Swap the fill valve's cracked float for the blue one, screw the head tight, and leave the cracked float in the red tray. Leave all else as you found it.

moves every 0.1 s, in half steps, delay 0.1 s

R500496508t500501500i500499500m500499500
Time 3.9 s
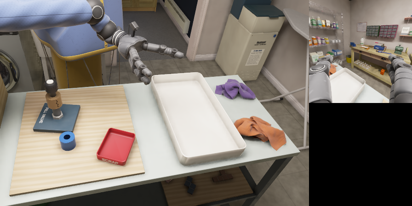C542 R521615426579507439439500421153t500408677i515590678m485590678e372578401

R495496506506500498500t500509500i500491500m500491500
R491496505513502494500t500512500i500488500m500488500
R482496503526504490500t500511499i500489499m500489499
R475498501541504485500t500508499i500490499m500490499
R468500497550508480500t500507500i500489500m500489500e463478509
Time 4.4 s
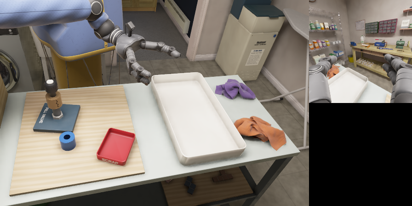C542 R518615426579512439438519424131t500422676i515575678m485575678e370576402

R460500494556512478500t500506500i500488500m500488500
R458500494560514477500t500506500i500488500m500488500
R456502493566516475500t500507500i500488500m500488500
R453504490571520474500t500508500i500488500m500488500e433496513
R450502488575526470500t500508500i500488500m500488500e429492514
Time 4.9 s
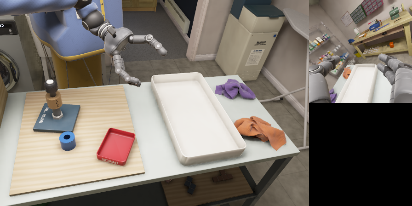C542 R506617423575529441441569458102t500433677i515557678m485557678e357571405

R447502491576530470500t500509500i500488500m500488500e429496516
R445504490579534471500t500509500i500488500m500488500e426502517
R442504489581538471500t500510500i500495500m500495500e429504520
R443502491577542472500t500510500i500495500m500495500
R450504495568540477500t500510500
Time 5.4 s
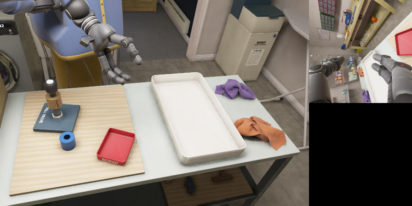C542 R491619419568550447463587534075t500447677i515544678m485544678e340569410

R458504499559538482500t500500499i500499500m500499500e453490519
R460502500553536483500t500508499i500492499m500492499e457488522
R454502500559544482500t500505500i500499500m500499500e454496521
R443506499569556479500
R437504501573566479500t500502500
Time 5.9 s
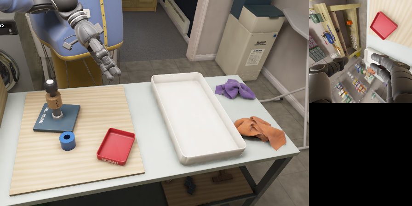C542 R478622418559566454503556583062t500456676i515540678m485540678e329567415

R437506505572570482500t500501500
R438506511568574483500e469500514
R439506513565576486500e471498513
R440506515563580489500e476498512
R440506517560582490500e478500511
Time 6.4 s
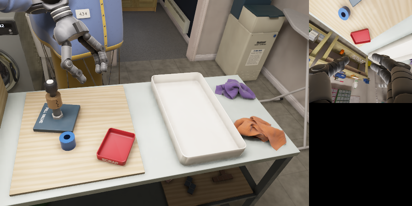C542 R460624420544583466566496575062t500456676i515541678m485541678e322566418

R441506520556586493500e483494512
R442506522551588497500e483476518
R443506524548590500500e482458529
R443506526545590503500e479450534
R444506528541592504500e483454533
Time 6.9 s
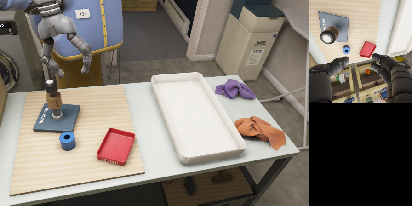C542 R444627426526595480596473496062t500456676i515541678m485541678e317558425

R446506527538592507500e485454532
R450506526532588509500e489456531
R453506523526580511500e494460529
R460504521521570512500e494468523
R466502519516560512500e498472520
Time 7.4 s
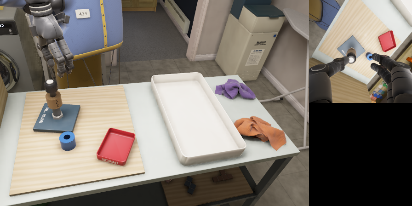C542 R430630432508599494566490425062t500457676i515541678m485541678e315546432

R471502515511550509500e497478518
R477502513507540508500e497484511
R485500511504526507500e500492506
R494498506503514503500e499500503
Re496504501
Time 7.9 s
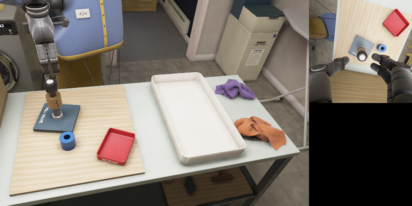C542 R424630435501600499539499408062t500457676i515541678m485541678e315542436

hold
R499498504
hold
hold
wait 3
R502494506
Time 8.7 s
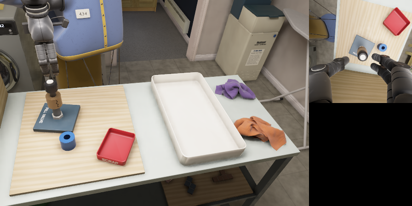C542 R424631435501600499538499408062t500457676i515541678m485541678e315542436

hold
hold
hold
R499510498501494502500i500499500
R495526491501488502500t500505500i500496500m500496500
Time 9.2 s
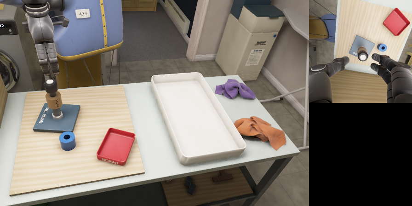C542 R424631435501600500540499408062t500457676i515541678m485541678e315541435

R494546487500480500500t500503500i500498500m500498500
R495558489497474499500t500505499i500496499m500496499e488538483
R496560495498472501500t500499500i500501500m500501500e493532483
R500552500500476500500t500503500i500496500m500496500e495528485
R501538504500484500500t500511501i500489501m500489501
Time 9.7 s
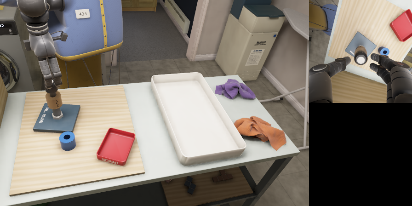C542 R423645432500600500559500419056t500460676i515538678m485538678e315548431

R499524504497488499500
R499510504t500501500i500499500m500499500
Rt500508498i500494498m500493498
Rt500516495i500488496m500487496
Rt500527490i500479493m500478493
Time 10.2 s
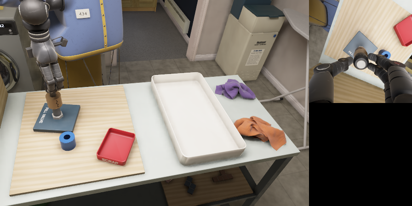C542 R423649432501600499563499422035t500471676i515527677m485529678e315550430

Rt500527489i500480494m500477493
R501496502500498500500t500521492i500486496m500482495
R501496502500494500500
R501496502500490500500t500522491i500485495m500482494
R501496502500488500500t500525490i500482494m500479493
R501496502500488500500t500528488i500480493m500477492
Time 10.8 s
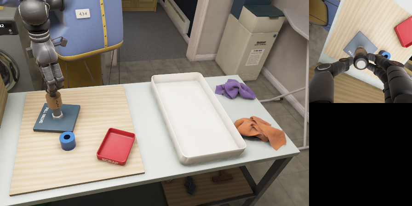C542 R423649432501600499566499425034t500471676i515526677m485528678e315550430

Rt500530487i500479492m500475491
hold
hold
R501496502500476500500
R501496502500450500500e495500504
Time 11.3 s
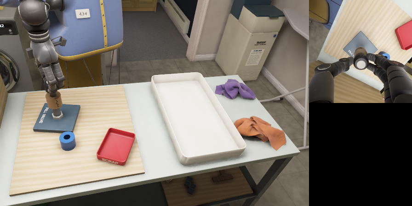C542 R423649432501600499570499429033t500472676i515526677m485528677e315551430

R501496502498426501500
R501496502498410501500
R500496500500404500500e494506502
R500496500500404500500
R500496500498404501500e494502502
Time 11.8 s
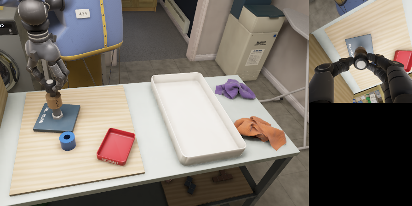C542 R422649432501600500600499493033t500472676i515525677m485528677e314550431

R500496500498402501500
R502496499500404500500e496502501
R502496499500404500500
R502496499498404501500e498500501
R502496499498402501500
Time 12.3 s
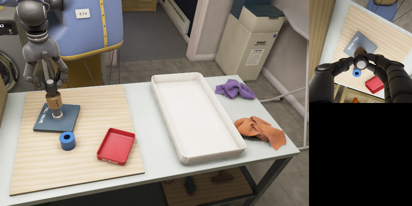C542 R422649431501600501570499572033t500472676i515525677m485528677e314550431

R502496499500402500500e499500503
R504496499500400500500
R504496501498400501500e498498501
R504496501497400499500
R504496501498400501500e498500501
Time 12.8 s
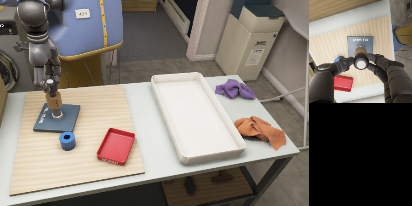C542 R422649430500600501488499599033t500472676i515526677m485528677e315548431

R504496501500400500500e499498503
R505496503500400500500
R505496503497400499500e496500501
R503496503497400499500
R504496505499402498500e495500504
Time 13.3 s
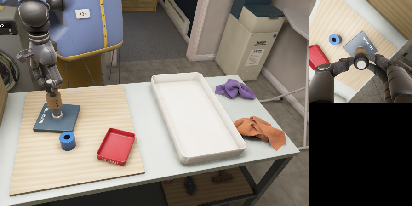C542 R423649430499600500414499551033t500472676i515526677m485529677e317547431

R503496503500402500500
R504496505498400501500
R504496505499400498500e494504502
R502496506499400498500
R502496506499402498500e490504503
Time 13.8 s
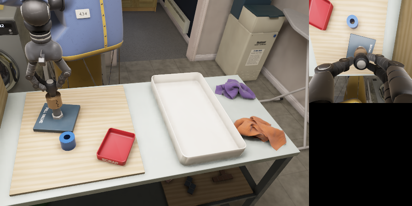C542 R424649430499600500407499463033t500472676i515525677m485528677e317545432

R502496506500402500500
R502496506500402500500e490504503
R501496504500400500500
R499496504499404498500t500522491i500484495m500481494e489510504
R499496504499418498500t500508498i500495499m500493499
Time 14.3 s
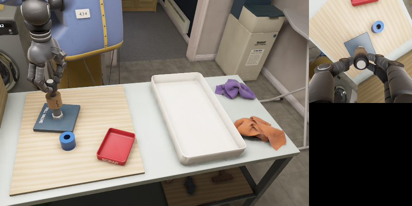C542 R424649431499600499472499404033t500472676i515525677m485528677e317545432

R501496504500438500500t500499500i500501500m500501500
R501496502500462500500t500498500i500502500m500502500
R501498502500484500500t500498500i500503500m500503500
R501498504500498500500t500497500i500504500m500504500
R501498504500508500500t500495500i500507500m500505500e496500501
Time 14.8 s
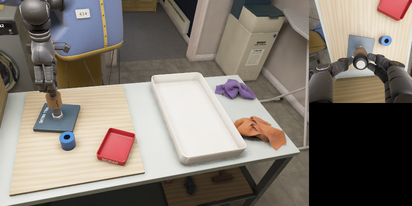C542 R424649431500600499511499401039t500468676i515528677m485531678e316545432

R501498502500526500500t500495500e494502502
R499496503500548500500i500504500
R499496503500572500500i500502501e493510498
R501496504500588500500
R501498504500596500500e497506497
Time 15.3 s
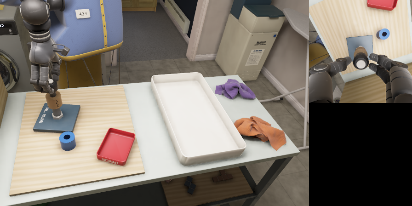C542 R423649431500600499469499405050t500463676i515535678m485535678e317545432

R501498504500598500500
R501498502500596500500e496508499
R501498502500596500500
R499498504500598500500e493508498
R499496504500598500500
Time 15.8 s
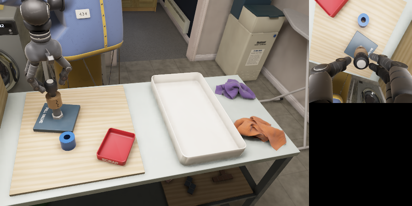C542 R424649431500600499407499464050t500463676i515535678m485535678e317546432

R501496502500598500500e495508497
R501498502500596500500
R501498504500598500500e496508499
R499498504500598500500
R499496503500596500500e493510498
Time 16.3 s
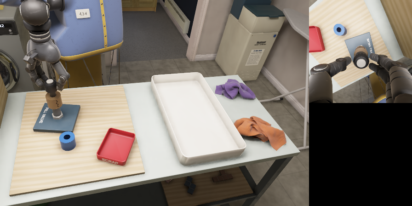C542 R423649431500600500414500551050t500463676i515535678m485535678e316547431

R499498503500596500500
R501498502500598500500e496508499
R501498504500598500500
R501496504500596500500e494510500
R501496502500596500500
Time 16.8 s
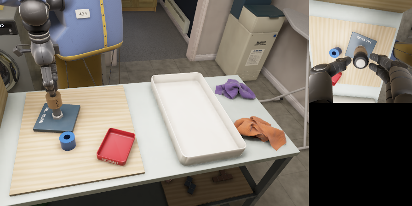C542 R423649431500600500485500599050t500463676i515535678m485535678e316548431

R501496502500598500500e493510498
R501498502500598500500
R501498504500598500500e493508498
R499498504500598500500t500503500i500496500m500496500
R499496504500596500500t500504500i500495500e492510500
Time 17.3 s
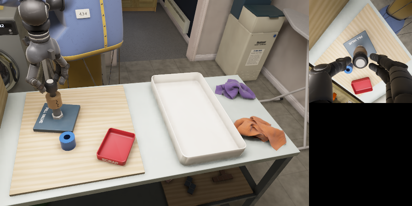C542 R423649431500600500568500573050t500463676i515535678m485535678e316549431

R501498502500596500500i500495500m500495500
R501498502500584500500t500504500i500495500m500496500e493508498
R501498502500566500500t500500501i500495500m500496500
R501496504500540500500t500499500i500495500m500496500
R501496504500516500500i500495500m500496500
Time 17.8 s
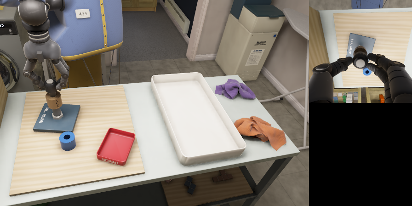C542 R423649431500600500600500508040t500466677i515528678m485529678e315549430

Rt500499500i500501500m500496500
Ri500501500m500496500
Rm500499500
R499498504500482500500t500509498i500491498m500494498
R499498504500458500500t500518495i500484496m500487496e492506502
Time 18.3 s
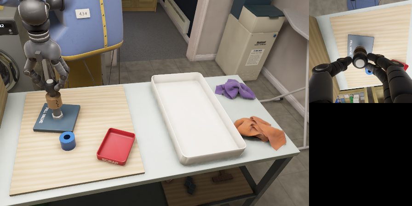C542 R423649431500600500600500510038t500466676i515526678m485525678e315550430

R499498504500432500500m500488496
R499496504500414500500t500518495i500484495m500486496e492502502
R499496504500404500500t500521493i500482494m500484495
R499496504500402500500t500524491i500479492m500481493e494502502
R499496503500402500500t500528488i500476490m500477491
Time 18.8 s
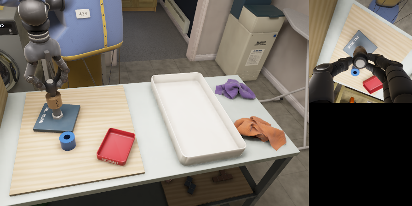C542 R423649431500600501565499576034t500469676i515525678m485524678e315549431

R499496503498402501500t500529488i500474490m500476491e494502502
R499496503498402501500
R497496503498402501500e494500502
R497496503500402500500
R497496503500402500500e495498504
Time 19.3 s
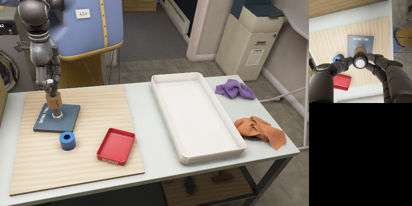C542 R423649431500600501482499598033t500469676i515525678m485524677e315548431

R498496501497402499500
R498496501497402499500e495502504
R498496501498402501500
R498496501498402501500e496500501
R498496501497402499500
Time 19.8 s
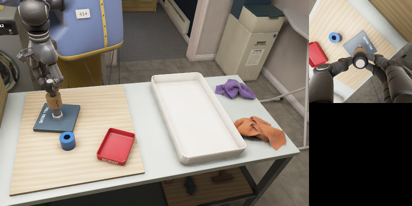C542 R423649431499600501412499547033t500469676i515525678m485524677e316547432

R497496499499402498500e493502504
R499496498500402500500
R500496500497402499500
R500496500497402499500e492504502
R500496500499402498500
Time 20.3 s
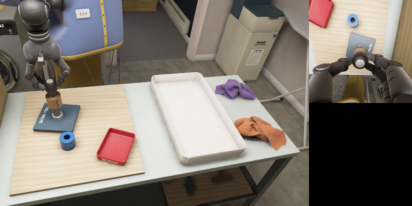C542 R422648431500600500408499460033t500468676i515524678m485523677e316546432

R502496499500402500500e494502502
R502496499500402500500
R503496501499404498500e491502505
R503496501499402498500t500529489i500477491m500479492
R503496501499412498500t500514496i500489497m500490497
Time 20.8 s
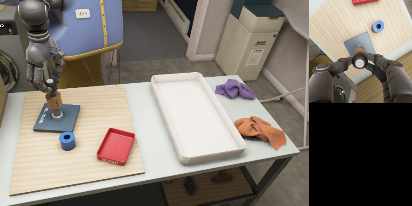C542 R423648431500600499473499404033t500468676i515524678m485523677e316545433

R503496501500428500500t500499500i500500501m500500501e494506500
R503496503500454500500t500498500i500502500m500502500
R503498503500478500500t500498500i500503500m500503500
R501498504t500498500i500504500m500504500
R501498504500502500500t500495500i500510500m500510500
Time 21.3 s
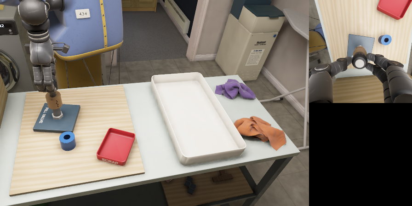C542 R423648430500600500511500401040t500464676i515527678m485526678e316545433

R501496504500518500500t500494500
R501496504500538500500t500497500
R499498504500562500500t500502500e494506500
R499498504500584500500
R501496504500594500500t500503501e496506499
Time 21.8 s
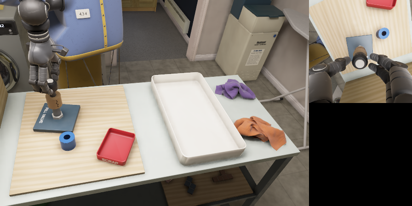C542 R423648431500600500468500405051t500462676i515536678m485535678e316546433

R501498502500598500500
R501498502500598500500e497508499
R501498504500598500500
R501496504500598500500e496506499
R499496504500596500500
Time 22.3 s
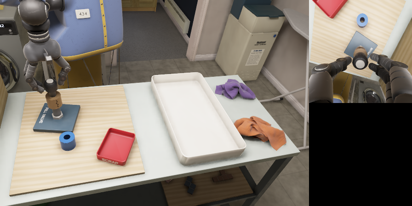C542 R423648431500600500406500466050t500463677i515536678m485535678e316546432

R499496503501596502500
R501498502501598502500e497508497
R501498504500598500500
R501498504500598500500e493508498
R499498504500598500500
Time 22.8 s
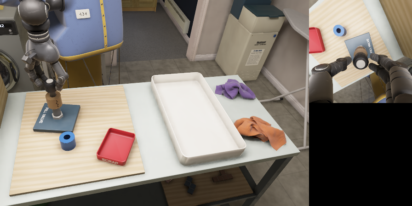C542 R423648431500600500415500552050t500463677i515536678m485535678e316547432

R501498504500598500500e496508499
R501498504500596500500
R501496502500596500500e494510500
R499496503500598500500
R501496504500598500500e495508497
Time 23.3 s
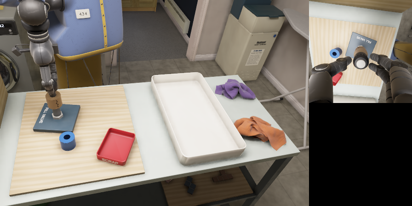C542 R423648431500600500488500599050t500463677i515536678m485535678e315548431

R501498504500596500500
R501498504500596500500e496508499
R499498504500596500500
R499496504500598500500t500502500i500499500e494510500
R501496502502598499500t500506500i500494500m500496501
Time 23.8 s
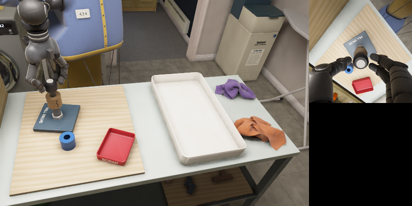C542 R423648431500600500569500572049t500464677i515536678m485535678e315549431

R501498502502598499500e494508500
R501498502500590500500t500506500i500494500m500495500
R501496504500574500500t500506500i500494500m500494500
R502498506500552500500t500501500i500494500m500494500
Ri500499500m500494500
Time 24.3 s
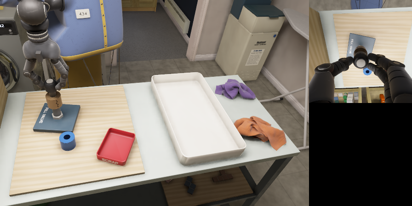C542 R423648431501600500600499508037t500469678i515529679m485528678e314550430

R501498504500506500500t500503499i500498499m500499499
Rt500515495i500491497m500492497
Rt500527490i500481494m500483494
R501496504500488500500t500536484i500473490m500475491e497500503
R501496504500468500500t500534485
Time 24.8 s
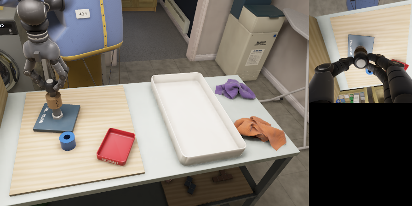C542 R423649431501600500600499508033t500471676i515527678m485526678e314550431

R501496504500442500500
R501496504500420500500e496502501
R502496506498406501500
R502494506498402501500e498500501
R499496504500402500500
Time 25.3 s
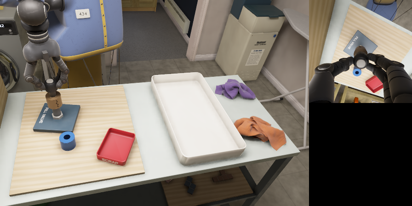C542 R423648430501600500570499571033t500471676i515527678m485526678e315549431

R499496504500402500500e496502501
R499496504498402501500
R499496504498402501500e499498503
R499496504500402500500
R497496505500402500500e496500501
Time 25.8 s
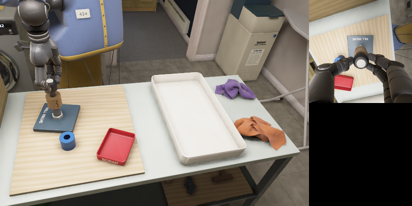C542 R423648431500600501488499599033t500471676i515527678m485526678e315548431

R497496505498402501500
R497496503498402501500e496500501
R497496503500402500500
R497496503500402500500e492502502
R496496501499402498500
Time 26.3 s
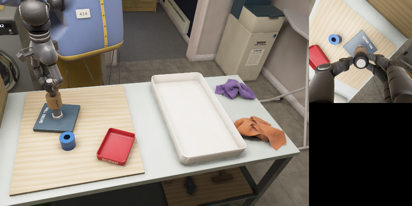C542 R423648431499600501415499553033t500471676i515527678m485526678e316547431

R496496501497402499500e493500504
R496496501498404501500
R498496501498404501500e496502501
R498496501500402500500
R498496501499402498500e491504505
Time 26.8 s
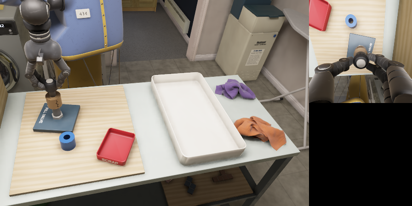C542 R423648431499600500406499467033t500471676i515527678m485525678e316546432

R497496499500402500500
R499496498500402500500e492504502
R500496500500402500500
R500496500499402498500e489506504
R500496500499408498500t500522492i500483495m500484495
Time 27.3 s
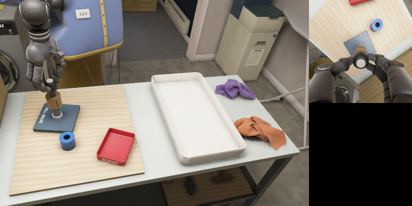C542 R423648431499600499467499406033t500471676i515527678m485525678e316545433

R502496499499422498500t500505499i500496499m500496499
R502496499500442500500t500499500i500501500m500501500e494506500
R503496501500468500500t500498500i500502500m500503500
R503496503500488500500t500498500i500504500m500504500
Rt500496500i500506500m500507500
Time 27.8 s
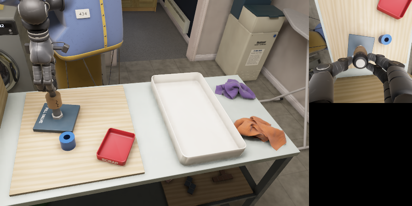C542 R423648431500600499511499401039t500467677i515529678m485528678e316545433

R501496502500510500500t500495499i500506500m500508500
R501498502500532500500m500506500
R501498504500554500500t500499500e496506499
R501498504500576500500i500501500
R501496504500590500500i500501500e496506499
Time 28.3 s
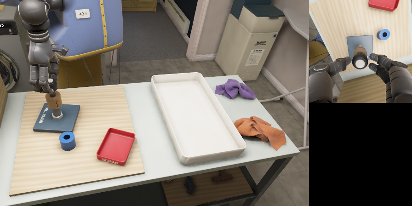C542 R423648431500600500474500403050t500463676i515535678m485535678e316545433

R499496504500596500500
R499496503500596500500e494506500
R501498502500598500500
R501498504501598502500
R501498504501598502500e497508497
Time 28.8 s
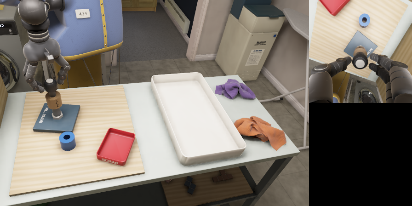C542 R423648431499600500409500459050t500463677i515535678m485536678e316546432

R501498502498598501500
R501496504498596501500e493508498
R499496504500596500500
R501498504500598500500e493510498
R501498502500598500500
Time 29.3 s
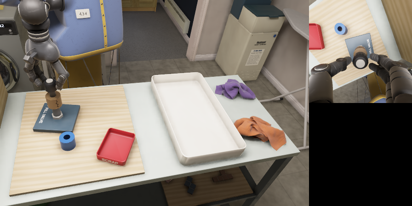C542 R423648431500600500411499546050t500463677i515535678m485536678e316547432

R501496504500598500500e493510498
R501498504500598500500
R501498504500596500500e494508500
R501498502500596500500
R501496502500598500500e492508500
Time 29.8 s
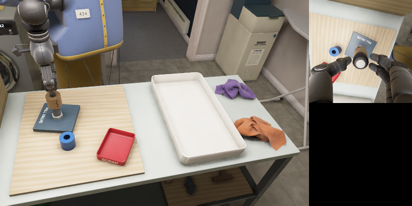C542 R423648431500600500480500598050t500463677i515535678m485536678e315548431

R499496504500598500500
R499496504500598500500e493510498
R501498504500598500500
R501498502500596500500e493508498
R501498502500596500500t500505500i500495500m500496500
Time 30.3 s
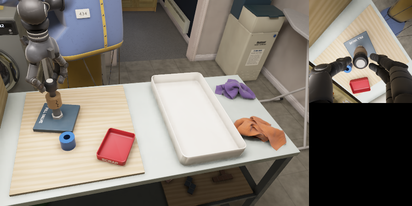C542 R423648431500600500564500577050t500463677i515535678m485536678e315549431

R501496504500598500500e494508500
R501498504502594499500t500505500i500495500m500496500
R501498504500580500500t500505500i500495500m500496500e494508500
R499498503500562500500t500501500i500495500m500496500
R501496504500536500500t500499500i500495500m500496500
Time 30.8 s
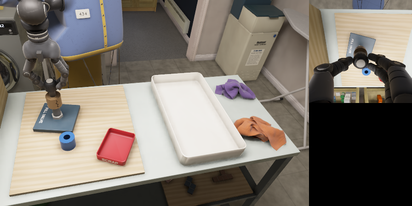C542 R423648431501600500599499511039t500468677i515529678m485530678e315550431

Ri500501500m500496500
Ri500501500m500496501
Rm500496501
R499498504500496500500t500507498i500495499m500497499
R499498504500476500500t500515496i500488497m500491497
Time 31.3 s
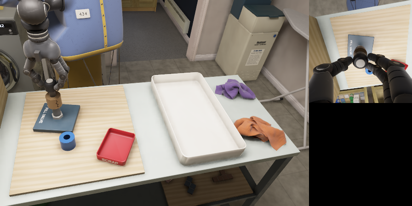C542 R423648431501600500600499506038t500467677i515528678m485526679e314550431

R499498504500452500500t500516495i500487496m500489496e496502501
R501496504500428500500t500518494i500486496m500487495
R501496504498412501500t500522492i500483494m500483494e496500501
R501496504500404500500t500525490i500480493m500481493
R501496504500402500500t500528489i500478492m500478492e496502501
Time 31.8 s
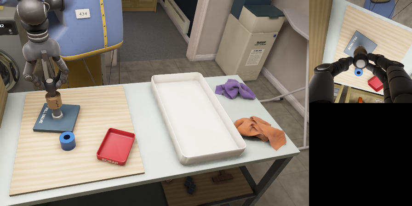C542 R423648431501600501575499566034t500470676i515526678m485525678e315549431

R499496504500404500500t500531487i500476491m500476491
R499496504498404501500e496502501
R499496504500402500500
R499496504500402500500e494500502
R499496503500402500500
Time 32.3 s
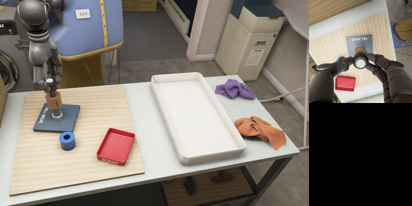C542 R423648431500600501495499600033t500470676i515526678m485525678e315548431

R499496504497404499500e497500503
R499496503499404498500
R499496503500402500500e494500502
R499496503498402501500
R499496503498404501500e496500501
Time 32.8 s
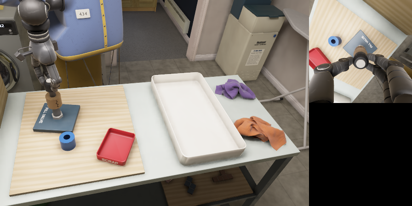C542 R423648431499600501419499559033t500470676i515526677m485525678e316547432

R499496503500402500500
R498496501500402500500e492502502
R498496501499402498500
R498496501499402498500e490504503
R498496501500404500500
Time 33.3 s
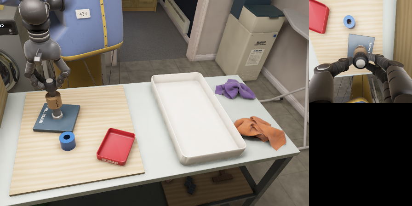C542 R423648431499600500404500473033t500470676i515526677m485525678e316546432

R500496500498404501500e494500502
R500496500499402498500
R500496500499402498500e490506503
R500496500500402500500
R501496502500404500500e494502502
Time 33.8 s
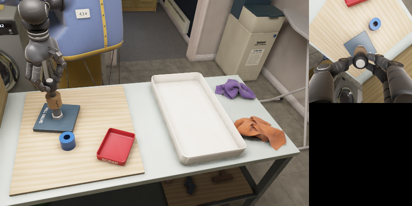C542 R423648431499600500460499408033t500470676i515526677m485525677e316545433

R501496502500416500500
R501496502499434498500
R501494502499460498500
R501492502500484500500
hold
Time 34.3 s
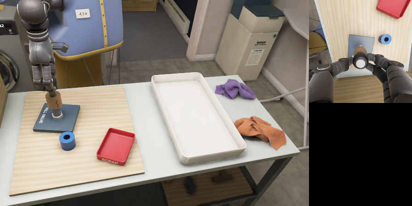C542 R422647431500600500510500400033t500470676i515526677m485525677e315546433

R501492504t500529488i500478492m500477491
Rt500524491i500482494m500481493
Rt500521493i500484495m500483494
hold
hold
R501482502e494494508
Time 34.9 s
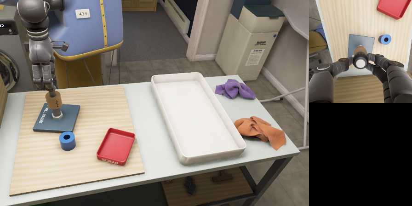C542 R423647431500600500509500400034t500470676i515526678m485525678e315545433

R506470505
R526470517498506501500
R547484529498514501500
R564504537500524500500e558474486
R566522538502534499500t500523492i500482494m500482493e563480480
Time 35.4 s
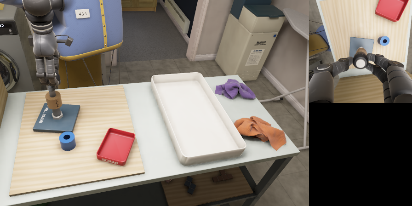C542 R429642434499600499502499400034t500470676i515526678m485525678e325538433

R564532539501538497500t500526490i500480493m500479492e564488478
R564536539499538498500t500529489i500478492m500477491
R564536539499538498500t500530487i500476491m500476490
R564536539501538497500
R562540537501538497500e572506475
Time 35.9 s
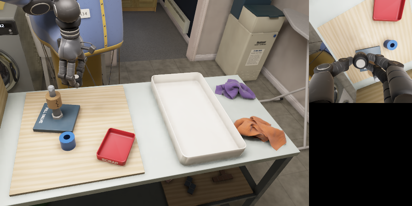C542 R446652444499600499469499405033t500470676i515526677m485525677e346534427

R561542535501538497500e576506476
R559544534499538498500e576512474
R556550533499538498500e576518474
R552558532501540497500e573526473
R544560528501540497500
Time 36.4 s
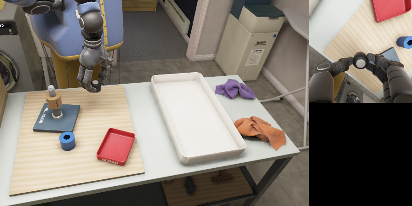C542 R462665452499600499438499422033t500470676i515526677m485525677e370535421

R537564524499538498500
R529568518499536498500
R519562513499532498500e541540477
R509552508499526498500e526534482
R502536506499518498500
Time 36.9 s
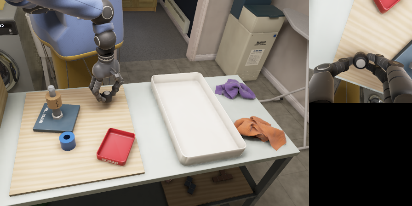C542 R470682456500600500416499446033t500470676i515526677m485525677e385544415

R499524503500512500500t500528490i500478492m500477491
R499512503500506500500t500524491i500480493m500480492
Rt500520494i500484495m500483494
hold
Rt500521493
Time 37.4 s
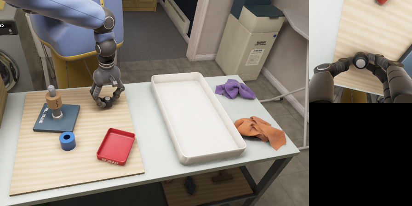C542 R470687457500600500412500452034t500470676i515526678m485525677e386547414

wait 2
R501498502
R501502502
R501506504
R501508504
R501508502
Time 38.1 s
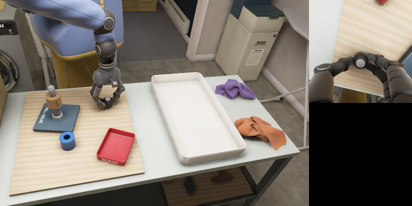C542 R470688457500600500412500452034t500469676i515526678m485525677e387548413

R501506502
R499506504
R499508504
R501508502
R501496502t500524492i500481494m500480493
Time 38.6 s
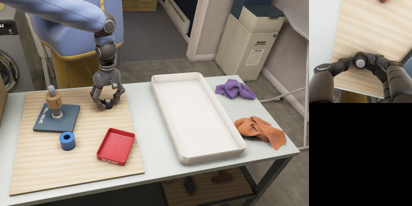C542 R470690457500600500412500452034t500470676i515526677m485525677e388549413

hold
hold
hold
R501498504
hold
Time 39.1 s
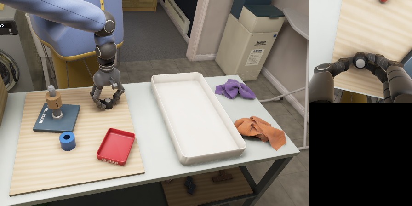C542 R470690456500600500412500452034t500469676i515526677m485525677e388549413

Rt500513497i500490498m500490497
Rt500499500i500499500m500499500
Rt500499500i500501500m500501500
Rt500498500i500503500m500503500
Rt500497500i500504500m500504500
Rt500492500i500510500m500511500
Rt500491500i500511500m500512500
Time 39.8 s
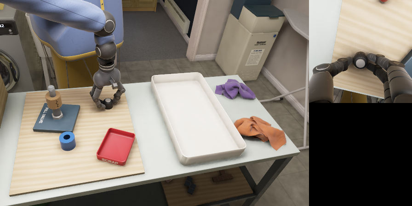C542 R470690457500600500412500452042t500465677i515530678m485529678e388549413

Rt500495500m500509500
Ri500504500
hold
hold
hold
R499484503497508503500t500492500i500508500m500508500
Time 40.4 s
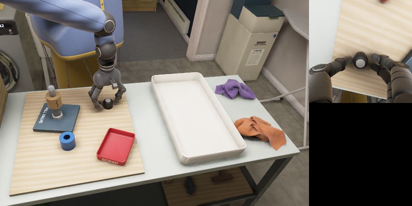C542 R470690457500600500412500452058t500459677i515539678m485539678e388549413

R499468503492518509500
R497454503487526512500i500507500m500507500
R494448500483532514500
R487444498483534514500e535446539
R481446493483534514500e531448540
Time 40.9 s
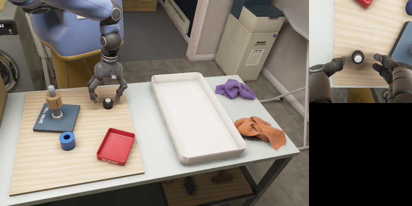C542 R468679456489599490404487475073t500451677i515547678m485547678e396538420

R476452491481534514500
R474456489479532513500
R469458487479532513500
R467460487478532511500e523460535
R464464484476532510500e528440556
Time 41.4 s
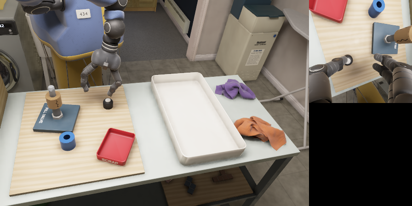C542 R460667452474594478403476509074t500451677i515547678m485547678e401526429

R462466485476532510500e532438561
R459470483476530510500e528458548
R457474482473530508500e530460549
R456476480473530506500e536454560
R457476482473528506500e536464549
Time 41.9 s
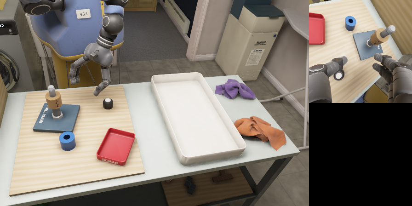C542 R448660446460586467412475541074t500451677i515547678m485547678e409512445

R457476484473528506500e536472543
R457478482470526505500e543466558
R456478480468526504500e543472556
R457478482468526504500e537488532
R457480482470524503500e534496523
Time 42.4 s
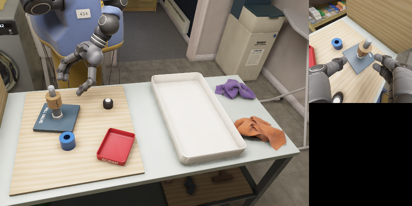C542 R436654440448573456427488567074t500451677i515547678m485547678e418504458

R459480481471522503500e540488536
R469484489475516501500e540486542
R479486494482510502500e532488536
R489492499e519496519
R496496501498502501500
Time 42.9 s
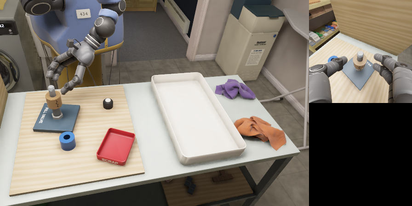C542 R429651436441564451436500577074t500451677i515547678m485547678e426501467

hold
R501498502
hold
hold
hold
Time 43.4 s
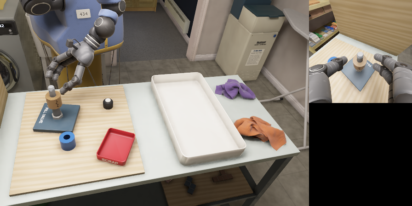C542 R429651436441564451436500577074t500451677i515547678m485547678e426501467

hold
R497508499
R494520495
R489536491
R486544488
R486544490
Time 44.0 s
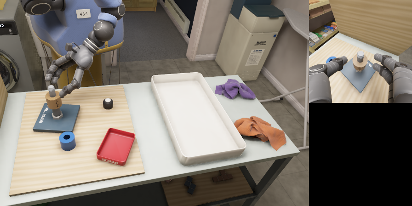C542 R427657434441564451436500577074t500451677i515547678m485547678e429506460

R489538491t500504500i500496500m500496500e513540454
R492526494t500512500i500488500m500488500e506536458
R495516497t500512500i500488500e500528466
R496506501t500512500i500488500m500488500e498516482
Rt500502500i500498500m500498500e500508492
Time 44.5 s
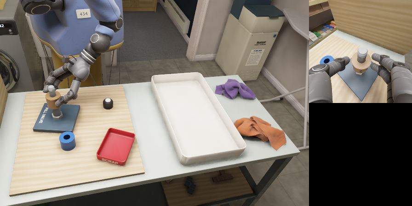C542 R424665432441564451436500577053t500462677i515537678m485537678e430513452

Rt500506498i500495499m500496499
Rt500511497i500492498m500492498
Rt500514497i500490498m500490498
Ri500490498
Rt500513497i500489498m500489498
hold
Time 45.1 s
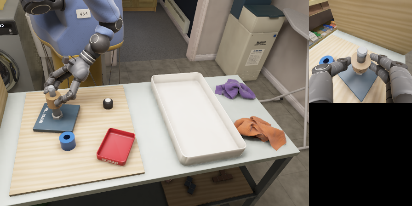C542 R424665432441564451436500577047t500466676i515534678m485534678e430513452

hold
R501484504
R501466504
R501444502
R499428503
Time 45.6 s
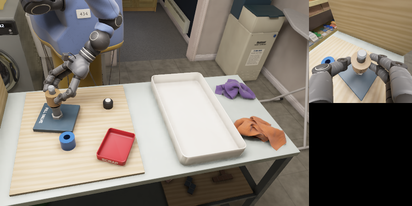C542 R424659432441565451436500577046t500465676i515534678m485534678e425508455

R501420504
R505418503e452452548
R521426493e468462546
R541442483498500501500e491478532
R570478468498496501500e531506507
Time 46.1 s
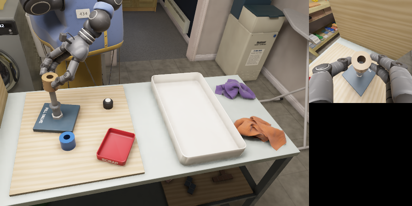C542 R428640430442565451436500577046t500466676i515535678m485535678e415497467

R584516461e570526495
R591538457498494501500e592536499
R592542459498492501500e588540493
R589542462499492498500e575550479
R585544463499492498500e568558468
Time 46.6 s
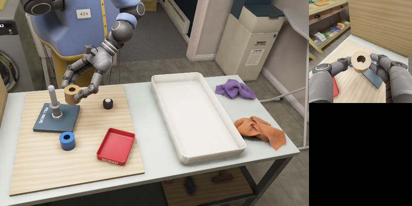C542 R452649419443564449433499574046t500466676i515535678m485535678e435506466

R586548461497492499500e567562467
R588548460497492499500e567566467
R588548460499492498500e563568468
R585550463499492498500e560570471
R576550468e556570472
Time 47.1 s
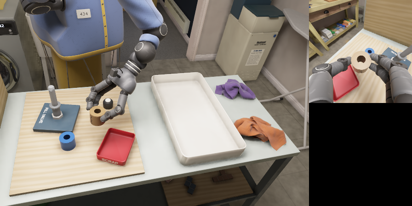C542 R475662407446565446429499570046t500466676i515535678m485535678e452522458

R567548473497494499500e550566474
R550546478497494499500e538558475
R534542487e529552478
R517534495500496500500
R505524503500496500500
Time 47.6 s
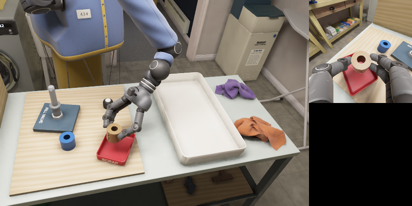C542 R487673402448564444427499568046t500466676i515535678m485535678e461535453

R499512504
hold
hold
hold
hold
R501510496
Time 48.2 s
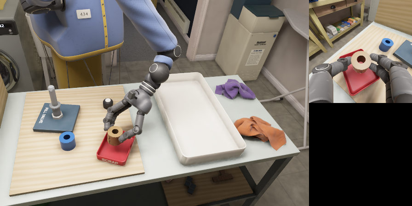C542 R487675402448564443426500567046t500466676i515535678m485535678e461536453

R503524491e505532475
R502536493e508540472
R501536497e512538477
R501528502e510530484
R499518504t500509498i500491498m500491498
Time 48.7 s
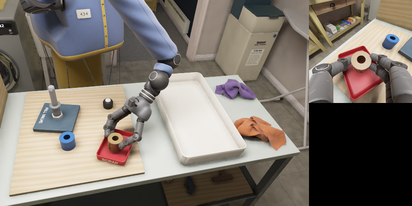C542 R487684400448564444426500567046t500466676i515535678m485535678e463544448

R499508504t500503499i500497499m500497499
Rt500499500i500501500m500501500
Rt500498500i500502500m500502500
Rt500497500i500503500m500504500
Rt500497500i500504500m500504500
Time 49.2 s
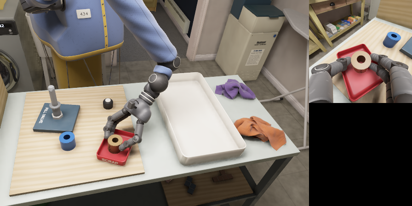C542 R487685400448564443426500567051t500463676i515537678m485537678e464545448

Rt500497500
Rt500497500i500502500m500501500
hold
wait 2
R501484502t500493500i500506500m500506500
R497470503
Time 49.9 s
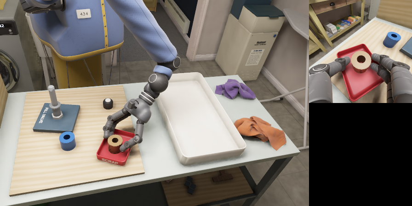C542 R487685400448564443426500567058t500459676i515540678m485540678e463544448

R484454509500496500500
R465446515499492498500e462444514
R436452524501488497500e448432514
R414464533502484499500e434436504
R404480536504482499500e427450489
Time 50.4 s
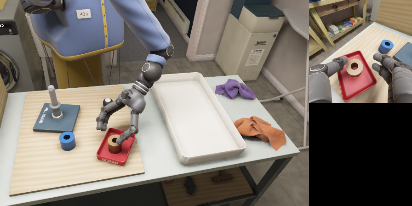C542 R477674403453565440421500562070t500453676i515545678m485545678e451529450

R406490536504482499500
R416494533502484499500
R427496529502486499500
R439496525500490500500
R450496522501492502500e462498480
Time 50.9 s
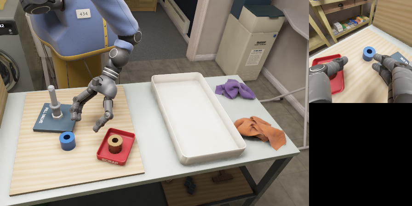C542 R455673411465567435412501548070t500453676i515545678m485545678e436521447

R466496517501494502500
R476498510500496500500
hold
R497498505
hold
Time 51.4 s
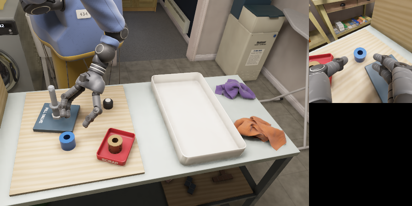C542 R448672413468567433410501544070t500453676i515545678m485545678e432520446

hold
hold
R496508493e490518474
R492520482e482536455
R485536467e471556434
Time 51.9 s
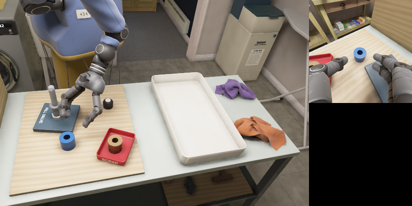C542 R447674412467567433410501544070t500453676i515545678m485545678e430524441

R481544460501500502500e466568425
R480544462e465568429
R484536467t500504500i500496500m500496500e469560442
R489526478t500512500i500488500m500488500e477546459
R494516487t500512500i500488500m500488500e483532472
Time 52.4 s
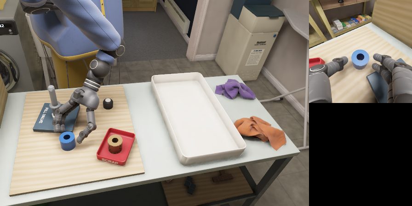C542 R443685402466567434411499545067t500455676i515544678m485544678e422538426

R498506494t500507500i500494500m500494500
Rt500504499i500497499m500497499
Rt500508498i500494498m500494498
Rt500513497i500489498m500490498
Rt500513497
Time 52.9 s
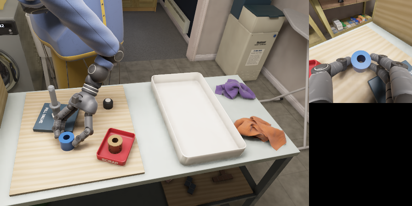C542 R442687401467567434410500544048t500464676i515535677m485534677e421540425

Rt500513497i500489498m500490498
Rm500490498
Rt500513497
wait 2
R499484503
R499466503
R499442504500504500500e479450526
R500422506500508500500e472434538
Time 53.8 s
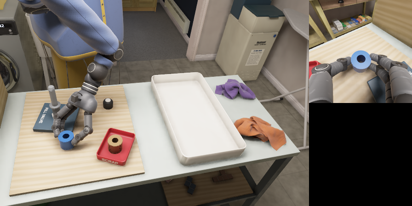C542 R442683401467567434410500545047t500465676i515534678m485534678e419535428

R501404510500514500500e471418553
R498396513502518499500e466418559
R493392519502520499500e469414568
R487394527500520500500e466422567
R479402540500520500500e475426573
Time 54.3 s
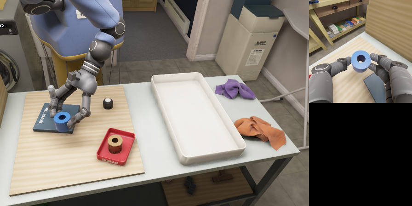C542 R441657404459568439417500556047t500465676i515534678m485534678e410512445

R472412553500520500500e476432572
R465428568501520502500e486438578
R457448578501520502500e492450569
R455464579501518502500e491466551
R460478573501516502500e492478530
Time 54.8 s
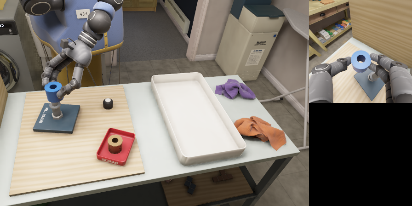C542 R431638420449568447428500570047t500465676i515534678m485534678e405496464

R467492561501514502500e498492515
R475502548501512502500e508500504
R486512528501510502500
R495516512
R499512504
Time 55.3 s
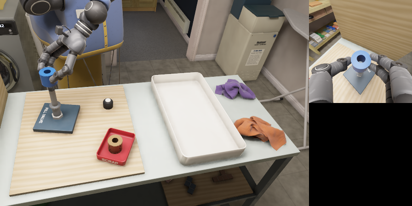C542 R424638432443567452435500576047t500465676i515534678m485534678e407495466

R501504504500502500500
R499498504
hold
hold
hold
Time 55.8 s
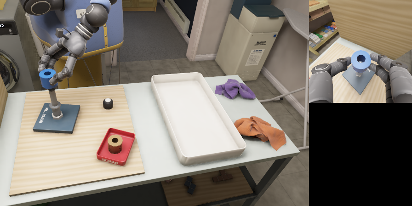C542 R424640432443567453436500577047t500465676i515534678m485534678e407496465

R507498508
R513498515
R514498517
R511496515
R505496511501500502500
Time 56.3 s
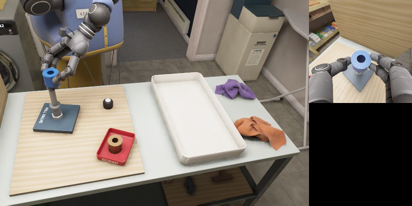C542 R427640434443567453436500577047t500465676i515534678m485534678e410496467

hold
R501498502
R501498502
hold
hold
R495498497
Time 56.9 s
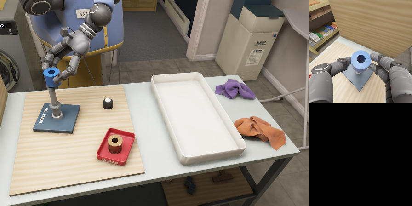C542 R427640435442567453436499577047t500465676i515534678m485534678e411496467

R489500491
R488502489
R491500492
R495498497497500499500
hold
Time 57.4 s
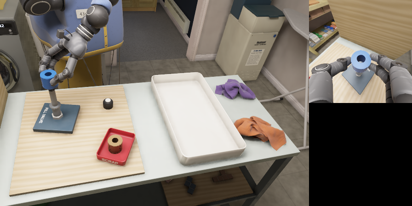C542 R424641432443567453436500577047t500465676i515534678m485534678e408496465

hold
hold
hold
R501500504
R501502504
R501502504
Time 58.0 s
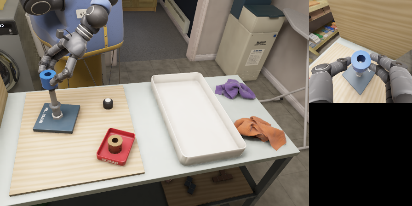C542 R424641432443567453436500577047t500465676i515534678m485534678e409497464

R501502504
R501504504
R501506502
R501508502e510508493
R501508504e511508495
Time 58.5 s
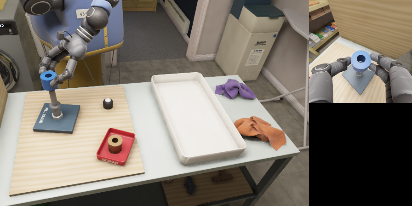C542 R424643432443567453436500577047t500465676i515534678m485534678e410498463

R501508504
R499508504
R499506503
hold
hold
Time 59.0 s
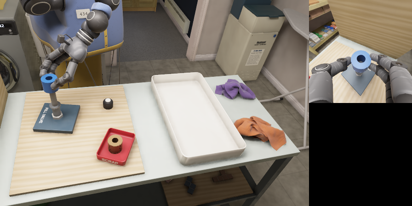C542 R424645432443567453436500577047t500465676i515534678m485534678e412499462

hold
R501510504
R501524504
R501540502
R501550502
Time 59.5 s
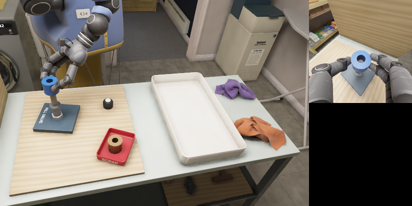C542 R425650432443567453436500577047t500465676i515534678m485534678e415503458

R499554504e542540466
R499548504e537536472
R501538504
R501532504
R499522504
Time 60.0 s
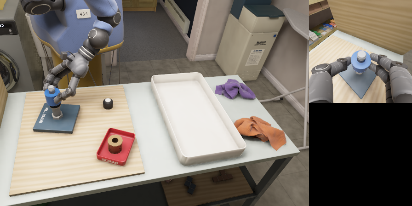C542 R425663432443567452436500577047t500465676i515534678m485534678e425511452

R499514504t500510498i500492499m500493499
R501506504t500503500i500497500m500498500
Rt500499500i500501500m500501500
Rt500498500i500502500m500502500
Rt500497500i500503500m500503500
Rt500496500i500504500m500504500
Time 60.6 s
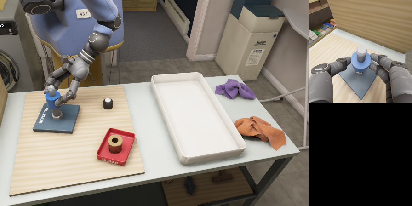C542 R424665432443567453436500577052t500462677i515536678m485536678e426513450

Rt500493500i500507500m500507500
hold
hold
Rm500502500
hold
Rm500501500
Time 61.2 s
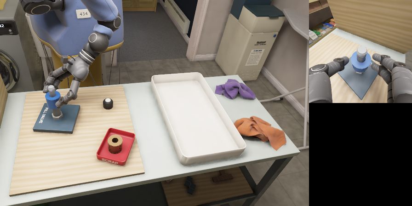C542 R424665432443567453436500577065t500456676i515543678m485543678e426513450

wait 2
R504484505
R507468508501500502500
R514448512503498501500
R520440517506496500500e464456539
R527448521515488500500
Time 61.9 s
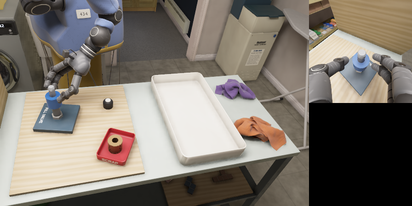C542 R427656434443568453435498576065t500456677i515543678m485543678e421506456

R537468524523482501500
R541486523529478499500
R540496521529476499500
R538500522529474499500
R539504524529474497500
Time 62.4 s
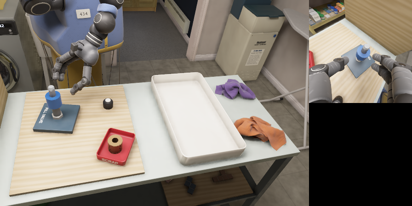C542 R437653439452578460421481559065t500456677i515543678m485543678e410502457

R538506522529472497500e462504480
R536510522528472495500
R536510522526472496500e461520462
R536512522525470494500e455542437
R536514520525470494500e455542437
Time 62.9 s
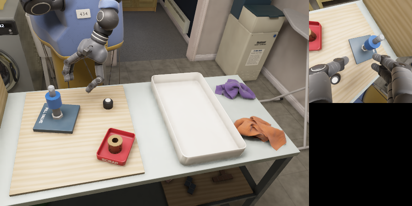C542 R448656445464588470409472530065t500456677i515543678m485543678e401506449

R535514518523470493500
R536514520523470493500
R536514522522468491500e464542451
R536514520520468492500e459558435
R533516519520468490500
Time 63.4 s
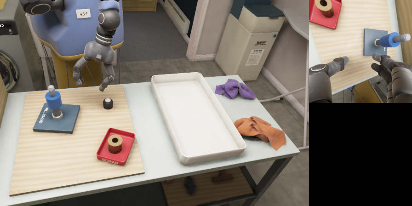C542 R457661450476595481403475497065t500456677i515543678m485543678e393516437

R533518519520468490500
R534516521520468490500
R536518520517468488500t500504500i500497500m500497500
R535520518517466486500t500502500
R528526516517466486500t500505500i500496500m500496500
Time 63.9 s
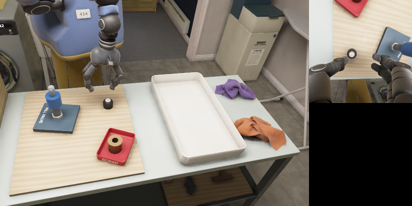C542 R467667455490599492407488464061t500458677i515541678m485541678e387525429

R523528514514468485500t500501500i500499500m500499500
R514526510511474488500e467552460
R504520505508482491500t500499500e465560456
R501510504505490494500t500499500e473546467
R501502502
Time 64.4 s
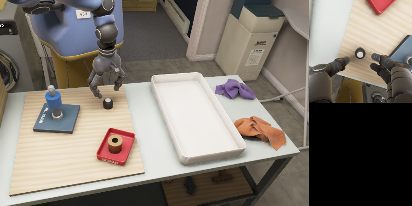C542 R470673456499600500416500445059t500459677i515540678m485540678e381537420

hold
hold
hold
hold
hold
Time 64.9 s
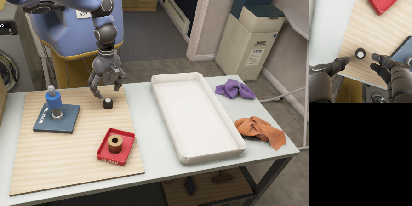C542 R470673456500600500416500445059t500458677i515540678m485540678e381537419

R501510504
R501524504
R501542504
R501552502
R501554502e521534481
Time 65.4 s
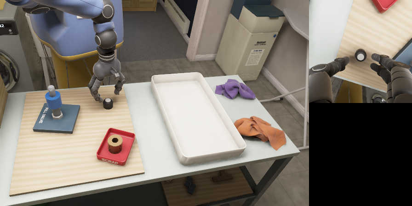C542 R470681456499600501416500445060t500458677i515540678m485540678e384543416

R501544504t500504500i500496500m500496500
R502530506t500512500i500488500m500488500
R499520504t500512500i500488500
Rt500507500i500494500m500494500
R501500502t500508498i500493499m500494499
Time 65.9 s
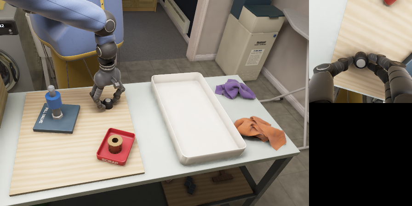C542 R470689457500600500416500445038t500469677i515530678m485530678e388547414

Rt500519494i500486496m500486496
Rt500529488i500477492m500477492
Rt500530487i500475491m500476492
Rt500531487i500474491m500475492
Rt500530487m500475491
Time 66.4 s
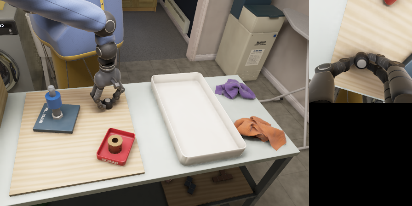C542 R471690457500600500416500445033t500473675i515528678m485528677e388547414

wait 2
R501482502
R499462503
R496434501500494500500e462464520
R491412499500488500500e446452527
R478396490500482500500e427448533
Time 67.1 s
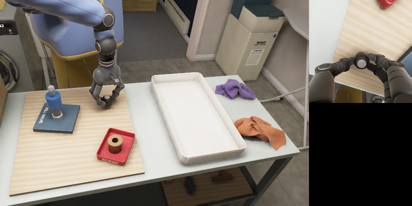C542 R470680456500600500418500443033t500473675i515528678m485528677e381540418

R464394484500480500500e408454533
R446402475500478500500e393466533
R435412468500476500500
R423424461499476503500
R414438458499476503500e381506527
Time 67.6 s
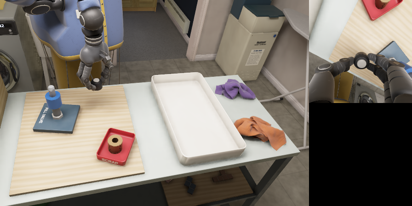C542 R457655449501600500431501428033t500473675i515528678m485528677e352532427

R409448455501476502500e379516527
R406452454501478502500e383524528
R410460455499478503500e395530526
R418466459499480503500e409532524
R430478465499484503500e426530519
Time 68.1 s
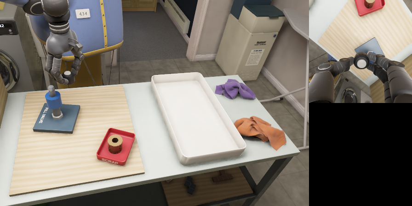C542 R433642437501600501447501415033t500473675i515528678m485528677e322538434

R444490474499486503500
R468504485497490503500
R488514495499494503500
R499512503
R501504502499500503500
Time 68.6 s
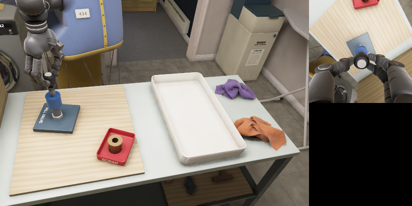C542 R423642432501600500456501410033t500473675i515528678m485528677e315543435

hold
hold
hold
R499500503
R501504502
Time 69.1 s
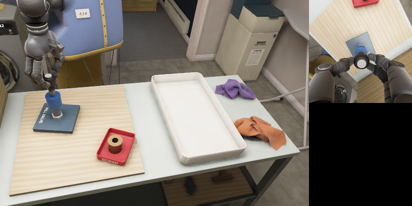C542 R423643432500600500455500410033t500473675i515528678m485528677e315542435

R501506502
R501506502
R499506504
R499508504
R501508504
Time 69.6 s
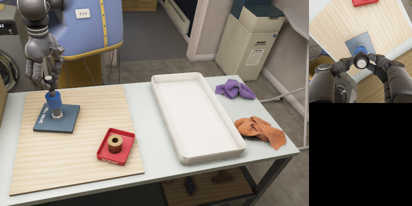C542 R423645431500600500455500410033t500473675i515528678m485528677e315544434

R501508504
R501508504
R501510502
R501506502
R499502503
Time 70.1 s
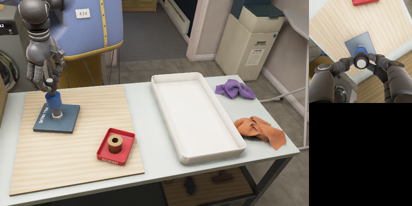C542 R423648431500600500455500410033t500472676i515528678m485527677e316545433

hold
hold
R499502503500522500500e494506502
R499502504500548500500
R499502504502574499500e495510497
R499502504502592499500
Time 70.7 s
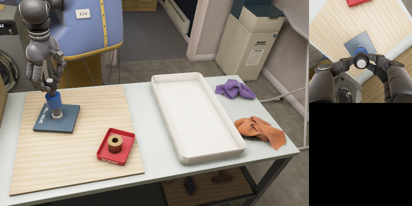C542 R423648431500600499436499423033t500473676i515528678m485527677e316544433

R499502504500598500500e494512495
R499502504500600500500
R499502504502602499500e496510499
R499502504502602499500
R500502506500600500500
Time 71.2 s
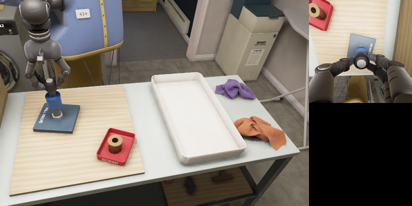C542 R423648431500600500400500502033t500472676i515528678m485527677e316545433

R500502506500600500500e494512495
R500502506500602500500
R500502506500602500500e493510498
R502502506502600499500
R502502506500600500500e492512496
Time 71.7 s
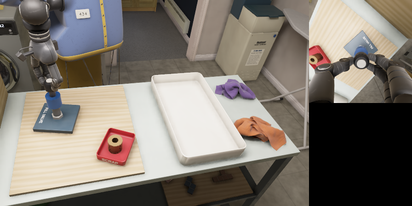C542 R423648430500600500440500580033t500472676i515528678m485527677e316546432

R502502506500600500500
R502502506500600500500e492510496
R502502506500600500500
R502502506500600500500e493512498
R502502506500600500500
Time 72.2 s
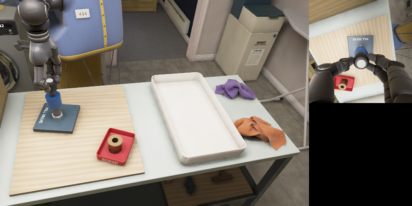C542 R423648430500600500527500596033t500472676i515527678m485527677e316547432

R504500505500600500500e491512497
R504502505500600500500
R504502505500600500500e493510498
R503500503500600500500
R503500503500600500500e491510499
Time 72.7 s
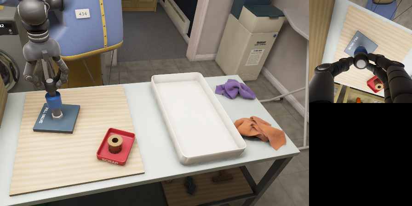C542 R422648431500600500592500538033t500472676i515527678m485527677e316548431

R503502503500600500500
R503502503500602500500e491510499
R503500503500602500500
R501500504500600500500t500529488i500476491m500478492e493510498
R501502504500588500500t500514495i500488496m500489497
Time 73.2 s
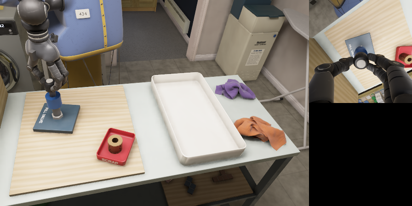C542 R422648431500600500587500450033t500472676i515527678m485527677e315549431

R501502504500572500500t500499500i500500501m500499500
R501500504500550500500t500499500i500502500m500501500e494508500
R501500504500526500500t500498500i500503500m500503500
Rt500497500i500504500m500504500
R501500502500498500500t500495500i500507500m500506500
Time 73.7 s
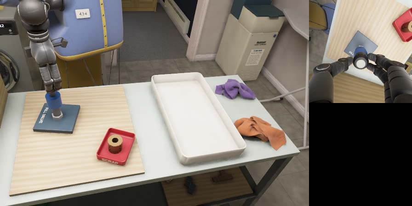C542 R423648431500600500555500416039t500468676i515530678m485529677e315549431

R501500502500482500500t500495500m500506500
R501498504498460501500t500497501i500504500m500504501
R501496504498438501500i500501500e494504500
R501496504500418500500e492502502
R501498504500408500500
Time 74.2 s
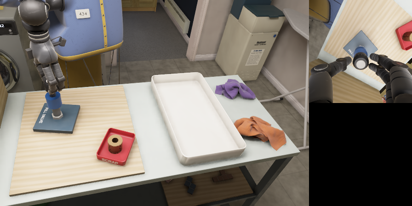C542 R423649431500600500580500440050t500463677i515535678m485535678e315549431

R501498504500406500500e496502501
R501498502500404500500
R501496502500404500500e492502502
R501496504500404500500
R501496504500404500500e494504500
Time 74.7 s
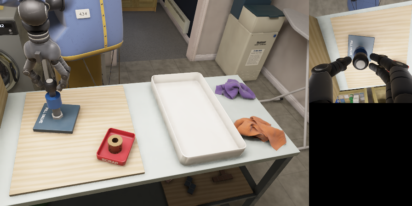C542 R423649431500600500597500523050t500463677i515535678m485535678e315548431

R501498504500404500500
R501498502497406499500e494504502
R501498502497406499500
R501496504500404500500e494502502
R501498504500404500500
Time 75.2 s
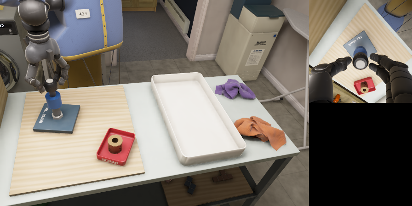C542 R423649431500600500545500589050t500463677i515535678m485535678e315548431

R501498504500404500500e496502501
R499498504500406500500
R501496502498404501500e496500501
R501498502498404501500
R501496504500404500500e494502502
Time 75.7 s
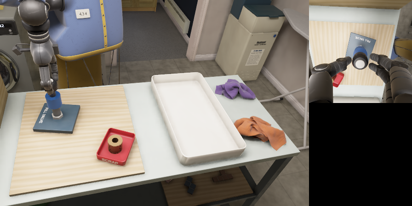C542 R423649431500600500459500591050t500463677i515535678m485535678e316547432

R501498504500404500500
R501498504500406500500e494502502
R501498504500404500500
R501496502499404498500t500501500m500499500e493502504
R501496502499404498500t500505500i500496500m500495500
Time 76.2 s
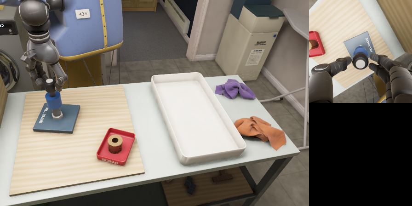C542 R423649431500600500404500527050t500463677i515535678m485535678e316546432

R501496504500404500500t500505500
R501498504498412501500t500505500i500496500m500495500e496504499
R501498504500426500500t500505500i500496500m500495500
R501496504500448500500t500501500i500496500m500495500
R499496504500476500500i500496500m500495500
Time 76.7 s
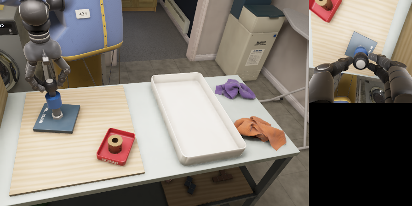C542 R423649431500600500412500452039t500469677i515530678m485529678e316546432

R499498504i500496501m500500499
Ri500500501
Rt500513496i500493498m500491497
R501498504500510500500t500525491i500484494m500481495e492502502
R501498504500532500500t500528490i500480493m500479494e492502502
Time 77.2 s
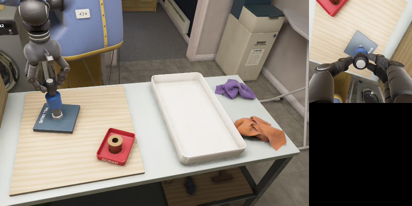C542 R423649431500600500415500448035t500470677i515527678m485527677e316545433

R501496504500556500500t500523492i500484495m500482495
R499496503500578500500t500523491i500483494m500481494e491512499
R499496504500592500500t500527489i500480493m500478493
R499496504500596500500t500531487i500477492m500476492e491510499
R501496504500596500500t500532486i500476491m500475491
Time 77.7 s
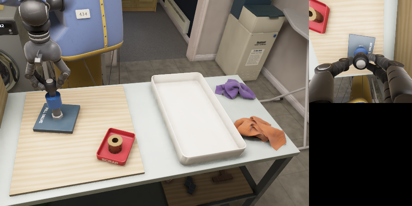C542 R423649431500600500400500508034t500471676i515527678m485526677e316546432

R502496506500596500500e493508498
R502496506500596500500i500477491
R502496506500596500500e493510498
R502496506500596500500
R502496506500596500500e495510497
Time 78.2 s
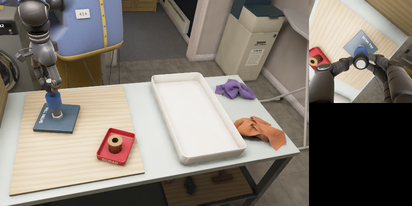C542 R423649431500600500443500582033t500471676i515526678m485526677e315547432

R502496506500596500500
R502496506500596500500e496506499
R502496506500596500500
R504496505500596500500e497508499
R504496505500596500500
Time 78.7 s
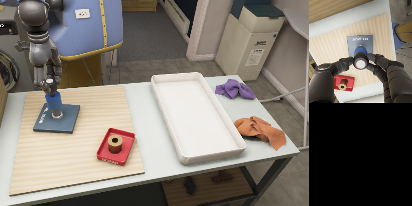C542 R423649431501600500527500596033t500470676i515526677m485526677e315548432

R504496505500596500500e497508497
R504496505502596499500
R504496505502596499500e496508499
R503496503500596500500
R504496505500596500500e496508499
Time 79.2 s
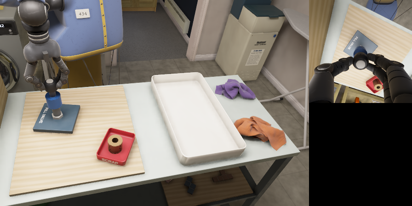C542 R423649431500600500591500541033t500470676i515526677m485526677e316548431

R503496503500596500500
R503496503500596500500e493510498
R505496503499596498500
R503496503499596498500e491510499
R503496503502592499500t500522492i500485495m500484495
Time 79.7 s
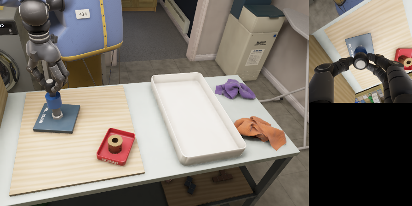C542 R423649431500600499590500456033t500470676i515526677m485526677e316549431

R505496503502578499500t500505499i500496499m500496499e493508498
R503496501500556500500t500499500i500501500m500501500
R503496503499532498500t500498500i500503500m500503500
R503496503499512498500t500498500i500504500m500504500
Rt500496500i500506500m500506500
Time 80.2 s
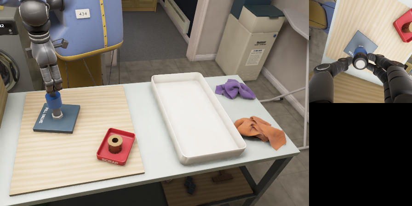C542 R423649431500600500555500416039t500467677i515528678m485528678e316549430

R501498502500490500500t500495499i500506500m500507500
R501498502500470500500i500505500
R499498504500446500500t500499500e494504502
R499496504498424501500
R501496504498410501500e496502501
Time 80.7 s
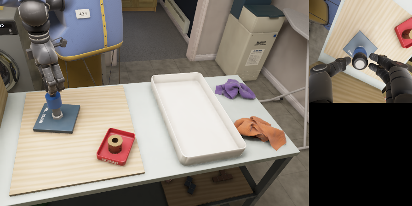C542 R423649431500600500576500435051t500462676i515535678m485535678e316549430

R501498502500406500500e494504502
R501498502500406500500
R501498502500404500500e494502502
R501498504500404500500
R501496504498404501500e494504500
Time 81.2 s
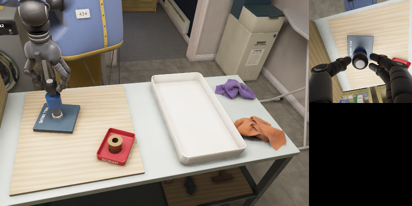C542 R423649431500600500599500516050t500463677i515535678m485535678e316548431

R499496504498404501500
R499496503500404500500e492504502
R501498502500404500500
R501496504500406500500e494502502
R501496504500404500500
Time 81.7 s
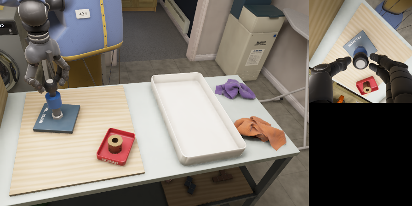C542 R423649431500600500551500586050t500463677i515535678m485536678e316548431

R501496504498404501500e494500502
R501498504498404501500
R501498504500404500500e494502502
R501498502500406500500
R501496502499406498500e492504502
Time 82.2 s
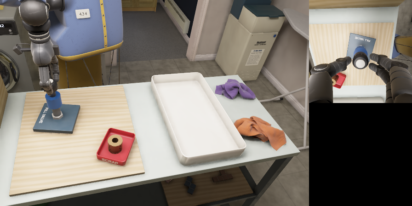C542 R423649431500600500466500594050t500463677i515535678m485536678e316547432

R501498504500404500500
R499498504500404500500e496502501
R501498504500404500500
R501496504497404499500e492504502
R501496504497404499500t500505500i500496500m500496500
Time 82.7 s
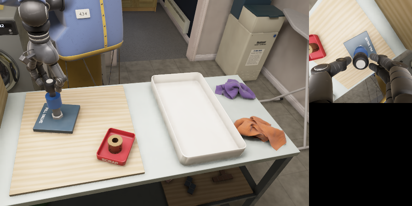C542 R423649431500600500406500534050t500463677i515535678m485536678e316546432

R501498502500404500500e494502502
R501498502500408500500t500505500i500496500m500496500
R501496504500422500500t500505500i500496500m500496500
R499496504500440500500t500505500i500496500m500496500e494502502
R501498502500464500500t500499500i500496500m500496500
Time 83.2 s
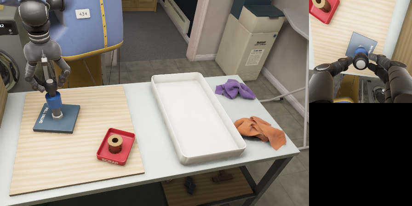C542 R423649431500600500410500456039t500469677i515530678m485530678e316545432

Rt500499500i500496501m500496501
R499498504i500500501m500501500
Rt500514496i500493498m500493498
R501498504500504500500t500526491i500484494m500484494
R501498504500524500500t500528490i500482493m500481494
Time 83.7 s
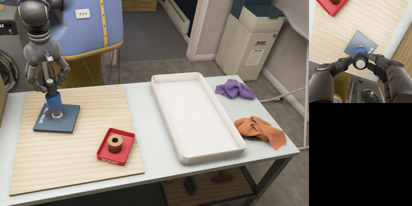C542 R423649431500600500415500447035t500470676i515527678m485528678e316545433

R499496503498548501500t500523491i500484494m500484495
R499496503500572500500t500523492i500483495m500483495e492508500
R499496503500588500500t500528489i500480493m500480494
R499496504500594500500t500531487i500477492m500477492e491510499
R499496504500596500500t500532486i500476491m500476492
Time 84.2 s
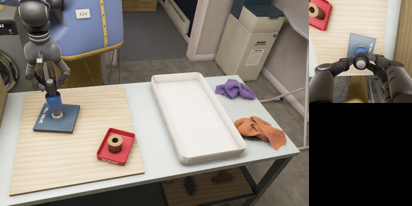C542 R423649431500600500400500501033t500471676i515526678m485527677e316546432

R499496504500596500500e493508498
R500496506500596500500
R500496506500598500500e496508499
R500496506500598500500
R500496506500596500500e496508499
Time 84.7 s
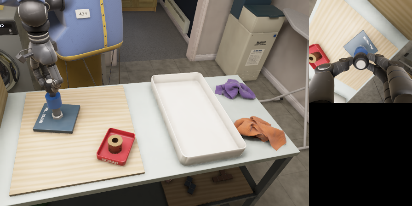C542 R423649431501600500437500578033t500471676i515526677m485527677e315547432

R500496506500596500500
R500496508500596500500e497506499
R502496508502596499500e497508499
R502496508502596499500e496508499
R502496508500598500500e497510497
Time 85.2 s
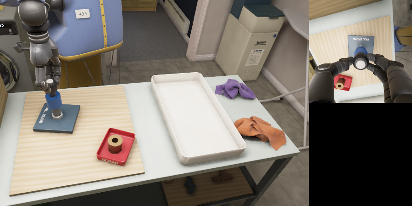C542 R423649431501600500519500598033t500471676i515526677m485526677e315548432

R504496507500598500500e497508497
R504496507502596499500e497510497
R504496505502596499500e495510497
R504496505500596500500
R506496505500596500500e494510495
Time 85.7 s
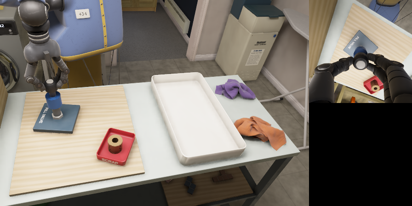C542 R422649431500600499588500547033t500471676i515526677m485526677e316548431

R506496505501596497500
R506496505501596497500e496510499
R505496503500596500500
R505496503500598500500e496506499
R505496503499596498500t500528489i500480493m500480493
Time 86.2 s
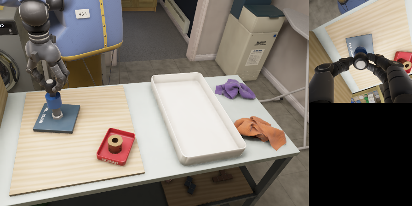C542 R423650431499600499593501462033t500471676i515526677m485526677e316548431

R505496503499584498500t500512497i500492498m500492498
R504496501499566498500t500499500i500501500m500501500e491510499
R504496501500542500500t500498500i500502500m500502500
R503496503500520500500t500498500i500503500m500503500
Rt500497500i500504500m500504500
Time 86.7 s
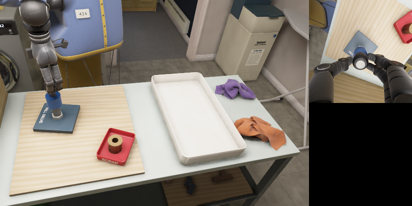C542 R423649431499600500556500417038t500468677i515527678m485528678e317549430

R501498504499496498500t500495500i500507500m500507500
R501498502499478498500t500495499m500505500
R501498502500456500500t500498500e494504502
R501496504500432500500i500502500
R501496504500414500500m500501500e494502502
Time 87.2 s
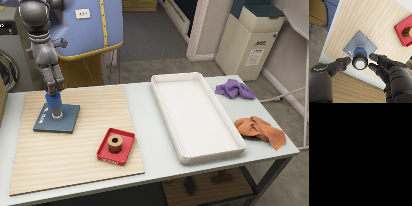C542 R423650431500600500572500431050t500463676i515534678m485535678e316549431

R501498502498406501500i500501500
R501498502498404501500e494504500
R499498504500404500500
R499496504500402500500e492504502
R501496502500402500500
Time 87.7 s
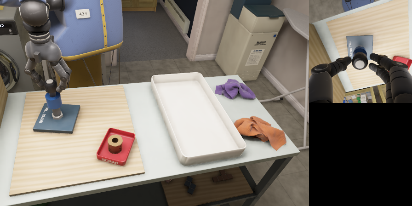C542 R423650431500600500599500510050t500463677i515535678m485535678e316549431

R501496504498402501500e496502501
R501498504498402501500
R501498504500404500500e494502502
R501498502500404500500
R501496502500402500500e494502502
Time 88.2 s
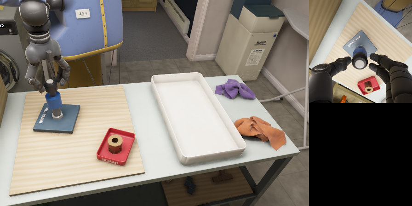C542 R423650431500600500554500584050t500463677i515535678m485535678e316548431

R501496504500402500500
R501496504498402501500e494502502
R499498503498402501500
R499498503500404500500e494504502
R501498504500402500500
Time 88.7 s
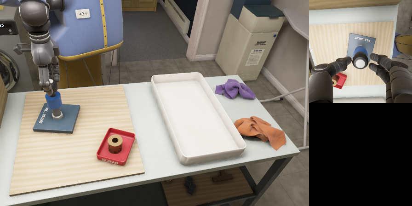C542 R423649431500600500467500594050t500463677i515535678m485535678e316547432

R501496504500402500500e494502502
R501498504500402500500
R501498504500404500500e494502502
R501498504500404500500
R501496502497402499500e494502502
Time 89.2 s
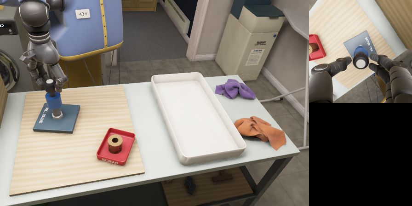C542 R423650431500600501406500534050t500463677i515535678m485535678e316546432

R501496502499402498500
R499496504500402500500e494502502
R501498504500402500500
R501496504498402501500t500505500i500495500m500496500e497500503
R501498502498404501500
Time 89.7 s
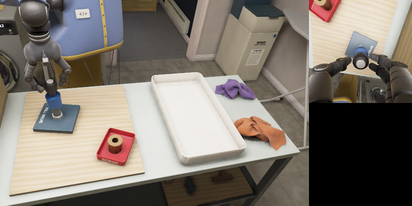C542 R423649431500600500415500447050t500463677i515535678m485535678e316545432

R501496504500408500500t500505500m500496500e494502502
R501498504500422500500t500505500i500495500m500496500
R501498502500444500500t500505500m500496500
R499498503500470500500t500500499i500495500m500496500
Ri500495500m500501500
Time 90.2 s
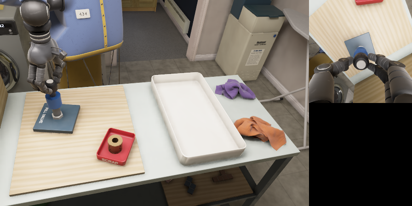C542 R423649431500600500468500405038t500469677i515528678m485530678e316545433

Rt500504499i500499500m500499500
Rt500518495i500491497m500490497
R501496504500506500500t500521494i500488496m500486496e494500502
R501496502500528500500m500488497e494502502
R501496502500554500500t500521493i500485495m500486496
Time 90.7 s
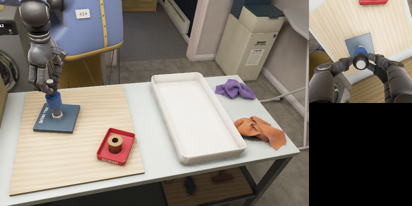C542 R423649431500600500466500406035t500471676i515527678m485528677e316545433

R501496502500576500500t500524491i500483494m500483495e493510498
R499498503500592500500t500528489i500480493m500480494
R499496503500598500500t500531487i500477492m500478492e493508498
R499496504500598500500t500532486i500476491m500477492
R499496504500600500500e496508499
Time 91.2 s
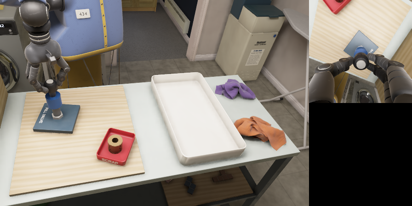C542 R423650431500600500410500455033t500471676i515526678m485527677e316546432

R499496504500600500500
R500496506500598500500e494508500
R500496506500598500500
R500496506500598500500e495510497
R500496506500600500500
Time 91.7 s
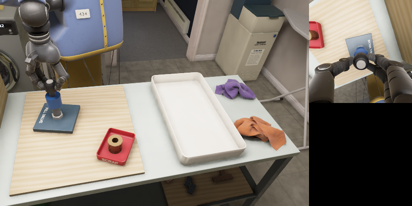C542 R423650431500600500410500543033t500471676i515526678m485527677e316547432

R500496508500598500500e495508497
R502496508500598500500e493508498
R502496508500600500500e496508499
R502496508502600499500e493510498
R502496508502598499500e495510497
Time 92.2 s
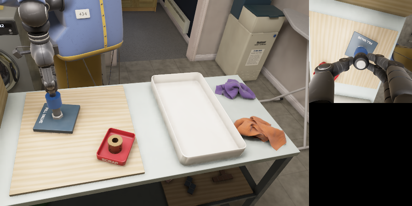C542 R423650431500600500478500598033t500471676i515526678m485527677e315547432

R504496507500598500500e495508497
R504496507500598500500e495510497
R504496507500600500500e494512495
R504496505500600500500e494512495
R506496505502594499500
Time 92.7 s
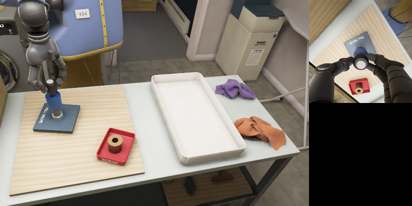C542 R422650431500600499563501578033t500471676i515526677m485527677e316548431

R506496505502584499500e493510498
R506496505499570498500
R506496505499558498500
R505496503500550500500e494506500
R505496503500542500500
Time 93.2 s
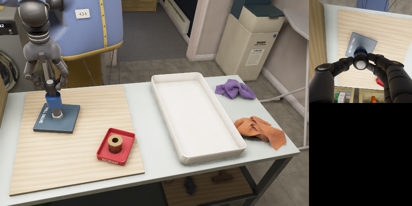C542 R422650431500600500598500522033t500471676i515526678m485527677e316549431

R505496503500536500500
R505496503499532498500
R505496503499532498500
R505496503499530498500e496504501
R505496503500526500500
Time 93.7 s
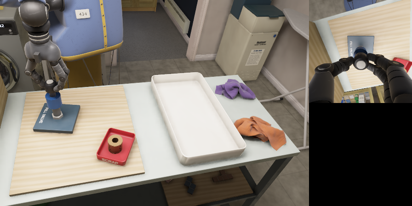C542 R422650431500600499600500491033t500471676i515526677m485527677e316549431

R505496503500518500500
R504496501499514498500
R504496501499512498500
R504496501500510500500
R501498504500500500500
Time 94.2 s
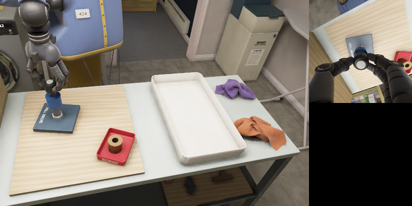C542 R422650431500600500597500478033t500471676i515526677m485527677e316549430

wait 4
Rt500527489i500480493m500480493
Rt500512497i500491498m500491498
Rt500499500i500501500m500501500
Rt500498500i500502500m500502500
Rt500497500i500503500m500503500
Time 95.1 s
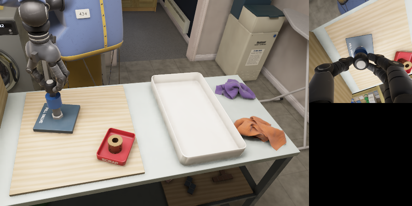C542 R423650431500600500598500479037t500469677i515528678m485529678e315549431

R501498502t500497500i500504500m500503500
Rt500491500i500511500m500509500
Ri500509500
Rt500495500
hold
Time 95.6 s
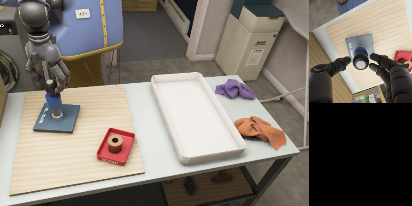C542 R423650431500600500598500478056t500460677i515538678m485538678e315549431

R501496504t500498500i500503500m500503500
R501484504t500490500i500510500m500510500
R501470504
R501448504t500493500
R499428504e490476522
R499424504e491472524
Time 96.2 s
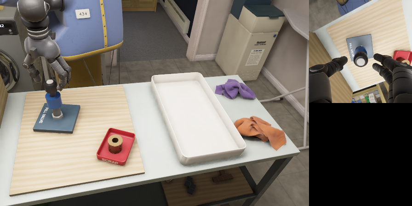C542 R423642431500600500598500478074t500451677i515547678m485548678e314545434

R501434504e494476521
R503450501e497480516
R503466501e498484513
R501480502
hold
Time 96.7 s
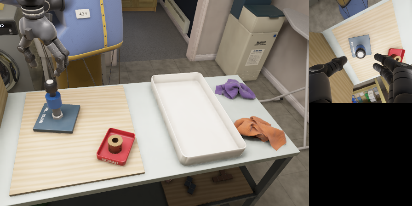C542 R423629431500600500598500478075t500451677i515548678m485548678e314539438

hold
hold
hold
hold
hold
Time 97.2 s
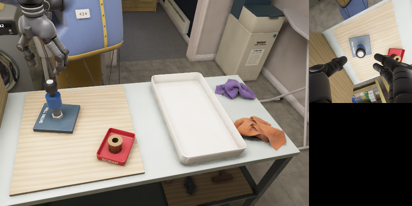C542 R422629431500600500598500478075t500451677i515548678m485548678e314539438

hold
hold
hold
hold
hold
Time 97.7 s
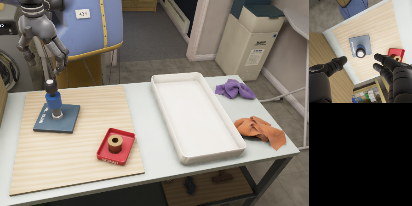C542 R422629431500600500598500478075t500451677i515548678m485548678e314539438

done
